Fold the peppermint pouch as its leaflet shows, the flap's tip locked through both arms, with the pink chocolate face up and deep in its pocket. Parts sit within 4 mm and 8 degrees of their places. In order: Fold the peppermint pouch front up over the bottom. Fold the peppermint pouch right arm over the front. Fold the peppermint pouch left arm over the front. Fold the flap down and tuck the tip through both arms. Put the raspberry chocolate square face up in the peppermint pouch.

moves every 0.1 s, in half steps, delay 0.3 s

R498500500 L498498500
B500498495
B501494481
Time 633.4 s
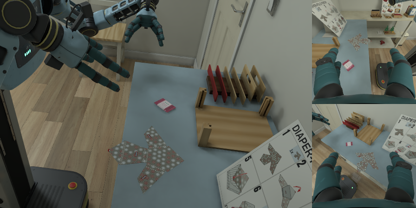C538 R481579387565562543556499417112t519434631i519566631m481566631r481434631e419600317 L503611494499541409400501502112t519566631i519434631m481434631r481566631e437626545

B501488463
R497500492 B501483447
B501480437
L496498494 B502480434
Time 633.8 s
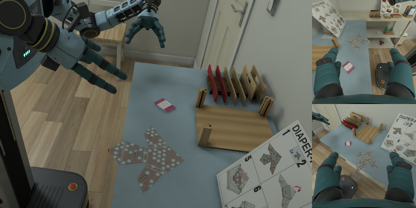C538 R480579383567562541553499415112t519434631i519566631m481566631r481434631e417600316 L504611489495541409400501505112t519566631i519434631m481434631r481566631e439626543

B502481438
B501483447
B501488462
B500494481
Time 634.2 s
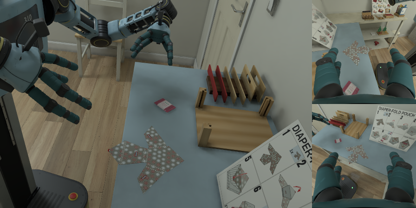C538 R467579358573562528537499407112t519434631i519566631m481566631r481434631e395600305 L511610459479542411403501523112t519566631i519434631m481434631r481566631e455626525

hold
hold
hold
hold
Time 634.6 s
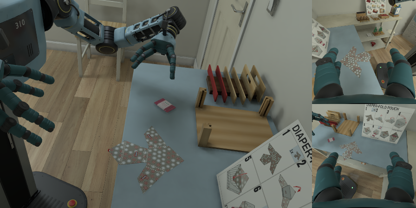C538 R459579347575562522528499404112t519434631i519566631m481566631r481434631e379600300 L512610443471542414405501532112t519566631i519434631m481434631r481566631e465626512

hold
hold
hold
hold
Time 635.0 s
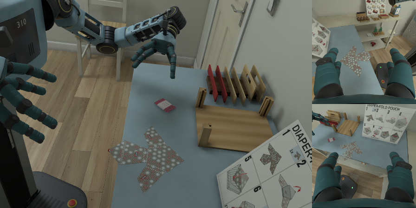C538 R460579348575562522528499404112t519434631i519566631m481566631r481434631e379600300 L512611444471541414405501532112t519566631i519434631m481434631r481566631e464626512

R504502520523500512500t500509500i500491500m500491500r500509500 L500500482506482503500
R507506540544500526500t500512500i500488500m500488500r500512500 L505502461512464505500
R511506553564500539500t500511500i500489500m500489500r500511500 L505510443517450507500
R509504557568502542500t500511499i500490499m500490499r500510499 L507522439517446509500
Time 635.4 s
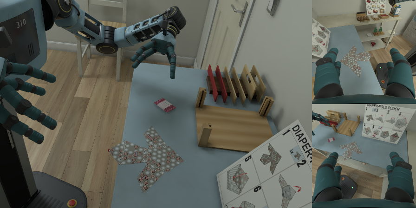C538 R459579348575562522528499404112t519434631i519566631m481566631r481434631e379600300 L512611444471541414405501532112t519566631i519434631m481434631r481566631e464626512

R507502556566502545500t500511500i500489500m500489500r500511500 L507532439517446509500
R505500554562504545500t500511500i500489500m500489500r500511500e549518506 L507536441517444509500
R502500552560506545500t500512500i500488500m500488500r500512500 L505540441517444509500
R500500550558506547500t500512500i500489500m500489500r500511500 L505540441517444509500e495510490
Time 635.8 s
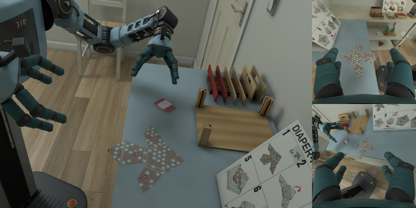C538 R461580357562566543524537410086t519449631i519552631m481552631r481448631e383597299 L514613435493549413400494505112t519566631i519434631m481434631r481566631e462627514

R500498550559508551500t500512500i500489500m500489500r500511500 L505542443517444509500e504512482
R500498550559510555500t500512500i500488500m500488500r500512500 L505542443517444509500e511514469
R500500548557510555500t500512500i500488500m500488500r500512500 L505544445519444506500e519516458
R500502544555510556500t500512500i500488500m500488500r500512500 L505546445519444506500
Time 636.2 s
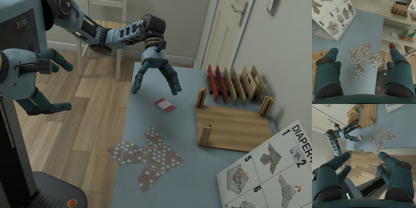C538 R462580366546562564507569428059t519464631i519539631m481539631r481461631e390600300 L516620425516559421404490473112t519566631i519434631m481434631r481566631e459628514

R499504540551510556500t500506500i500487500m500487500r500513500 L505548445519444506500
R501506538549510556500t500505500i500494500m500494500r500506500 L506548447517444509500
R501508538547510558500t500503500i500494500m500494500r500506500 L506550449517444509500
R503510536547512560500t500506499i500493498m500493498r500507498 L506552451517444509500e527514413
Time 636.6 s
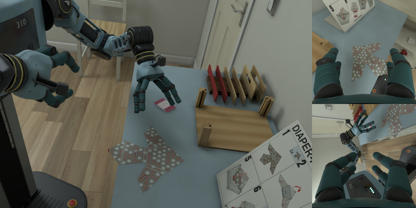C538 R462580374532550580477586455032t519478631i519526632m481526632r481474632e395604302 L517629416536568436418490444112t519566631i519434631m481434631r481566631e462631508

R503514534545512560500t500501499i500498499m500498499r500502499 L504554453519444508500e535498421
R505518532543512563500t500499500i500499500m500499500r500501500 L503554460519446506500e540486430
R505524532542510563500t500498501 L501548470516454505500e540478446
R507526532542510565500 L500540482512464503500e531480461
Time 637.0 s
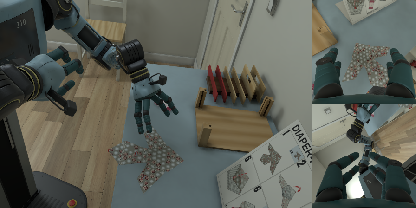C538 R462581380523536591446582481018t519483631i519518631m481518631r481482631e395608304 L519638408549576457440493420112t519566631i519434631m481434631r481566631e466634495

R507530530538510563500 L499524494508478503500e520484478
R506532528535508561500 L498512500
R506538526533508561500
R508546525534508563500 L498500502
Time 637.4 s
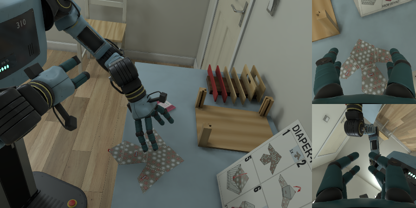C538 R463585385518520596419559503020t519481632i519518631m481518631r481482631e394612306 L520646403555580477463500407112t519566631i519434631m481434631r481566631e472631485

R508552525534508567500
R508560527534508569500
R506566528534508571500
R506572526532508572500
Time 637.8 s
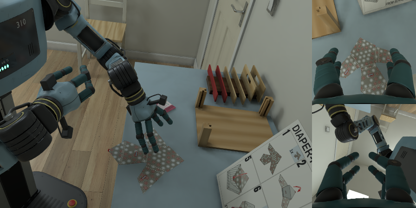C538 R465591389518507598404524516020t519482632i519518631m481518631r481482631e390616308 L520647403555581480465500406112t519566631i519434631m481434631r481566631e473630484

R504578526530508572500
R504584526530508572500
R502590526530506574500
R500594526528506574500
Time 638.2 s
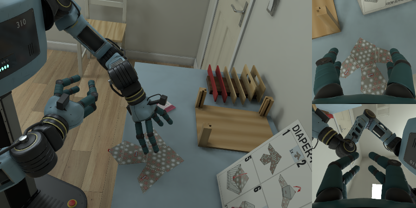C538 R467602393522495597404480520020t519482632i519518631m481518631r481482631e386621310 L520647403555581480465500406112t519566631i519434631m481434631r481566631e473630484

R498594526526506570500
R494594527524504566500
R492600527524504568500
R488608527522504570500
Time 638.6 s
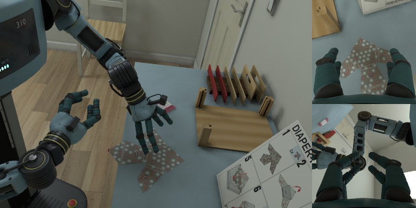C538 R468617397529488595422439516020t519482632i519518631m481518631r481482631e382625313 L520647403555581480465500406112t519566631i519434631m481434631r481566631e473630484

R484616529522506574500
R480620530522506574500
R476618528520504573500
R476608526518504565500
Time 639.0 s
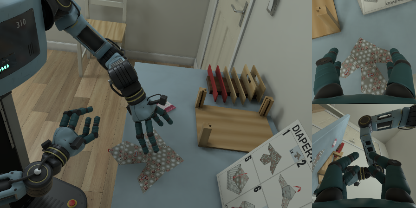C538 R467634402536487592452412507020t519482632i519518631m481518631r481482631e379629317 L520647403555581480465500406112t519566631i519434631m481434631r481566631e473630484

R482576520512502545500
hold
hold
hold
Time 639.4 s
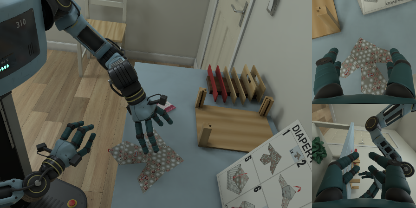C538 R463653406543492590491401495020t519482632i519518631m481518631r481482631e377632321 L520647403555581480465500406112t519566631i519434631m481434631r481566631e473630484

R498500500
hold
hold
hold
R498498502
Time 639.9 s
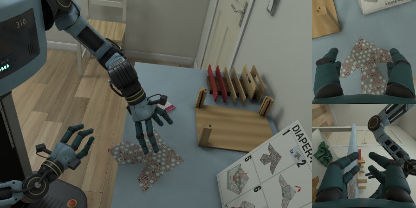C538 R463657407543493590497400494020t519482632i519518631m481518631r481482631e377633322 L520647403555581480465500406112t519566631i519434631m481434631r481566631e473630484

L498498502
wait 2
L501518494
L505538488e504498500
L508554481e506494501
L509558483498500498500e508492505
L507560485e508492505
L505558492e507492507
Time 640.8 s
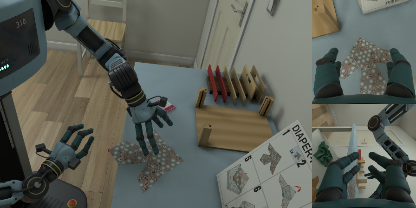C538 R463656407543493590497400494020t519482632i519518631m481518631r481482631e377633322 L520649403555581480465500406112t519566631i519434631m481434631r481566631e473630484

L502548496e506492505
L500536500e504494506
L498522500e506492503
L500512500e508490503
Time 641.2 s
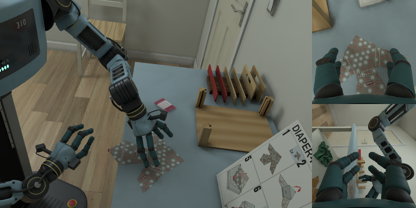C538 R463656407543493590497400494020t519482632i519518631m481518631r481482631e377633322 L522659400556581479465500406112t519566631i519434631m481434631r481566631e474629484

L504506502500496500500e512488499
L510504503500494502500e514486495
L516502505500490502500e513486493
L520500504500490500500e513484493
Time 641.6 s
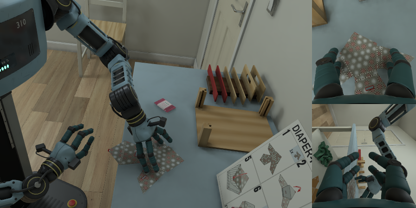C538 R463656407543493590497400494020t519482632i519518631m481518631r481482631e377633322 L522664399556580479465500406112t519566631i519434631m481434631r481566631e475628485

L514492503e516482497
L506480501498496502500e518478498
L491468493495494514500e523472492
L479460484494490529500e526468480
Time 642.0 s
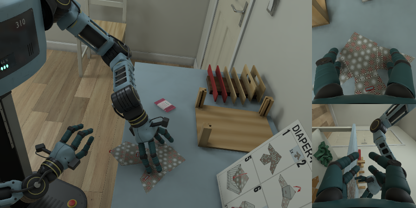C538 R463656407543493590497400494020t519482632i519518631m481518631r481482631e377633322 L524664400556581482470500405112t519566631i519434631m481433631r481567631e478625484

L468464475493488539500e521474466
L459472467492486545500
L455482464492488545500
L453490462492488545500
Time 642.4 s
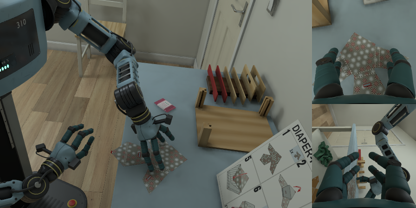C538 R463656407543493590497400494020t519482632i519518631m481518631r481482631e377633322 L524661399551584483473496404112t519566631i519434631m481434631r481566631e481621483

R508502497 L453496464492488545500
R520504494 L453504464492486547500
R527508490 L457516468492486547500
R531508489 L463526471492486543500
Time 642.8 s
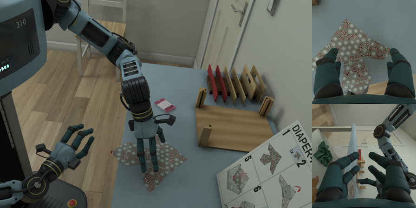C538 R463656407543493590497400494020t519482632i519518631m481518631r481482631e377633322 L517657393530594482483487402112t519566631i519434631m481434631r481566631e483620476

R531510489 L474530482495492531500
R531508489 L485526491
R531510489
R529508489 L498506502
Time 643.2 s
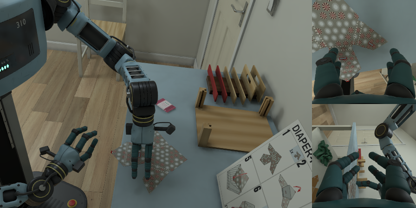C538 R467658405543493590497400494020t519482632i519518631m481518631r481482631e380634323 L509659387506598479495480402112t519566631i519434631m481434631r481566631e481621470

R521506492
hold
R502500500500502500500
hold
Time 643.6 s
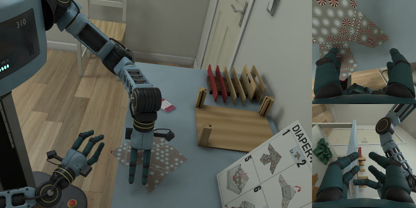C538 R472659403543493590497400494020t519482632i519518631m481518631r481482631e384635324 L507663386500598478498478402112t519566631i519434631m481434631r481566631e480622468

hold
hold
R518508500 L500504502
R534516501498500500500 L498508502
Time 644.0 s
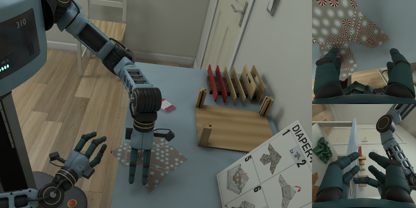C538 R474660403544493590497400494020t519482632i519518631m481518631r481482631e385635324 L507663386500598478498478402112t519566631i519434631m481434631r481566631e480622468

R534522501
R518522500
R502520500
R494516501
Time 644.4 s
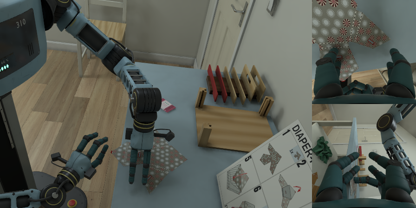C538 R476661403544493590497400494020t519482632i519518631m481518631r481482631e386636325 L507663386500598478498478402112t519566631i519434631m481434631r481566631e480622468

R494514503
R496514502
R500512502
R502512502
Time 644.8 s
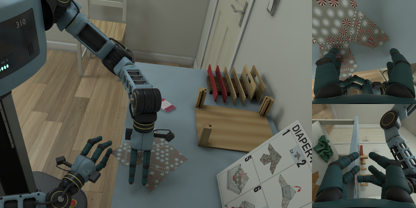C538 R478664402544493590497400494020t519482632i519518631m481518631r481483631e389637327 L507663386500598479498479402112t519566631i519434631m481434631r481566631e480622468

R506508501r500498500
R508508501
R510506501
R510504501
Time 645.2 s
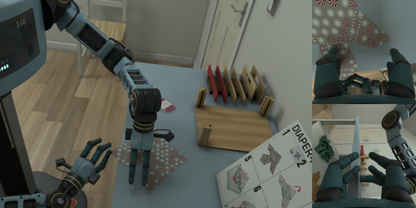C538 R478666403544493590497400494020t519482632i519518631m481518631r481483631e389638328 L507663386500598479498479402112t519566631i519434631m481434631r481566631e480622468

R510500501
R508500501
R500500502
R490500503
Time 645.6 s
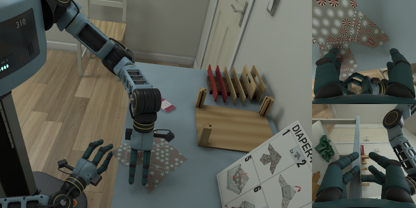C538 R479668403544493590497400494020t519482632i519518631m481518631r481482631e390639329 L507663386500598479498479402112t519566631i519434631m481434631r481566631e480622468

R480496504
R472492502r500501500e474500496
R468482503e467496489 L500504502
R464470503500502500500 L498502502
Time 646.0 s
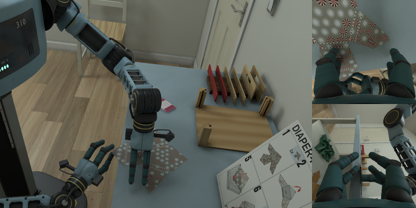C538 R480668403544494590497400494020t519482632i519518631m481518631r481481631e391639329 L507663386500598479498479402112t519566631i519434631m481434631r481566631e480622468

R472450504500510500500 L490502501
R482440506500518500500 L480502502
R501452506500522500500 L472502502m500501501
R515472507498522502500 L470502503
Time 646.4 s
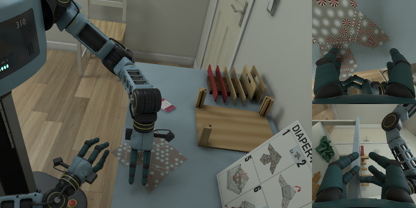C538 R475665403544494589497400495020t519482632i519518631m481518631r481482631e386638327 L507663386500598479498479402112t519566631i519434631m481434631r481566631e480622468

R527490506496522502500 L478502502
R531498505494522504500
R531500505494520504500
R528500504494520504500 Lm500502500
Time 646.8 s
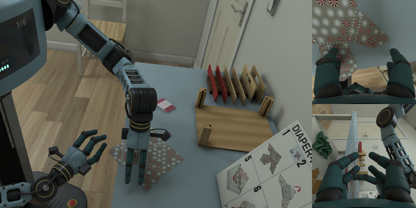C538 R474657403554495584497400496020t519482632i519518631m481518631r481482631e380636325 L504663386500598479498479402112t519566631i519434631m481433631r481566631e480623469

R520500504494514503500
hold
Lm500503501
hold
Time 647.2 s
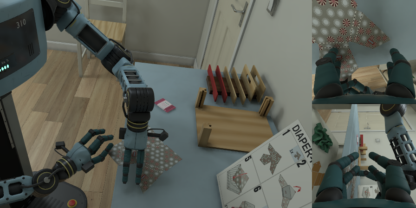C538 R480658404563499577499400499020t519482632i519518631m481518631r481482631e380637326 L503663386500598479498479402112t519566631i519434631m481433631r481566631e480623469

R498498500
hold
R498504500502500500500
R498514502502502500500 L496504500
R498522502 L496506500
R500526502
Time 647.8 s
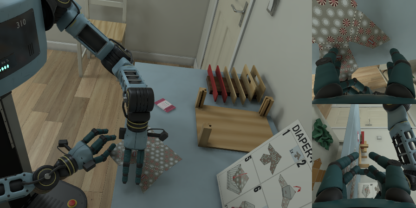C538 R481657404566500575500400501020t519482632i519518631m481518631r481482631e380637327 L503663386500598479498479402112t519566631i519434631m481434631r481566631e480623469

R498526502
R498524502 Li500501501
R498524502
R498526502 L498504502496498500500m500503502
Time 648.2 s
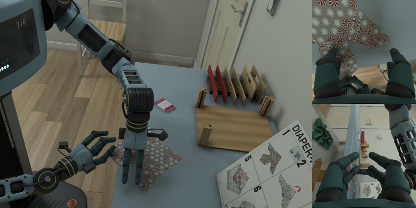C538 R481660404567500575500400500020t519482632i519518631m481518631r481482631e379639329 L503663386500598479498479402112t519566631i519434631m481433631r481566631e480623469

R500530502r500499501
R506530501r500498501
R510526501
R512522501500500502500 Li500501500m500503501
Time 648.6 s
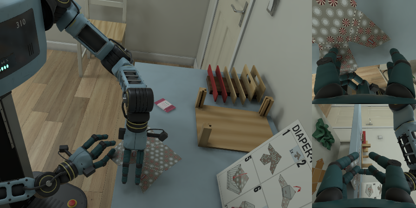C538 R481665404567500575500400500020t519482632i519518631m481518631r481483631e379640331 L503663386500598480498480402112t519566631i519433631m481433631r481566631e480623469

R514516501
R514512501r500496501 Lm500503501
R512508501r500495501 Li500501500
L500506500m500503501
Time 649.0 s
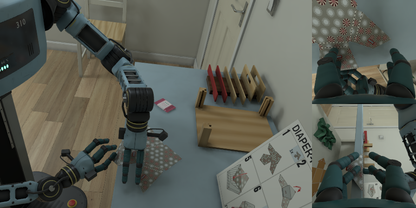C538 R482669404567500575500400500020t519482632i519518631m481518631r481484631e381642334 L503663386500598479498479402112t519566631i519434632m481434632r481566631e480623469

R496498500500496500500r500495501 Li500501500
R486490497500486500500
R480478496500476500500
R481464494500468498500 L498502500m500504501
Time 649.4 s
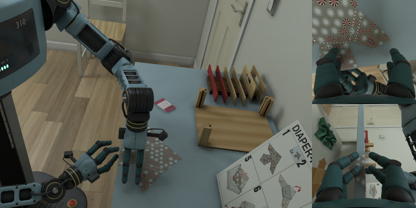C538 R484671404566500575500400499020t519482632i519518631m481518631r481484631e382643335 L503663386500598479498479402112t519566631i519434631m481434631r481566631e480623469

R489454493504464498500r500499500 L496502500
R497448492509462493500 L488502501
R503454492511468493500r500502500 L482502502m500504501
R508470495509478493500r500503500 L478502502
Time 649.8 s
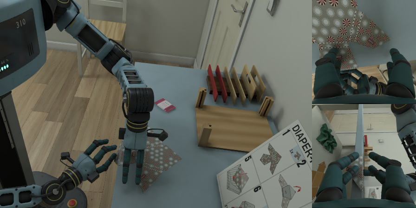C538 R482668404558500581500400499020t519482632i519518631m481518631r481479632e385640330 L503663386500598479499479402112t519566631i519434631m481434631r481566631e480623469

R508484497506488497500 L480502502
R506494499
R502498500500498500500 Lm500502501
Rr500501499 Lm500501501
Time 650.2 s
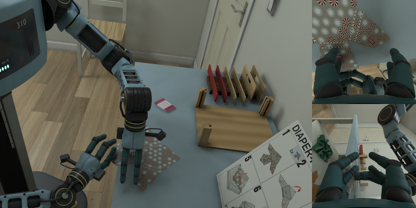C538 R482661402543494590498400494020t519482632i519518631m481518631r481480632e392637326 L501663386500598479498479402112t519566631i519435631m481435631r481566631e479624470

hold
Li500499500
L496504500
R502502500500496500500 L496510500m500500501
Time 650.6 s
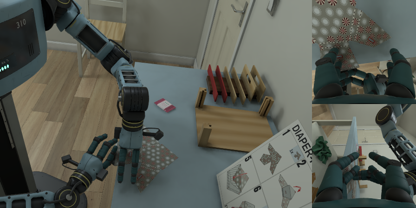C538 R482660402540493591498400493020t519482632i519518631m481518631r481482632e393637326 L499663386500598479498479402112t519566631i519435631m481436631r481566631e479624470

R504506496500492498500 L496516502m500499500
R504510496500492498500r500499500
R502516498
R500518500
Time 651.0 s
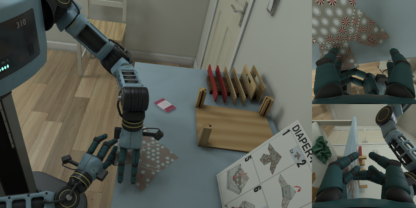C538 R482660402540493591498400493020t519482632i519518631m481518631r481483631e394636326 L499663386500598479498479402112t519566631i519434631m481435632r481566631e479624470

R500518502
R500518502r500497501 Li500501500
R502518504
R502516502r500493502 Lm500499499
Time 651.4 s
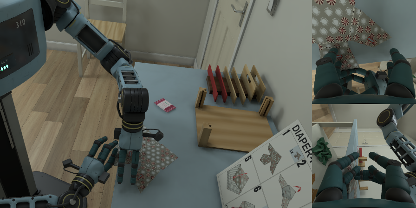C538 R483662401537492593497400493020t519482632i519518631m481518631r481484630e396637328 L499663386500598480498480402112t519566631i519434631m481435632r481566631e479624469

R502514502
R500514502r500490503
R500512502r500489503
R502512502r500488503 Lm500498500
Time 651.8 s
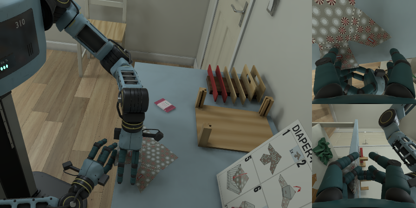C538 R482665401537492593497400493020t519482632i519518631m481518631r481488629e396638329 L499663386500598481498481402112t519566631i519434631m481435632r481566631e479624469

R498512502r500486504 Li500500501
R482512496500512500500r500484504
R465512489502522500500r500484504
R459516471506524497500r500488502
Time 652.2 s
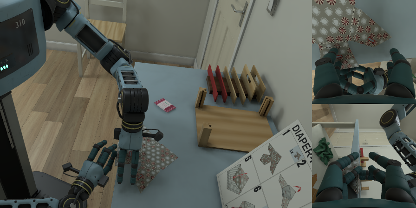C538 R482666401537492593497400493020t519482632i519518631m481518631r481488629e396638330 L499664386500598480498480402112t519566631i519434631m481435631r481566631e479624469

R466524455510520495500r500500499 L496514504i500501500m500498499
R475530442512516495500r500507499
R483534443512512495500r500509499 L498514504i500501500
R499548462511508493500r500507499
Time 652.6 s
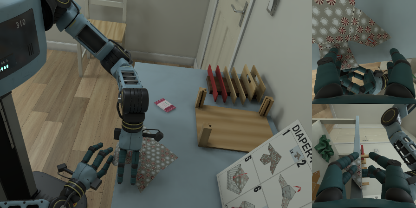C538 R478669399545491589496400492020t519482632i519518631m481518631r481474633e389639329 L499664386500598481498481402112t519566631i519433631m481434631r481566631e479624469

R515566487511504493500t500500499
R528578504511502493500
R531578513511500493500 Li500502501m500498500
R521554512508500495500
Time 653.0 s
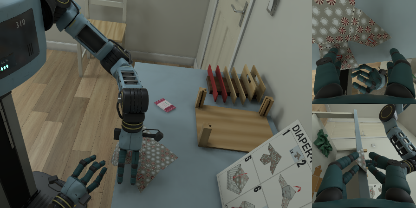C538 R475674390551484585492401486020t519482632i519518631m481518631r481480632e385640331 L499664386500598481498481402112t519566631i519433631m481434631r481566631e479624469

R511528509 Lm500497500
hold
Lm500497499
Li500502500
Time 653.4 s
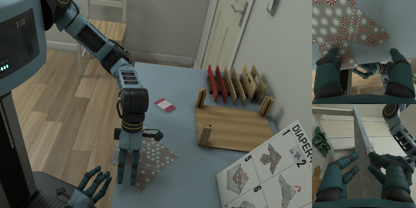C538 R479686390550476583487403479020t519482631i519518631m481518631r481482631e399644344 L499664386500598481498481402112t519566631i519433631m481434631r481566631e479624469

hold
hold
hold
R500500504
Lm500497498
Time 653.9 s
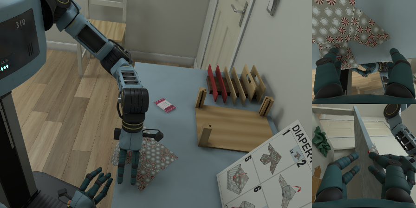C538 R480687390551476583487403479020t519482631i519518631m481518631r481482631e400645345 L499664386500598481498481402112t519566631i519434631m481434632r481566631e479624469

hold
Li500501501
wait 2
R490480499496498502500
R480460498494496504500
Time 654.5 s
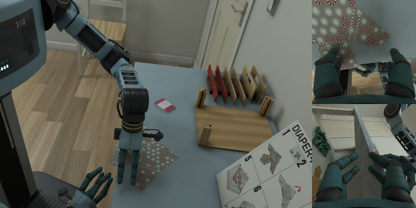C538 R480688391551476583487403479020t519482631i519518631m481518631r481482631e400645345 L499664386500598481498481402112t519566631i519435631m481434631r481566631e479624469

R470444497490494505500 Lm500497500
R468436501490492505500 Li500500501
R477418518487490507500
R493402539485486507500
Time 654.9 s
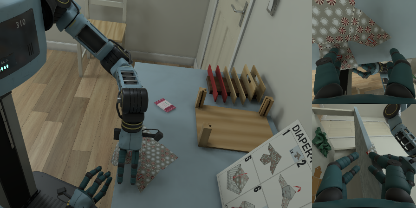C538 R479685390550478584488403481020t519482631i519518631m481518631r481482631e396644342 L499664386501598481498481402112t519566631i519434631m481434630r481566631e479624469

R515406555483482508500 Li500501500m500498499
R531424560486480505500
R540454549492482503500 Lm500499499
R539480535496486502500
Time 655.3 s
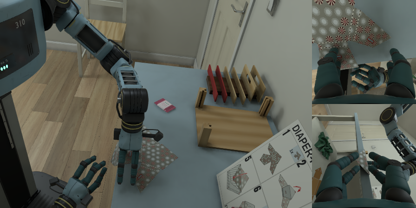C538 R475673392546486587493401488020t519482631i519518631m481518631r481482631e386640330 L499664385500598481498481402112t519566631i519434632m481433631r481566631e479624469

R526498520
R515508509
R506512503
R502512502
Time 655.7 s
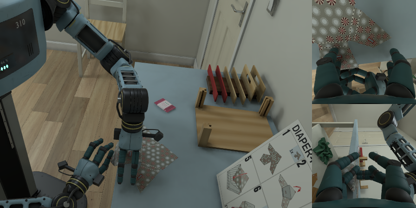C538 R480663401538492592497400493020t519482631i519518631m481518631r481482631e393637327 L499664386500598481498481402112t519566631i519434631m481434631r481566631e479624469

R502514502r500499500
R504514502
R506512501r500496501
R508510501r500493502 Lm500499500
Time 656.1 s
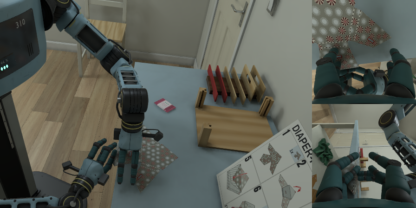C538 R482665402536493593497400493020t519482631i519518631m481518631r481484631e396637329 L499664386500598481498481402112t519566631i519434631m481433631r481566631e479624469

R508508501r500491502
R510506501r500489503
Rr500488503 Li500500499
R504504500r500486504
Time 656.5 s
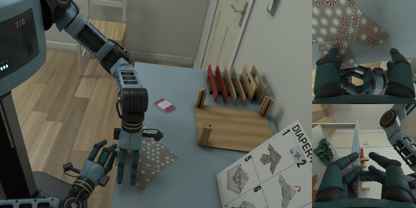C538 R482666402536492593497400493020t519482631i519518631m481518631r481489629e397638330 L499664386500598481498481402112t519566631i519434631m481434631r481566631e479624469

R490508495500510500500r500484504
R473514488502516498500r500483504
R465524471506520497500r500483504 Li500499501
R468528455510520495500r500492501
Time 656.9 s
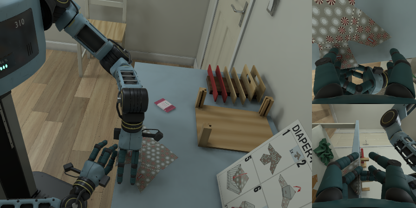C538 R483667402536492593497400493020t519482631i519518631m481518631r481489629e398638330 L499664386500598481498481402112t519566631i519434631m481434631r481566631e479624469

R475530442512520495500r500504499 Li500500501
R481534441511518493500r500508499 Lm500501500
R495550460511512493500r500508499
R509566485511506493500r500505499
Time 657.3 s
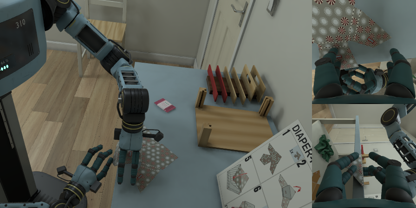C538 R478670397544490589495401491020t519482631i519518631m481518631r481473633e390639330 L499664386500598481498481402112t519566631i519434631m481433631r481566631e479624469

R520576504513502493500r500503499
R523576512511502493500
R517554513
hold
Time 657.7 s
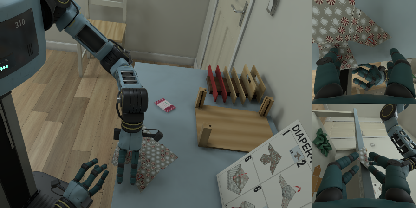C538 R477678389551482584490402485020t519482631i519518631m481518631r481480632e388642334 L499664386501598481498481402112t519566631i519434631m481433631r481566631e479624469

R504508506500500500500
Lm500501501
hold
hold
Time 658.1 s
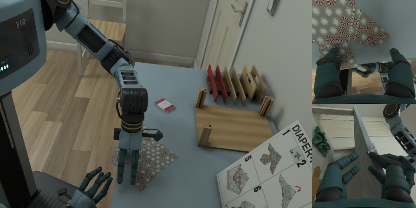C538 R480687391551475583487403479020t519482631i519518631m481518631r481482631e400645345 L499664386501598481498481402112t519566631i519434631m481434631r481566631e479624469

hold
L498498504
L502484504
L524476504494498501500
L550474502494496501500
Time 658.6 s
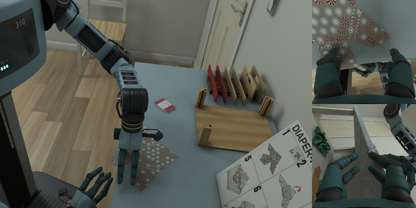C538 R480687391550475583487403479020t519482631i519518631m481518631r481482631e401644346 L499664386500598481498481402112t519566631i519434631m481433631r481566631e479624469

L572488500e511482483
L576504499498496500500
L556516501
L528522502
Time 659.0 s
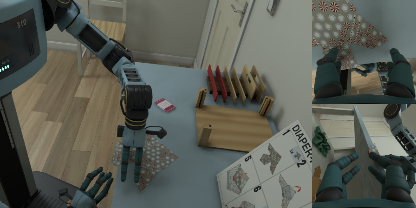C538 R480688391550476583487403479020t519482631i519518631m481518631r481482631e401645345 L503661386500598479499479402112t519566631i519434631m481434632r481566631e480622469

L508516501500498498500
L498508500
L488504501
L476504500
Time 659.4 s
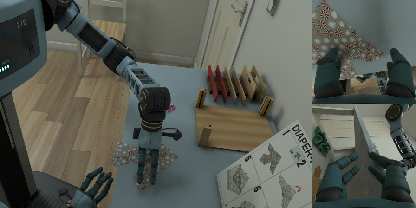C538 R480688391551476583487403479020t519482631i519518631m481518631r481482631e401645345 L513662386500598478501478402112t519566631i519434631m481434632r481566631e481620467

L460504501m500500499
L444504501
L436504499
L434502500i500501500
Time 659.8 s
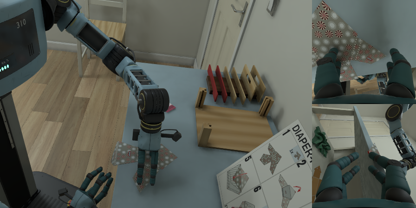C538 R480688391550475583487403479020t519482631i519518631m481518631r481482631e401645345 L512663386500598479501479402112t519566631i519434631m481434631r481566631e481621467

L442504501m500500501
L454502500
L470502501m500501501
Li500501500
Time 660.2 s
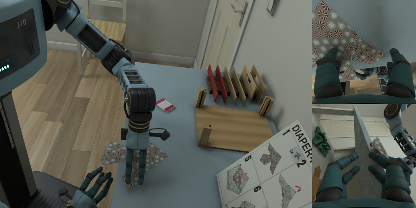C538 R480688391550475583487403479020t519482631i519518631m481518631r481482631e401645345 L503663386501598479501479402112t519566631i519433631m481434630r481566631e479624469

Li500501500
Lm500502501
hold
Lm500503501
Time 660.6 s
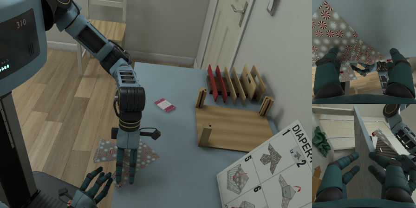C538 R480688391550475583487403479020t519482631i519518631m481518631r481482631e401645345 L497663386501598479501479402112t519566631i519434631m481433631r481566631e478625470

R497488514500504500500
R497468538500512500500
R496450552500516500500
R500442548500514500500 Lm500503501
R501446534 Li500500501
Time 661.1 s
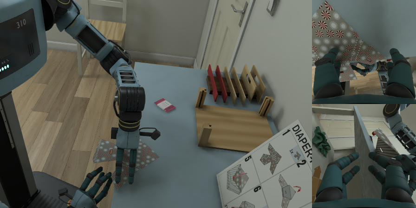C538 R480687391551476583487403479020t519482631i519518631m481518631r481482631e400645345 L497663386500598479501479402112t519566631i519434631m481433631r481566631e478625470

R500456518500504500500 Lm500503501
R499464506496502502500
R498466500491500507500
R500468498483500513500
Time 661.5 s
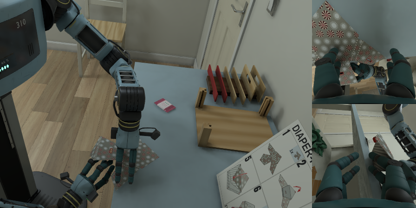C538 R481679399557476579486403480020t519482631i519518631m481518631r481482631e390646343 L497663386500598479501479402112t519566631i519434631m481433631r481566631e478625470

R504470498477500516500 Lm500504502
R508474495475500516500
R510478497479500514500e496476458
R510482497485500511500
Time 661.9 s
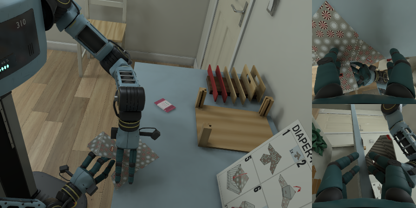C538 R481673399558482579489402485020t519482631i519518631m481518631r481482631e386644338 L497663386500598479501479402112t519566631i519434632m481433631r481566631e478625470

R508488499491500507500m500502500 Li500500499
R506492499494500504500m500503500
Lm500505501
R498500500502500498500m500503501
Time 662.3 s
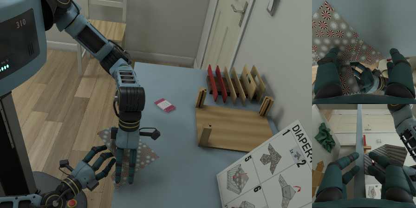C538 R482670399559497581498400497020t519482631i519518631m481516631r481482631e384640330 L497663386500598479501479402112t519566631i519434632m481433631r481566631e478625470

R490508503511500491500
R486518505519500486500
R485524507525500482500 Lm500504502
R485524507523502484500 L498498500
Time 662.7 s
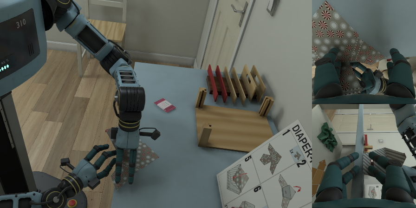C538 R483669399559500581500400500020t519482631i519518631m481518631r481482631e385639329 L497663386500598479501479402112t519566631i519434631m481434631r481566631e478625470

R485520509515504489500m500499500 L498488500i500499500
R485516509507506493500 L516478501498500498500
R483514510504506498500 L546472500500502496500m500501500
R481514510502506498500m500499500 L576474499501504494500m500498499
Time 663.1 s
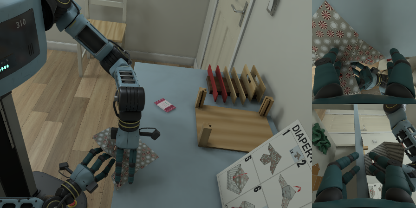C538 R481672399558485580491401488020t519482631i519518631m481520632r481482631e384643337 L497663386500598479501479402112t519566631i519434631m481435631r481566631e478625470

R481512510502506500500 L596484498501506492500m500497499
R483512510500506500500 L602498499503506492500m500497499e518468470
R483512510500506500500 L600512499503506490500e511472467
R485510509 L580522499
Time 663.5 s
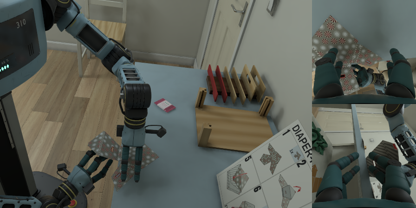C538 R478675401561480577488402484020t519482631i519518631m481519631r481482631e382645341 L503660385502598479500479402112t519566631i519433631m481437632r481566631e480622469

L548524500
L520520500500502496500
L504512502
R498500500 L492506501
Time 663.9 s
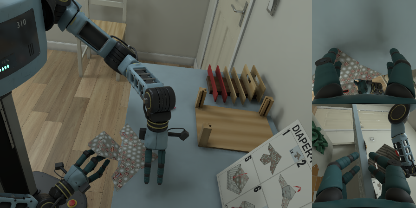C538 R476677402563480575487402484020t519482631i519518631m481518631r481482631e380646343 L520661385505598481496481402112t519566631i519433631m481435631r481566631e483617464

L478502502
L466502503
L458502504
L462506503
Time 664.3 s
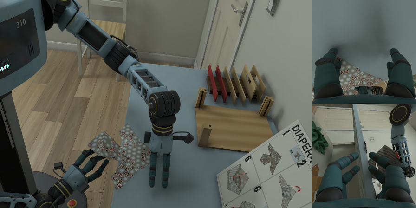C538 R475677402563480575487402485020t519482631i519518631m481518631r481482631e379646343 L523663385506598481495481402112t519566631i519433631m481434631r481566631e483616463

L474512502
L486516501
hold
Lm500504502
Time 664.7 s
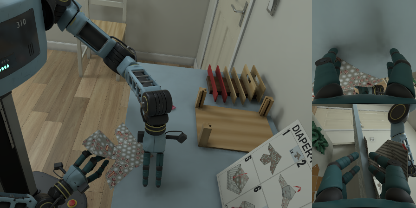C538 R475677402563480575487402485020t519482631i519518631m481518631r481482631e379646343 L517663385506598481494481402112t519566631i519433631m481433631r481566631e482619465

hold
Lm500506503
Lm500507503
R500498502498502500500 Lm500508503
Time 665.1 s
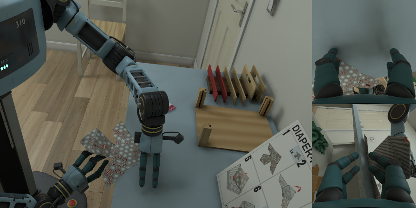C538 R475677402563480575487402485020t519482631i519518631m481518631r481482631e379646343 L516664385506598482494483402112t519566631i519433631m481430629r481566631e482619465

R496494504489504507500 Lm500509503
R495488508477508516500 Lm500510504
R495484510468514521500
R497482510466518521500 Lm500511504
R503484508467526513500 Lm500511504
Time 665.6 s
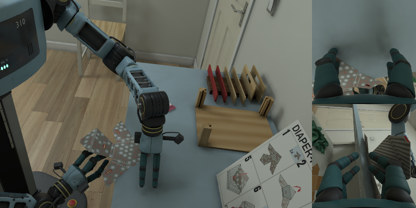C538 R475677402564482575488402486020t519482631i519518631m481518631r481482631e379646343 L516664385506598483494483402112t519566631i519433631m481430629r481566631e482619464

R508486505470532507500t500498501i500502500m500502500r500498500 Lm500512505
R512492501470534499500 Lm500513505
R512496501468534497500t500497500i500504500m500504500r500496500
R512500499465532495500 Lm500514505
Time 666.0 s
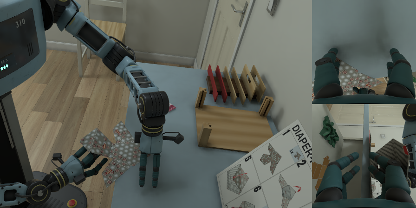C538 R475675404572503570499400505020t519482631i519518631m481518631r481482631e372642336 L516664385506598483494483402112t519566631i519433631m481431629r481566631e482619464

R514502497463532495500t500497500i500504500m500506500r500496500
R514502497462528497500t500497500m500506500 Lm500514505
R514502495460526499500t500496500i500504500m500507500r500496500 Lm500515505
R514500495458524506500m500505500
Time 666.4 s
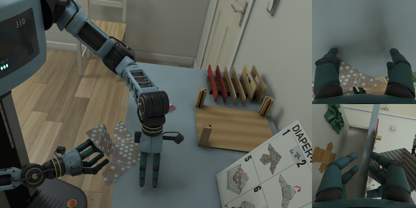C538 R477674403584513553500403524026t519479631i519521631m481520631r481479631e366643342 L516664385506598483494484402112t519566631i519433631m481431630r481566631e482618464

R511498493459522510500t500496500i500504500m500506500r500496500 Lm500516505
R507492493459518514500
R503488492461514515500t500497500i500503500m500504500r500497500 L498512498
R503482492465510519500m500502500 Lm500516505
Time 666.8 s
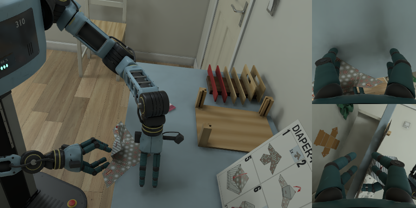C538 R479675402591522536505411545034t519475631i519525631m481527631r481475631e363645350 L516664386506598483494484402112t519566631i519433631m481432630r481566631e482618464

R503480492470506523500
R505480492474502524500 Lm500517505
R509482493474498524500m500499500e560502471 Lm500517506
R515486493476496524500e562502479
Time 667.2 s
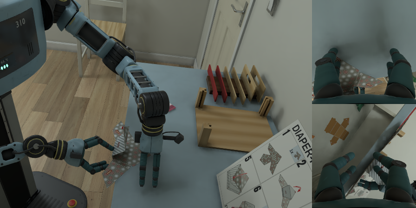C538 R480673400591536520516424563040t519472631i519528631m481532631r481472631e367645347 L516664386506598483494484402112t519566631i519433631m481432630r481566631e482618464

R518488494478496524500m500498500 Lm500517506
R516490495476500524500m500498500 Lm500518505
R512490497472500522500m500497500 Lm500518505
R506488497466500521500
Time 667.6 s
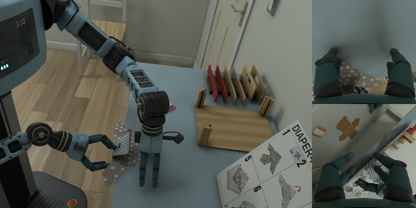C538 R481671399585551513526437573041t519471631i519529631m481532631r481471631e376646343 L516664386506598484494484401112t519566631i519433631m481433631r481566631e482618464

R506488497462498521500i500502500
R504488496458498520500m500498501 Lm500517505
R502488498455498518500
R502488498455498516500
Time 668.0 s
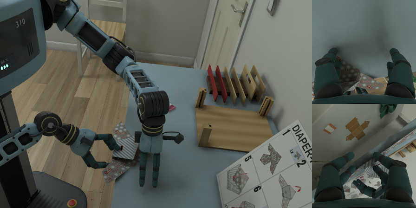C538 R483669398578563505533453582040t519471631i519527631m481530631r481471631e384646345 L516664386506598484494484401112t519566631i519433631m481434631r481566631e482618464

R502488500455498516500m500499500
R502488500453498514500
R500488502453498512500
R500488504453498510500
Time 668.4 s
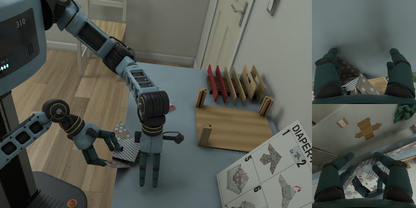C538 R483668397570570490535478591042t519471631i519529631m481528632r481471631e393647349 L516664386506599484494484401112t519566631i519433631m481434631r481566631e482618464

R500488504453496508500
R502490504453496508500m500501500
R500490504452496506500 Lm500516504
R503490508454492504500m500502499
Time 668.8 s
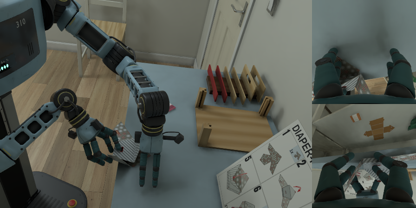C538 R483666397566570472534506594042t519471631i519529631m481528631r481471631e401647355 L516664386506599484494484401112t519566631i519433631m481434631r481566631e482618464

R503490510454488502500
R503492510456486502500e521494514
R503492512460484501500e510498517
R503496514470484503500e503500514 Lm500515504
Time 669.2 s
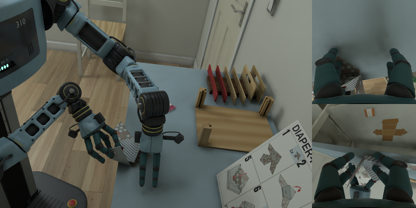C538 R484664397564562455531533589042t519471631i519529631m481528631r481471631e408645359 L516664386505599484494484401112t519566631i519433631m481435631r481566631e482618464

R504496518482484504500
R504498520494484504500m500502501 Lm500514504
R504500522504484504500
R504502522516486505500m500501501 Lm500514505
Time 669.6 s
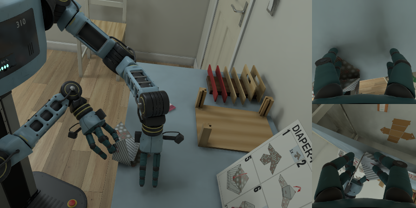C538 R484662399568551447523553582042t519471631i519529631m481529630r481471631e410644362 L516664386505599484494484401112t519566631i519433631m481435631r481566631e482618464

R504504520529490506500
R502506518539492507500
R502506518543494506500m500499500
R501506512533496505500 Lm500514504
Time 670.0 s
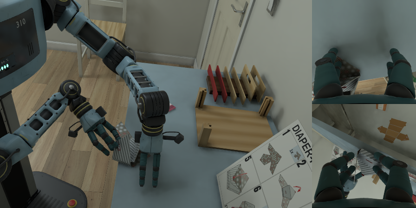C538 R485662403571553454514554583042t519471631i519529631m481530631r481470631e411644362 L516664386505598484494484401112t519566631i519433631m481435631r481566631e482618464

hold
hold
Rr500501500
Lm500513504
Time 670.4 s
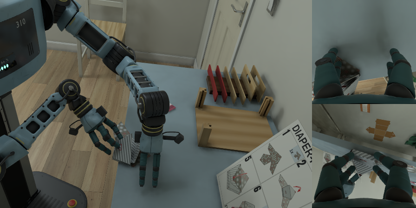C538 R486664406570564469510535593042t519471631i519529631m481530631r481470631e407645360 L516664385505598484494484401112t519566631i519433631m481434631r481566631e482618464

Rr500502499
hold
hold
R500500498
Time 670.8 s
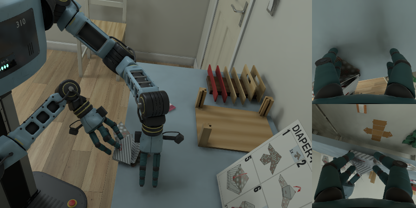C538 R486664406570565471509532594042t519471631i519529631m481529631r481471631e407646360 L516664386505598484494484401112t519566631i519433631m481435631r481566631e482618464

Lm500512504
hold
R500500498r500499501
hold
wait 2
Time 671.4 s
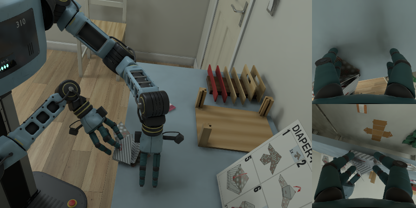C538 R486664406570565471509532594042t519471631i519529631m481529631r481472630e407646360 L516664386505598484494484401112t519566631i519433631m481434631r481566631e482618464

Lm500512504
R500502498508502499500
R500506496522506500500
R499508494534506499500t500502499i500497499m500496499r500504499
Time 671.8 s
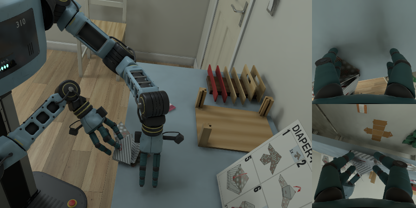C538 R486664406570565471509532594042t519471631i519529631m481529631r481471631e407646359 L516664385505598483494484401112t519566631i519433631m481434631r481566631e482618464

R501510492538506499500t500507499i500490498m500490498r500511498
R501508492534502497500t500509498i500486497m500486497r500514497
R501508492526500498500t500504500i500493499m500494499r500507499
R502504496518498498500t500505500i500494499m500494499r500507499
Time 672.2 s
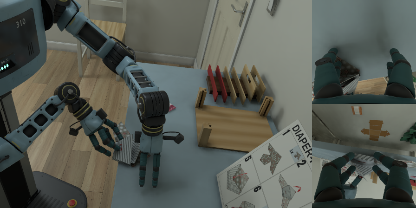C538 R486665405570568477512520597040t519472631i519528631m481528631r481472631e405646358 L516664385505598483494484401112t519566631i519433631m481434631r481566631e482618464

R500504498510496499500t500497501i500505502m500506502r500494502 Lm500512504
R500502500504496500500t500497501m500506502r500493502
Rm500507502r500492502
Rm500503501r500494502
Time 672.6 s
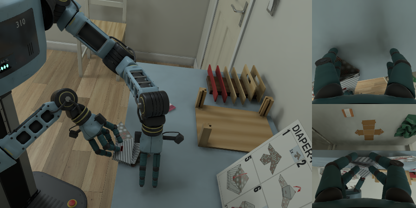C538 R486666405570570488512506599023t519479630i519518629m481519629r481482629e401647355 L516664385506598483494484401112t519566631i519433631m481434631r481566631e482618464

Rr500496501
Rm500499499
Rm500499500
hold
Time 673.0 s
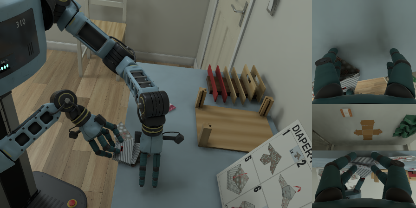C538 R486666405571570489510505599031t519476631i519523631m481525631r481474632e400647354 L516664385505598484494484401112t519566631i519433631m481434631r481566631e482618464

R500500500500498500500t500498500i500503500m500502500r500498499
R496502500500484498500
R492502499498470498500t500495500i500505500m500505500r500496499 Lm500511503
R488502499496462498500r500496500
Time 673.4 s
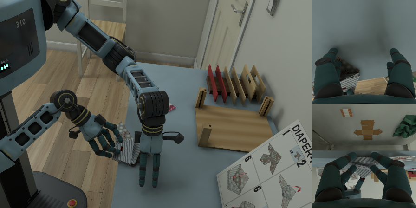C538 R486666405571570489510505599032t519476631i519524631m481524631r481473632e400647354 L516664385506598483494484401112t519566631i519433631m481434631r481566631e482618464

R488502497494460501500t500495500i500505500m500505500r500494500
R488502499492462505500
R490502499489464507500t500495500i500505500m500505500r500494499
R490502499489468509500i500504500
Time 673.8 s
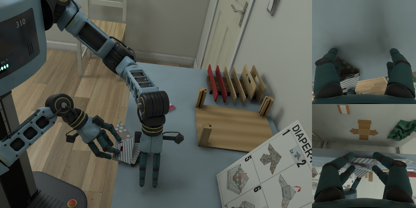C538 R485666405572569499495507600041t519471631i519528631m481528631r481469631e399646348 L516664385506598483494484401112t519566631i519433631m481434631r481566631e482618464

R492502499487470509500t500495500i500506500m500506500r500494499 Lm500511504
R492502501485476507500
R494504503482484506500t500495500i500506500m500506500r500494500
R494506504480490502500i500504500m500504500
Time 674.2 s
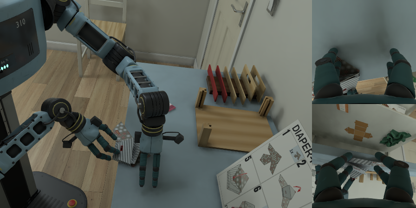C538 R483667405569572509474512596050t519466631i519533631m481533631r481463630e399643341 L516664385506598483494484402112t519566631i519433631m481434631r481566631e482618464

R496506504478494500500t500495500i500505500m500505500r500494501
R499510506475498494500
R501512506475504486500
R505514508478512478500r500499500 Lm500512504
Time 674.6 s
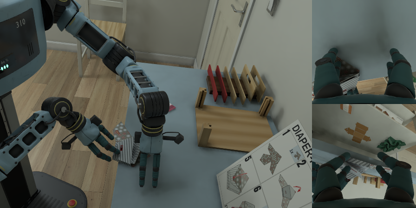C538 R482668405566575508465521591061t519461631i519538631m481538631r481458630e402642340 L516664385506598483494484401112t519566631i519433631m481434631r481566631e482618464

R507512509486520473500t500501500i500500501m500500499r500503500 Lm500512505
R509508509496524472500t500504500i500494500m500494500r500506500
R509504509508522477500t500501500i500499500m500499500r500505500
R505496510523516488500t500499500i500501499m500501500r500505500
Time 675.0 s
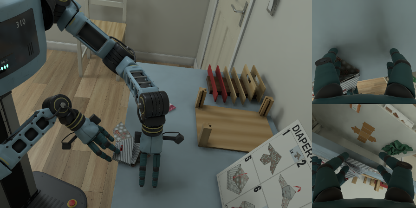C538 R482669406572570496470536588066t519459631i519541631m481541631r481454631e404643343 L516664385506598483494484401112t519566631i519433631m481434631r481566631e482618464

R503490506536510499500i500503500m500503500
R500486504543506508500m500503500r500503500
R502484502545504512500t500501500i500501500m500501500r500503500 Lm500512503
R502482502547502512500t500501500i500499500r500503500
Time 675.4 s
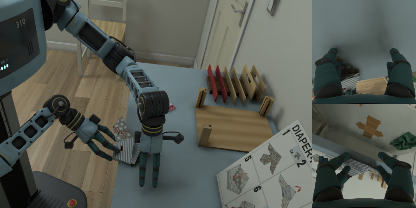C538 R484670407578562491485533593064t519460631i519540631m481540631r481458631e402645347 L516664385506598483494484401112t519566631i519433631m481434632r481566631e482618464

R502482500547500512500m500499500
R500482498547500510500m500498500r500501500
R502482496547500508500m500499500r500501500
R502484496549500506500t500504500i500494500m500494500r500506500
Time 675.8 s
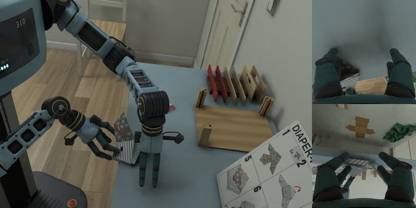C538 R484667408574567506486507599065t519460631i519541631m481541631r481460631e399645345 L516664385505598484494484401112t519566631i519433631m481434631r481566631e482618464

R502486496549502504500t500509499i500487499m500487499r500513499 Lm500511504
R501488494548504502500t500517498i500476496m500476496r500524496
R501488492548506500500t500519497i500474494m500473494r500526494
R503490492546508498500t500498501i500504501m500503501r500494501
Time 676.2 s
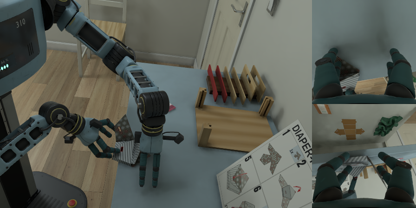C538 R484664408571566524486479597060t519462631i519538631m481539631r481463631e395644340 L516664385505598483494484401112t519566631i519433631m481434631r481566631e482618464

R503492492546508498500t500494502i500510503m500509503r500488503
R503494492536508497500i500514503m500514503
R501498492528508498500t500500501i500504501m500503501r500496501
R501500494520508498500t500502500
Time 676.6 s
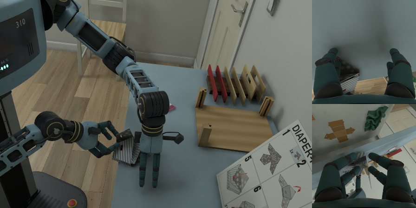C538 R484662407572557539490454588031t519474630i519521629m481521629r481480629e389643336 L515664385506598483494484401112t519566631i519433631m481434631r481566631e482618464

R501502494516510501500t500504500i500496500m500496500r500503500
R501502494514508501500t500506498i500491498m500491498r500509498
R501502494510508501500t500512496i500482495m500482495r500518495 Lm500512504
R501502494498508502500t500519494i500473490m500472490r500528490
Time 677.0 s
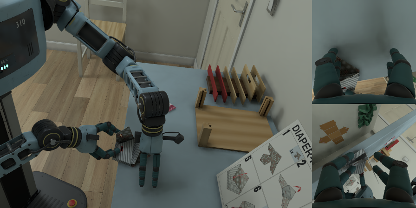C538 R485661405575550544493440580042t519471631i519529631m481529631r481471631e385642334 L515664385506598483494484401112t519566631i519433631m481434631r481566631e482618464

R502504496486508505500t500516495i500476491m500475491r500524491
R500506496477506508500t500509497i500485494m500484493r500515494
R500508496475506508500t500490505i500515507m500515507r500484507
R500506498480504506500m500519507r500480507
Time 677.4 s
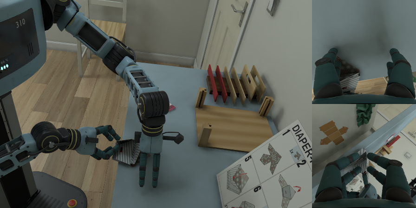C538 R485662404576549542497437578007t519486627i519509626m481510626r481491626e382643335 L515664385506598483494484401112t519566631i519433631m481434631r481566631e482618464

Rm500521507r500478507
Rm500508502r500491502
R500500500498500500500m500499500r500499500
Rr500503499
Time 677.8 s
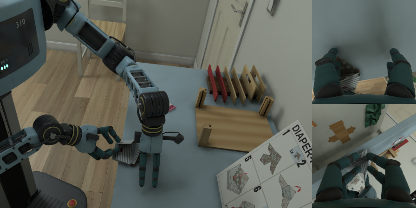C538 R485663403575557534502447585018t519481630i519515629m481519631r481482630e384644338 L515664385506598483494484401112t519566631i519433631m481434631r481566631e482618464

Rm500496499r500503499
Rr500503500
hold
R500502500492500501500i500501500r500501500
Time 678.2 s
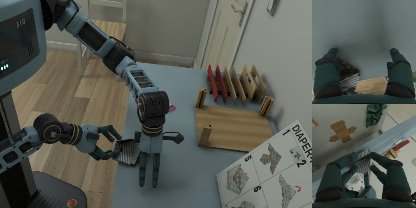C538 R485663403575557533502448585025t519479631i519520631m481523632r481477631e385644339 L515664385506598483494484401112t519566631i519433631m481434631r481566631e482618464

R500504500478502502500
R500506500464502505500t500499500r500499500
R500506502456502506500i500501500
R500506500455504508500t500498500i500502500m500502500r500497500
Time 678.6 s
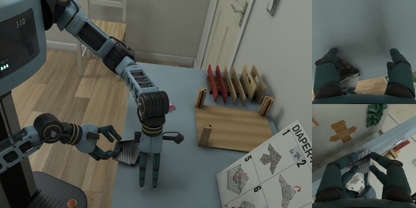C538 R485663403575558532502450587025t519479631i519521631m481522631r481480631e385644339 L515664385506598483494484401112t519566631i519433631m481434631r481566631e482618464

R500504498457510508500i500502500
R498502496459516510500t500496500i500504500m500505500r500496500
R498500496461520511500m500505499
R497498494459520512500t500498500i500502500 Lm500512503
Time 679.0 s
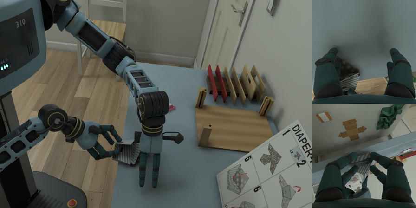C538 R485665403573566516505472596028t519478631i519522631m481522631r481478631e390646343 L515664385506598483494484401112t519566631i519433631m481434631r481566631e482618464

R499496494459514512500m500502500
R502494496457508512500t500503499i500496499m500496499r500504499
R502494496455504512500t500507498i500490497m500489498r500510497
R502496498459500510500t500508498i500488497m500486497r500512497 Lm500511504
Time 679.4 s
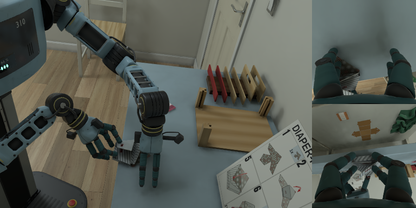C538 R485665401570571492516495599034t519474631i519525631m481527631r481475631e396647351 L515664385506598483494484401112t519566631i519433631m481434631r481566631e482618464

R504496500466492505500t500507498i500489497m500488497r500511497
R506498501478486502500t500506499i500491498m500489498r500510498
R506500503490482499500t500507499i500491498m500491498r500509498
R504504506506484497500t500506499i500493498m500493498r500507498
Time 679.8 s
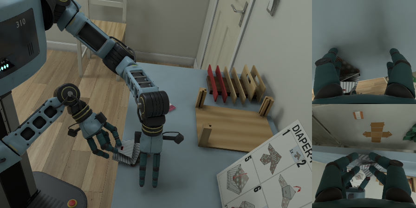C538 R485664400565571473517521596019t519481629i519516629m481518629r481484629e404646357 L516664385505598483494484401112t519566631i519433631m481434631r481566631e482618464

R505508508524486494500t500495503i500509504m500509504r500490504
R503508508538490493500t500493503
R501508506544496494500
R503506506538498497500t500496500i500510503m500507502 L500510500
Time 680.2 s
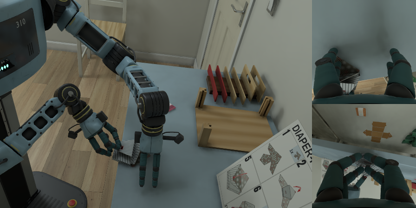C538 R486664401568569476509525596002t519488628i519507627m481508627r481493627e405645355 L516664385505598483494484401112t519566631i519433631m481434631r481566631e482618464

R502504504526500498500t500498501i500507502m500502501 L500502500
R506504501r500499500 L502500500
R506502501i500501500m500499500 L504500500m500511504
R508500499 L508500499m500509504
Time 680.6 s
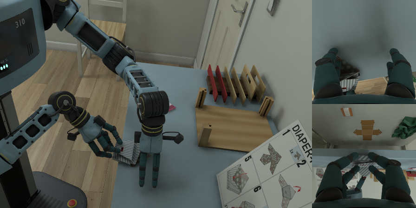C538 R486665402570571493506503600021t519480631i519518631m481520631r481481631e400646351 L515664385506598483494484402112t519566631i519433631m481434631r481566631e482618464

R510500501t500501500 L512502499
R512500499t500501499 L516504499m500506502
R512500499 L514504497
R510500499 L510504499m500503501
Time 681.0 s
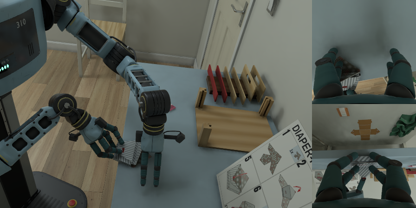C538 R487665403571571496506500600024t519480632i519520631m481519631r481481631e399646350 L517663385506598482494482402112t519566631i519433631m481438633r481566631e482618465

Lm500502500
L502504500m500501500
Lm500500499
Lm500499500
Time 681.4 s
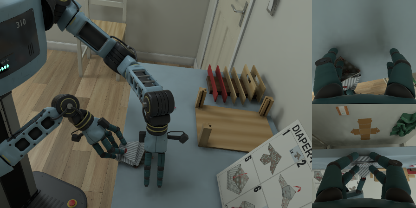C538 R489666402571571496506500600022t519481631i519520631m481519631r481481631e400646350 L519663385506598482495482402112t519566631i519433631m481439633r481566631e483617464

Lm500498499
hold
L500498502m500497499
L500490502498500500500m500497499
L502478496499506510500m500497499
L501468490500512522500
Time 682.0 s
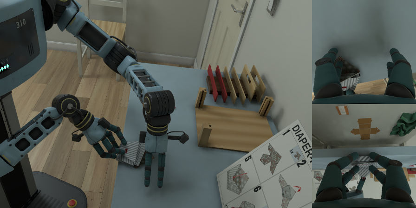C538 R490665402571570496506499600022t519481631i519520631m481519631r481481631e401646350 L519663385506598481495481402112t519566631i519433631m481438632r481566631e483617464

L495460490501512532500
L485458493501508536500
L472462500501504536500
L462472505499500536500
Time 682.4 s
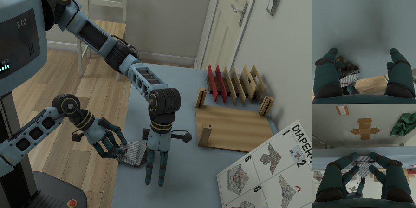C538 R490666403571570496506500600022t519481631i519520631m481519631r481481631e401646350 L520660384498598481492481402112t519566631i519433631m481435631r481566631e483615462

L458490508499500536500
L462504505497498536500
L468516505499498534500
L476522504499498530500
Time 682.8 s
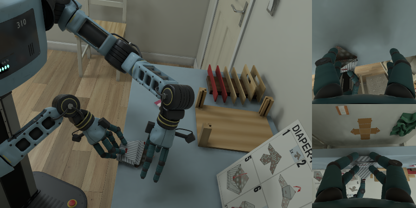C538 R490666402571570496506500600022t519481631i519520631m481519631r481481631e400646350 L515654384477596481494480402112t519566631i519433631m481435631r481566631e484611457

L480524504498498522500
L482524504499500514500m500499500
L486520503
Ri500499500 L488516503500500504500
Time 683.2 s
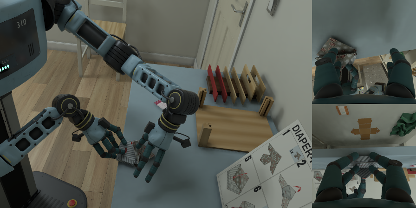C538 R490666402571571496506500600022t519481631i519520631m481519631r481481631e400646350 L510656385460589480499478402112t519566631i519433631m481434631r481566631e483611455

L486510501
L484506501
L482502502
L484500503m500501500
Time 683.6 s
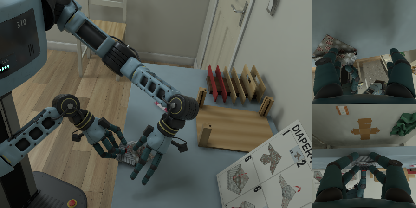C538 R490666402571571496506499600022t519481631i519519631m481519631r481481631e400646350 L508660385455587480501478402112t519566631i519433631m481433631r481566631e483613454

L488500503
hold
Li500501500
hold
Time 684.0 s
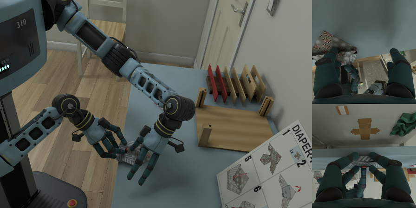C538 R490666402571571496506499600022t519481631i519519631m481519631r481481631e400646350 L505660385455587480501478402112t519566631i519433631m481433631r481566631e482614456

hold
Rt500500501
Li500500501
hold
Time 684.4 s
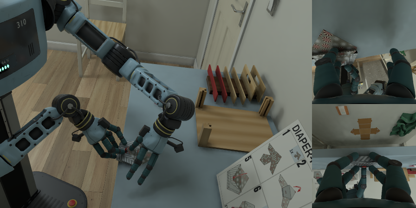C538 R490666402571571496506499600022t519481631i519519631m481519631r481481631e400646350 L505660385455587480501478402112t519566631i519434631m481434631r481566631e482615456

hold
Ri500500501
Lm500501501
hold
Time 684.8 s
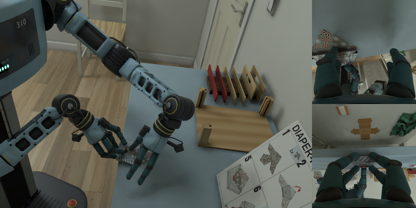C538 R489666402571571496506500600022t519481632i519519631m481519631r481481631e400646350 L505660385455587480501478402112t519566631i519434631m481434631r481566631e482615456

Rt500500499i500501500
hold
hold
Lm500501500
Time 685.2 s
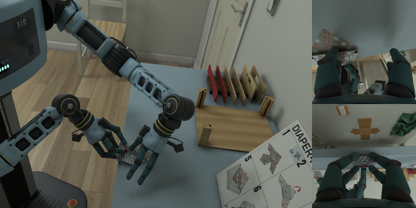C538 R489665402571571496506499600022t519481632i519519632m481519631r481481631e400646350 L505660385455587480501478402112t519566631i519434632m481434631r481566631e482615456

Li500500499
hold
Ri500501500 Li500500499
hold
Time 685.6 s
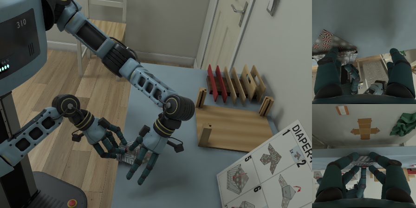C538 R490666402571571496506499600022t519481631i519519631m481519631r481481631e400646350 L505660385455587480501478402112t519566631i519434632m481434631r481566631e482615456

hold
Rt500499501
hold
hold
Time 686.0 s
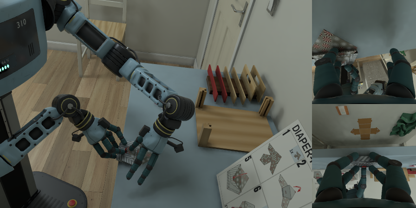C538 R490666402571571496506499600022t519481631i519519631m481519631r481481631e400646350 L505660385455587480501478402112t519566631i519434631m481434631r481566631e482615456

hold
hold
Li500500501
hold
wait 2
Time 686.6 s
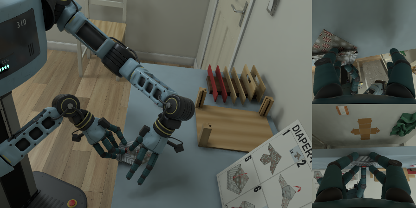C538 R490666402571571496506500600023t519481631i519520631m481519631r481481631e400646350 L505660385455587480501478402112t519566631i519434631m481434631r481566631e482615456

Ri500499500
hold
Rt499500500
hold
Rt500500499i500501500
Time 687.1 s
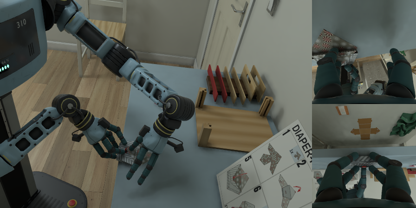C538 R490666402571571496506500600022t519481631i519519631m481519631r481481631e400646350 L505660385455587480501478402112t519566631i519434632m481434631r481566631e482615456

Li500500499
hold
hold
hold
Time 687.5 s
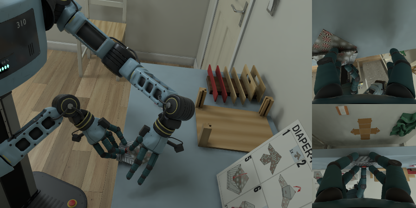C538 R490666402571571496506499600022t518480631i519519631m481519631r481481631e400646350 L505660385455587480501478402112t519566631i519434631m481434631r481566631e482615456

hold
Rt500500501
hold
L498498500500500498500i500500501
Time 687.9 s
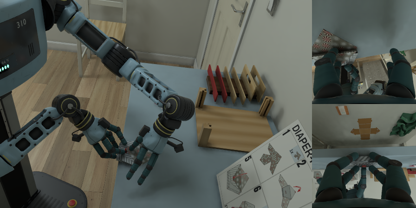C538 R490666402571571496506500600022t519481630i519519631m481519631r481481631e400646350 L505660385455587480501478402112t519566631i519434631m481434631r481566631e482615456

L498498500500500496500
L498498500499500494500
L496500500499500490500
L494500501497500486500e493518517
L494500503497500486500
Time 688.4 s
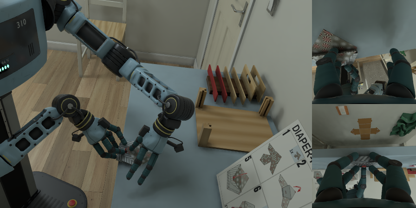C538 R490666402571571496506500600022t519481631i519519631m481519631r481481631e400646350 L505660385456588480500478402112t519566631i519434631m481434631r481566631e482615456

hold
Rt500500499
L498500500
Li500500499
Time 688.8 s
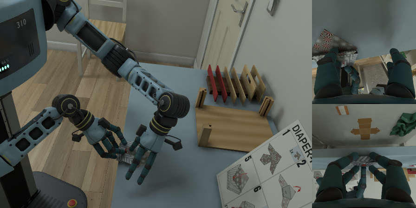C538 R490666402571570496506499600023t519481631i519520631m481519631r481481631e400646350 L505660385462590479499477403112t519566631i519434631m481434631r481566631e481617459

Lm500499499
Rt500500501
L496498500500500498500
L496498500499500492500
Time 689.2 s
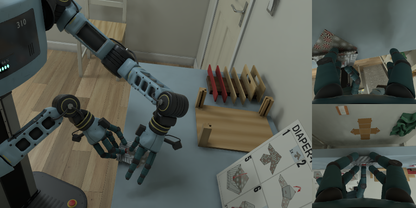C538 R490666402571570496506499600023t519481630i519520631m481519631r481481631e400646350 L505660385463591479498477403112t519566631i519434631m481434631r481566631e481618459

L494496501499500488500
L492496503499500484500
L492496503499498484500m500500501
hold
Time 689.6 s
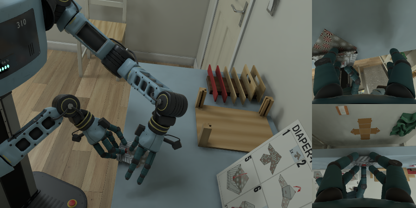C538 R490666402571571496506499600023t519481631i519520631m481519631r481481631e400646350 L505660385465591479498477403112t519566631i519434631m481434630r481566631e481618460

L496498500
hold
hold
Lm500501500
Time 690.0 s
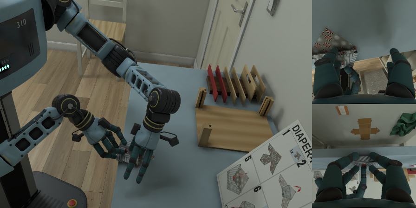C538 R490666403571570496506499600023t519481631i519520631m481519631r481481631e400646350 L504660385472594478497476403112t519566631i519434631m481433631r481566631e481620463

L496498500500500496500
L492496501500502482500
L488494501501502468500
L482494500500500458500
L482494500500500454500
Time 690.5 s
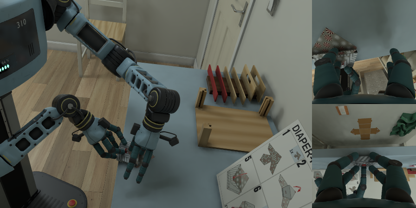C538 R490666402571571496506500600023t519481631i519520631m481519631r481481631e400646350 L504660385474594478496477403112t519566631i519434631m481434631r481566631e481620463

L480494500500500452500
L482494500500500452500
L480496500500500452500e493512515
L482496500500500456500
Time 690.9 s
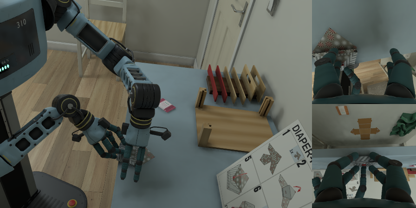C538 R490666403571570496506499600023t519481631i519520631m481519631r481481631e400646350 L502659385497598479491479403112t519566631i519434631m481434631r481566631e481621467

L486498499501500470500
hold
hold
L498498500500500498500m500501501
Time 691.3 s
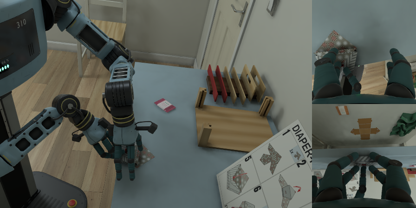C538 R490666402571570496506500600023t519481631i519520631m481519631r481481631e400646350 L500658385523595479485482403112t519566631i519434631m481434631r481566631e480623471

hold
hold
hold
Lm500501500
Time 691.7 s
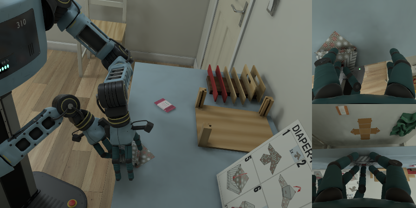C538 R490666402571571496506500600023t519481631i519520631m481519631r481481631e401646350 L500658385527594479485483403112t519566631i519434631m481434631r481566631e480623471

L498502500
L498504500
hold
L498504500
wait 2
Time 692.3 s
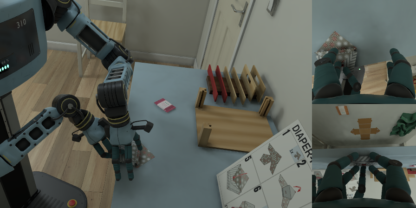C538 R490666402571570496506500600023t519481631i519520631m481519631r481481631e401646350 L500658385527594479485483403112t519566631i519434631m481434631r481566631e480623471

hold
hold
L500498502
L500494502
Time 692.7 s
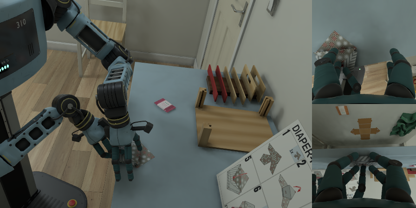C538 R490666402571570496506499600023t519481631i519520631m481519631r481481631e400646350 L500659385527594480485483403112t519566631i519434631m481434631r481566631e480624471

L500488502
L498486500
L498488500m500499500
hold
hold
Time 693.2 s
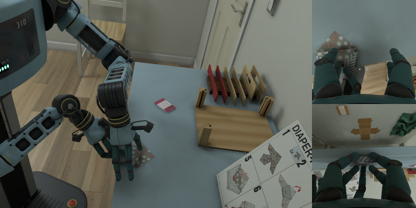C538 R490666402571571496506499600023t519481631i519520631m481519631r481481631e401646350 L500658385527594479485483403112t519566631i519434631m481434631r481566631e480623471

hold
L506490503501498506500
R498498500 L512482505503498512500
R496492500 L521476508503498516500
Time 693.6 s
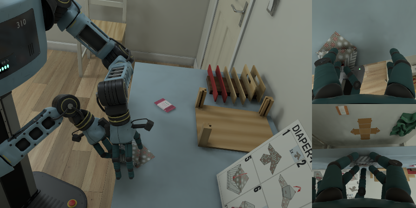C538 R490666402571570496506499600023t519481631i519520631m481519631r481481631e400646350 L500657385527594479485483403112t519566631i519434631m481433631r481566631e480623471

R496488500 L525478510504498518500
R498484500500502500500 L529482512504498518500
R502484500 L531484513504498518500
R512488499 L531484513503498516500
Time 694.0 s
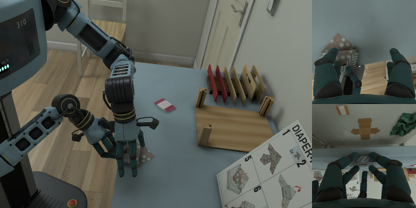C538 R489665402571571496506500600023t519481631i519520631m481519631r481481631e401646350 L502654386521596481487483402112t519566631i519434631m481433631r481566631e481622470

R520492498 L531486513501498516500
R522496498 L533488513502498518500
R520498498 L533488513504498518500
R514498499 L533490513504498518500
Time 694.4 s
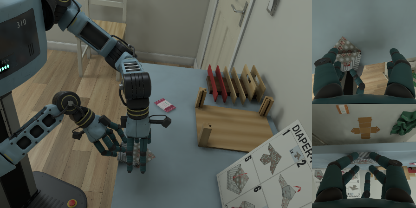C538 R491663402571571495507499600023t519481631i519520631m481519631r481481631e402646351 L507652388511598483489484402112t519566631i519434631m481433631r481566631e483619469

L531490513503498516500
R492494501 L533490513503498516500
R476488502 L531492513503498516500
R452474504 L521494508503498512500
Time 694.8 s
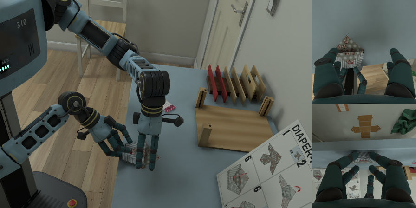C538 R494663402571571495507500600023t519481631i519520631m481519631r481481631e404645352 L513650390501599485492485401112t519566631i519434631m481433631r481566631e484616467

R434458504
R416442505
R412434506
R434450506
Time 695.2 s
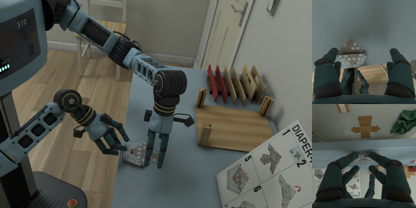C538 R490660402571571496507499600023t519481631i519520631m481519631r481481631e403646351 L518649392492599486494486401112t519566631i519434631m481433631r481566631e486613465

R464472503
hold
hold
hold
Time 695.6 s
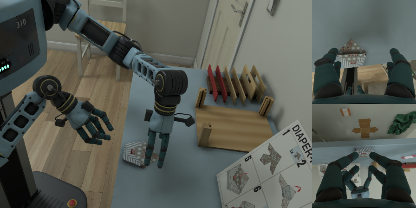C538 R477651403571570496507499600023t519481631i519520631m481519631r481481631e398646350 L518649392492599486495486401112t519566631i519434631m481433631r481566631e486612465

hold
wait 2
R496498502
hold
hold
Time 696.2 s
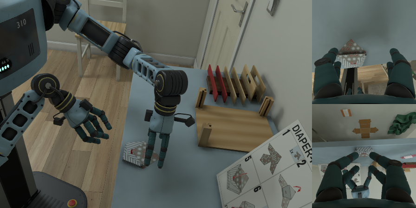C538 R477650403571571495507500600023t519481631i519520631m481519631r481481631e398647351 L518649392492599487495486401112t519566631i519434631m481433631r481566631e486612465

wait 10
L503476538500512498500t500494500i500507501m500506500r500494500
L508458576502524496500t500488500i500513501m500513500r500488500e518480565
L514456613503532494500t500488500i500513500r500488500e523466602
L515470633505536494500t500489500i500511500m500510500r500489500e516466615
L516486641506536496500t500489500i500510500m500510500r500489500
L516496643508538495500t500489496i500511496m500510499r500489498
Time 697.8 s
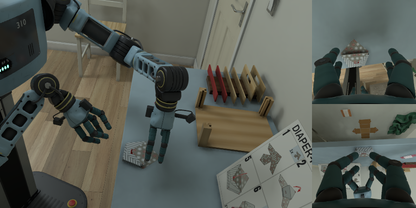C538 R476650403571571495507499600023t519481631i519520631m481519631r481481631e398647351 L519646397493599487490486402105t519560631i519440632m481439632r481561631e487611469

L516504643508538495500t500489490i500511491m500510495r500489493
L518508643508538495500t500489487i500513486m500510489r500487487
L518514641506536496500t500495492i500506491m500508490r500494491
L518520641506536496500t500495494i500505493m500506492r500495492
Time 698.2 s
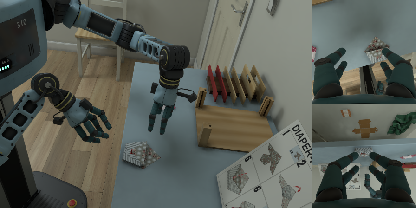C538 R476650404571571495507499600023t519481631i519520631m481519631r481481631e398647351 L522643419495599491469489405077t519546631i519453631m481451632r481548631e488607489

L516526639508536495500i500503496m500506493r500496495
L516532635508536495500t500497499i500505499m500505500r500495499
L512538621508534495500t500499499i500501499m500503497r500498498
L511544601506530496500i500500499
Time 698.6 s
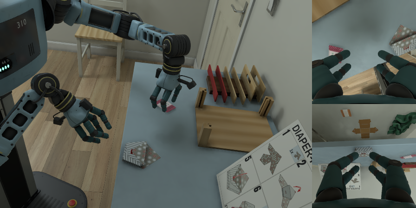C538 R476650404571571495507499600023t519481631i519520631m481519631r481481631e398647351 L525645442497600494450493414056t519536619i519464620m481462622r481537621e483604506

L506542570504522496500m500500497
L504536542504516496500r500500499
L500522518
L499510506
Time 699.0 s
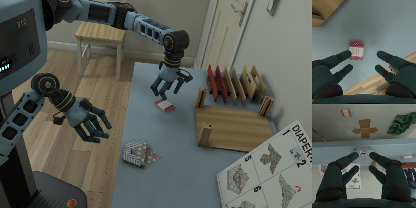C538 R476650404571571495507500600023t519481631i519520631m481519631r481481631e398647351 L528651464499600498433498425050t519533617i519467618m481467618r481533618e476601519

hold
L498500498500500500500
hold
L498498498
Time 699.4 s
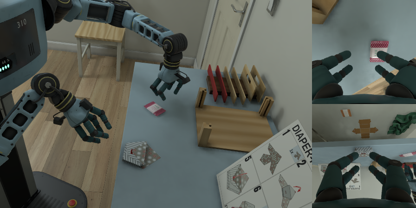C538 R476650404571571495507500600023t519481631i519520631m481519631r481481631e398647351 L529656469500600500428500430051t519533617i519466617m481466617r481533617e473601522

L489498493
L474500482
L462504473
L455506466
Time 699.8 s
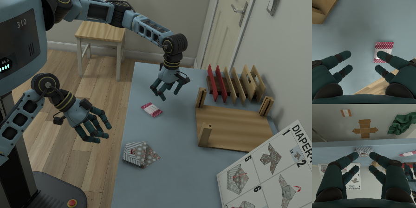C538 R476650404571571495507500600023t519481631i519520631m481519631r481481631e398647351 L529656469500600500428500430051t519533617i519466617m481466617r481533617e473601522

L453510466
L455516468
L464516475500498502500
L477510484
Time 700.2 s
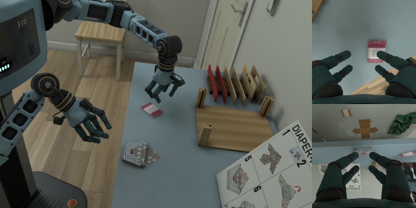C538 R476650404571571495507500600023t519481631i519520631m481519631r481481631e398647351 L524657465501600500428500430051t519533617i519466617m481466617r481533617e473601522

hold
hold
hold
hold
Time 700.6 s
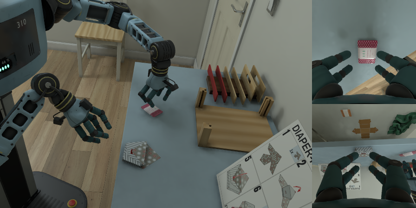C538 R476650404571571495507500600023t519481631i519520631m481519631r481481631e398647351 L518660461500600500429500430051t519533617i519466617m481466617r481533617e472602522

hold
hold
L498498496
hold
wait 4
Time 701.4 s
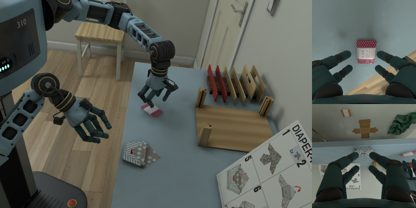C538 R476650404571571495507500600023t519481631i519520631m481519631r481481631e398647351 L518660461500600500429500430051t519533617i519466617m481466617r481533617e473602522

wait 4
L492510497
L488524495
L488534495500502498500
L492538497
L494532499
L496526498
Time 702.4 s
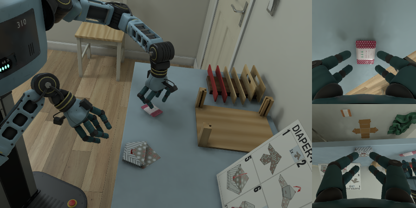C538 R476650404571571495507500600023t519481631i519520631m481519631r481481631e398647351 L517661460500600500429500430051t519533617i519466617m481466617r481533617e472603522

L496520500
L498514500i500501500m500501500
L498510500t500497499i500505499m500505499r500496499
L498506498t500498498i500501499m500501499r500499499
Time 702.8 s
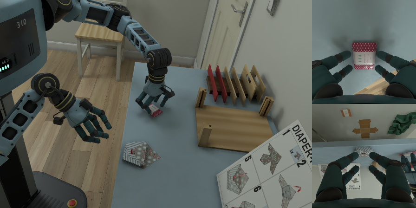C538 R476650404571571495507500600023t519481631i519520631m481519631r481481631e398647351 L517667460500600500428500430051t519533617i519466617m481466617r481533617e472605522

L498504498t500498499i500504499m500504499r500496499
Lt500500499i500499500m500499500r500501500
Lt500498500i500503499m500503499r500497499
Lt500497499i500504498m500504498r500496498
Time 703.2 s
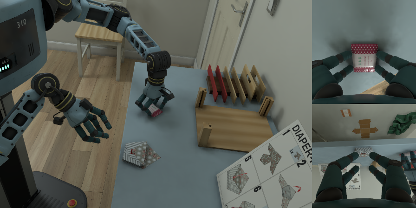C538 R476650404571571495507500600023t519481631i519520631m481519631r481481631e398647351 L517670460500600500428500430046t519531616i519469616m481469616r481532616e472605522

Li500505498m500505498r500495498
L498500498t500497498
Li500503498m500504498r500496498
Lt500498498i500503498
L498502500
L498504500t500498499i500504498m500504498r500496498
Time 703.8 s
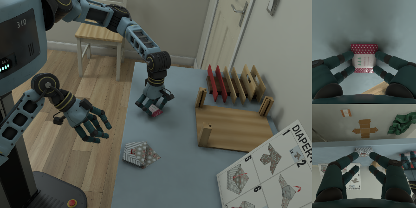C538 R476650404571571495507500600023t519481631i519520631m481519631r481481631e398647351 L517670460500600500428500430039t519528614i519473614m481472614r481528614e472605522

hold
Li500503499m500503499r500497499
hold
Lt500499500
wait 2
L498500500502500500500
L498494500
L498492498
L498488498
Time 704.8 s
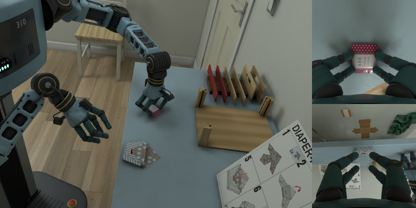C538 R476650404571571495507500600023t519481631i519520631m481519631r481481631e398647351 L517670460500600499428500430038t519528613i519473613m481473614r481527614e472605522

L496484498t500498499m500504498r500496498
L496478498i500502499
L498474500
L499468494500498500500t500499500
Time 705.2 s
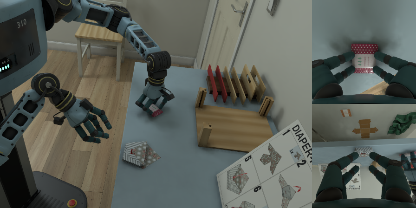C538 R477650404571571495507500600023t519481631i519520631m481519631r481481631e399647351 L517669460500600500428500430036t519527613i519475613m481473614r481527614e472605521

L509458465500486500500
L518450430500472500500
L527452399500462500500
L532462381500458500500
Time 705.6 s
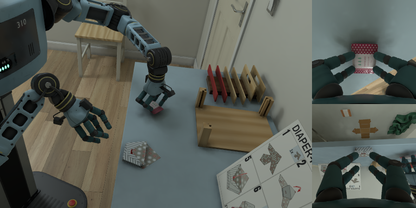C538 R476650404571571495507500600023t519481631i519520631m481519631r481481631e398647351 L517665460501600500429500430034t519526612i519476612m481473613r481528614e472604522

L533474373500458500500
L533482371500458500500
L531488371500458498500
L531492371500458498500
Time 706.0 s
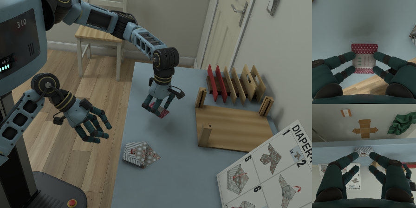C538 R476650404571571495507500600023t519481631i519520631m481519631r481481631e398647351 L522658444500600500445500417033t519525612i519476612m481473613r481527613e479608510

L531498369500458498500
L529506371500458498500
L522512384500462496500
L514518402500468496500
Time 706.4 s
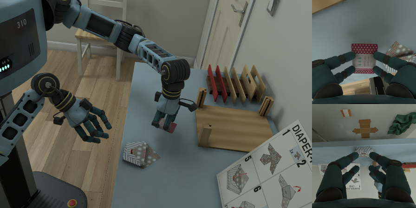C538 R476650404571571495507500600023t519481631i519520631m481519631r481481631e399647351 L527656422499600500467500406033t519525612i519476612m481473613r481527613e487610489

L506522431500476496500
L500524458498482496500
L498518480
hold
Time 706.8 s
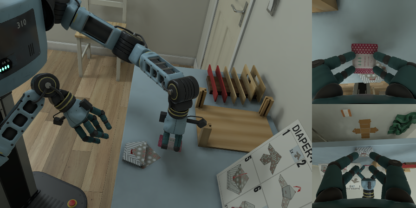C538 R476650403571571495507500600023t519481631i519520631m481519631r481481631e398647351 L531658404499600501487501401033t519525612i519476612m481473613r481527613e488608468

hold
hold
hold
hold
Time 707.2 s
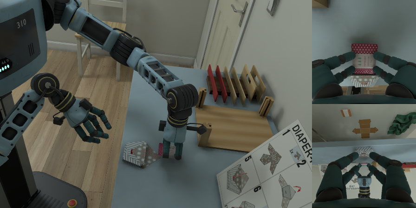C538 R476650403571571495507500600023t519481631i519520631m481519631r481481631e398647351 L531661400500600500493500400033t519525612i519476612m481473613r481527613e487608462

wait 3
L486510503
L472520502
L462530503e489530515
L460532503
L468530503
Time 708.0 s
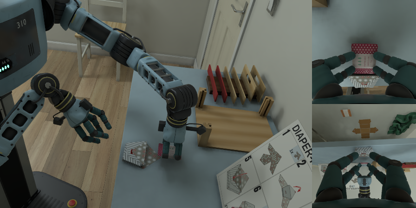C538 R476650403571571495507499600023t519481631i519520631m481519631r481481631e398647351 L531662400500600500493500400033t519525612i519476612m481473613r481527613e487608463

L476528502
L480522502
L480514502
L480506502
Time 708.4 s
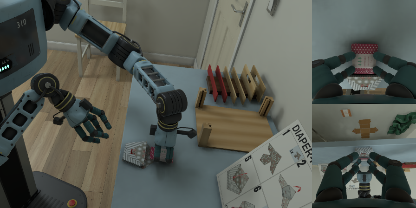C538 R476650403571571495507499600023t519481631i519520631m481519631r481481631e398647351 L525667400501600500493500400033t519525612i519476612m481473613r481527613e486613466

L478502502
L480502504
L482502502
L488502501
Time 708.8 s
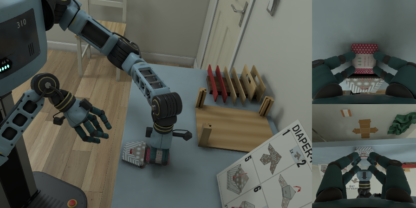C538 R476650403571571495507499600023t519481631i519520631m481519631r481481631e398647351 L522669400501600500493500400033t519525612i519476612m481473613r481528613e485615467

L492500501m500503499r500497499
Lm500501500r500499500
L496498500t500501501i500499501m500498502r500502502
Lt500504504i500496504m500494505r500506505
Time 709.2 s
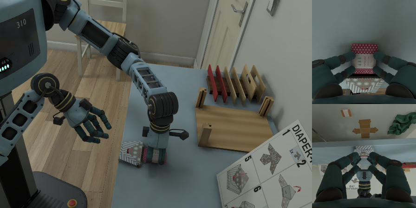C538 R476650403571571495507500600023t519481631i519520631m481519631r481481631e398647351 L520669401501600500493500400033t519525612i519476612m481473613r481528613e484616469

L498498500t500505504
L498496500
L500494500
L506490499m500501500r500500499
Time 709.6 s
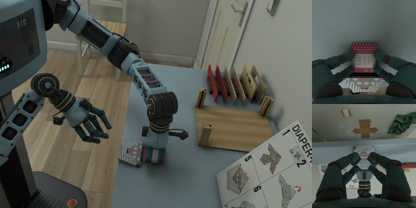C538 R476650403571571495507500600023t519481631i519520631m481519631r481481631e398647351 L519669401500600500493500400037t519528614i519474614m481470616r481531616e484616469

L516484501t500497495i500501495m500505494r500495494
L536482499i500501495
L552484498t500494494i500505494m500507492r500492492
L564492495t500500499i500500499m500500499r500499499
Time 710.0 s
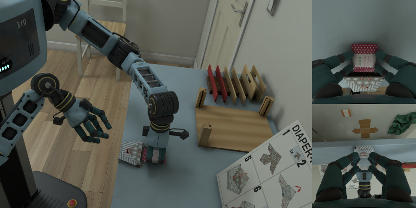C538 R476650403571571495507500600023t519481631i519520631m481519631r481481631e398647351 L520669401500600500493500400042t519530616i519472616m481467618r481533618e485616469

L566498494t500498499i500504499m500504498r500495498
L556506497t500497499i500503499m500502498r500497498
L544512498t500497498i500502498m500507497r500493497
L528516500t500497499i500502499m500502498r500499498
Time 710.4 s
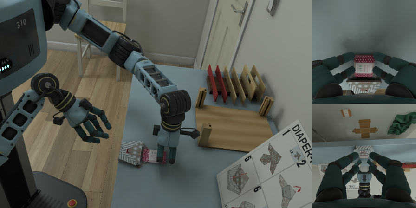C538 R476650403571571495507500600023t519481631i519520631m481519631r481481631e398647351 L529667400500600500493500400035t519526611i519475611m481473612r481527612e486612465

L514518501t500497499i500503499m500502499r500497499
L504516500t500498499m500502499r500498499
L498514500t500497499i500505498m500505498r500494498
Lt500499500i500501499m500502499r500498499
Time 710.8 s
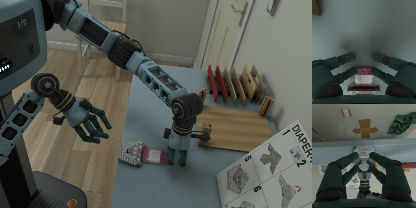C538 R476650403571571495507500600023t519481631i519520631m481519631r481481631e398647351 L536669399500600500493500400029t519523609i519477609m481477609r481523609e486608458

Lt500497499i500504498m500504498r500497498
L496500500t500500501i500499501m500500501r500501501
hold
hold
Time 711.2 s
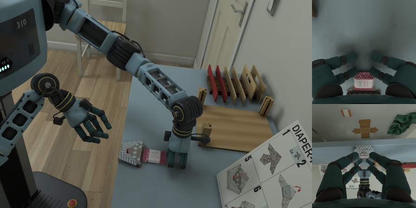C538 R476650403571571495507500600023t519481631i519520631m481519631r481481631e398647351 L537671399500600500493500400023t519520608i519481608m481480608r481519608e486608456

hold
R522524498
R544548496
R562562495
R562558495
R552544496
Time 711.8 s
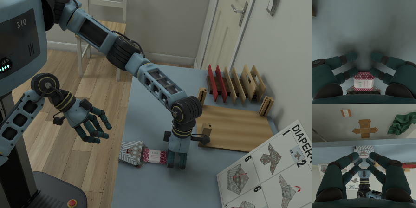C538 R477651403571571495507499600023t519481631i519520631m481519631r481481631e398647351 L536671399500600500493500400023t519520609i519480609m481480609r481520609e486608457

R540528499
R528514498
R520506498 L496498502
R514500499 L492498503
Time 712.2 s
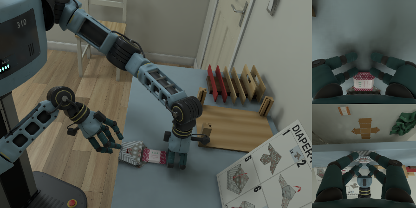C538 R487661403571571495507500600023t519481631i519520631m481519631r481481631e401646351 L537671399500600500493500400023t519520609i519480609m481480609r481520609e486608457

R510500499 L486496503
L478496504
L474498504
L470500503
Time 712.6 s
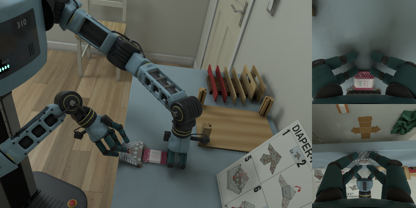C538 R492663402571571495507500600023t519481631i519520631m481519631r481481631e403646351 L536671399500600500493500400023t519520609i519480609m481480609r481520609e486608457

L468500503
L464498503
L462498503
L460498503
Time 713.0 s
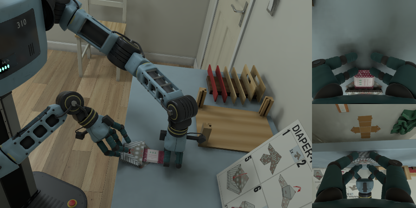C538 R492663402571571495507499600023t519481631i519520631m481519631r481481631e403645351 L533671400501600500493500400023t519520609i519480609m481480609r481520609e486611461

L458500504e493520517
L460500503e491520515
L462498503
L466498503
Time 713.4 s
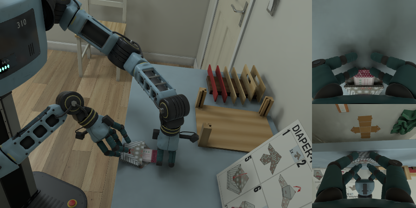C538 R492663402571571495507499600023t519481631i519520631m481519631r481481631e403645351 L527671400501600500493500400024t519520609i519480609m481480609r481520609e485613465

L470500503
L476500502
L482500502
L488498501
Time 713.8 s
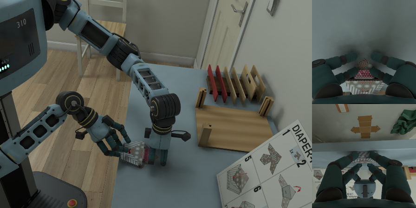C538 R492663402571571495507499600023t519481631i519520631m481519631r481481631e403645351 L521671401501600500493500400024t519520609i519480609m481480609r481520609e484616468

L494498501
L506496499
R498498500 L518490498t500504500i500496500m500496500r500504500
R490494501 L528470498
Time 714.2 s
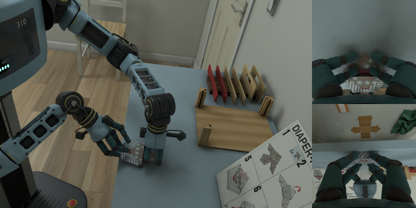C538 R492663402571571495507500600023t519481631i519520631m481519631r481481631e403645351 L518671401501600500493500400024t519520609i519480609m481480609r481520609e484617470

R476488502 L532446497t500505501i500495501m500495501r500505501
R454474504 L532424497t500504502i500496502m500496502r500504502
R434456506 L530410497i500496502m500496502
R418440505 L524406498t500504503i500496503m500496503r500504503
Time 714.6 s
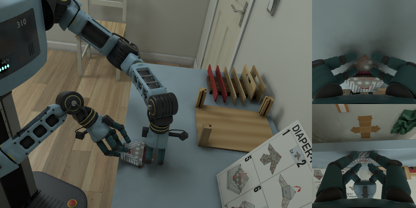C538 R492662402571571495507500600023t519481631i519520631m481519631r481481631e403645351 L520670401500600500493500400029t519523609i519478609m481478609r481522609e484616469

R412434506 L516410499
R434450504 L508438499
L504466500
hold
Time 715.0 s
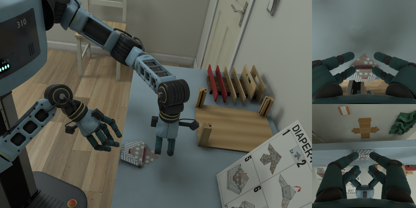C538 R483656403571570496507499600023t519481631i519520631m481519631r481481631e399646350 L526656400500600500493500400037t519527612i519473611m481474611r481526611e487609467

Lm500499500
R498498500
hold
Rt500489500i500511500m500511500r500489500 L495492508t500511511i500486515m500486515r500514515
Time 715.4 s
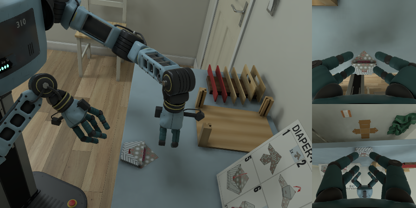C538 R475650403571571496507499600023t519481631i519520631m481519631r481481631e397647350 L527648400500600500493500400041t519529613i519472613m481472613r481528613e489606466

Rt500479500i500520500m500521500r500479500 L494484523t500523518i500479518m500479518r500521518
Ri500519500 L493474535
L491468541
L492466543t500505502i500492503m500492503r500508503e512480541
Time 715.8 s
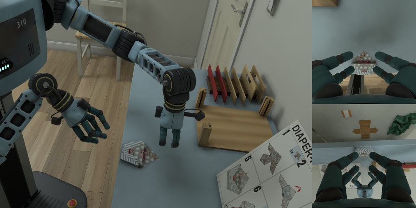C538 R475650403571571495507500600026t519479632i519521631m481521631r481479631e397647350 L527648400500600500493500400045t519531615i519470615m481469615r481530615e489606466

L492466543502500502500m500495501r500505501e512470547
L492466543t500501500e512464549
L492466543e510464547
L492464543e508464545
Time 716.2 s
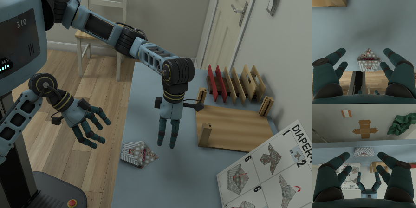C538 R475650403571571495507499600062t519460632i519539631m481539631r481461631e397647350 L526644406501600500493500400085t519552631i519450630m481450630r481550631e490605472

L492466543e506462546
L493472535e503468538
L496482520
L497490508
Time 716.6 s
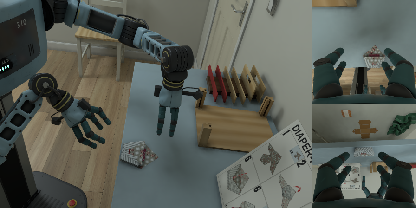C538 R475650403571571495507499600063t519460631i519540631m481540631r481460631e397647350 L525638413501600500493500400090t519553631i519447631m481447631r481553631e492599480

hold
hold
hold
hold
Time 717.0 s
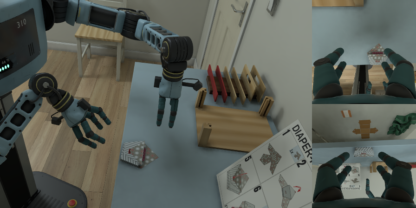C538 R475650404571571495507500600063t519460631i519540631m481540631r481460631e397647350 L525635418500600500493500400090t519553631i519447631m481447631r481553631e492595485

hold
hold
hold
hold
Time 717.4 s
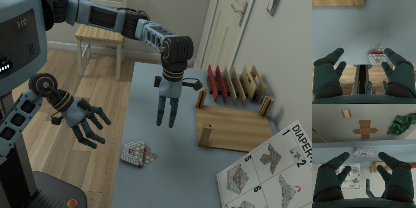C538 R475650403571571495507500600063t519460631i519540631m481540631r481460631e397647350 L525634418500600500493500400090t519553631i519447631m481447631r481553631e492595485

hold
hold
hold
hold
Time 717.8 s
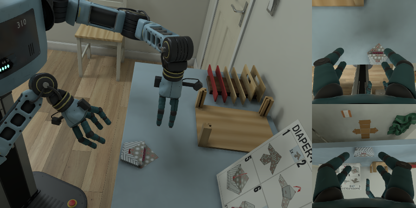C538 R475650403571571495507500600063t519460631i519540631m481540631r481460631e397647350 L525635418500600500493500400090t519553631i519447631m481447631r481553631e492595485

done
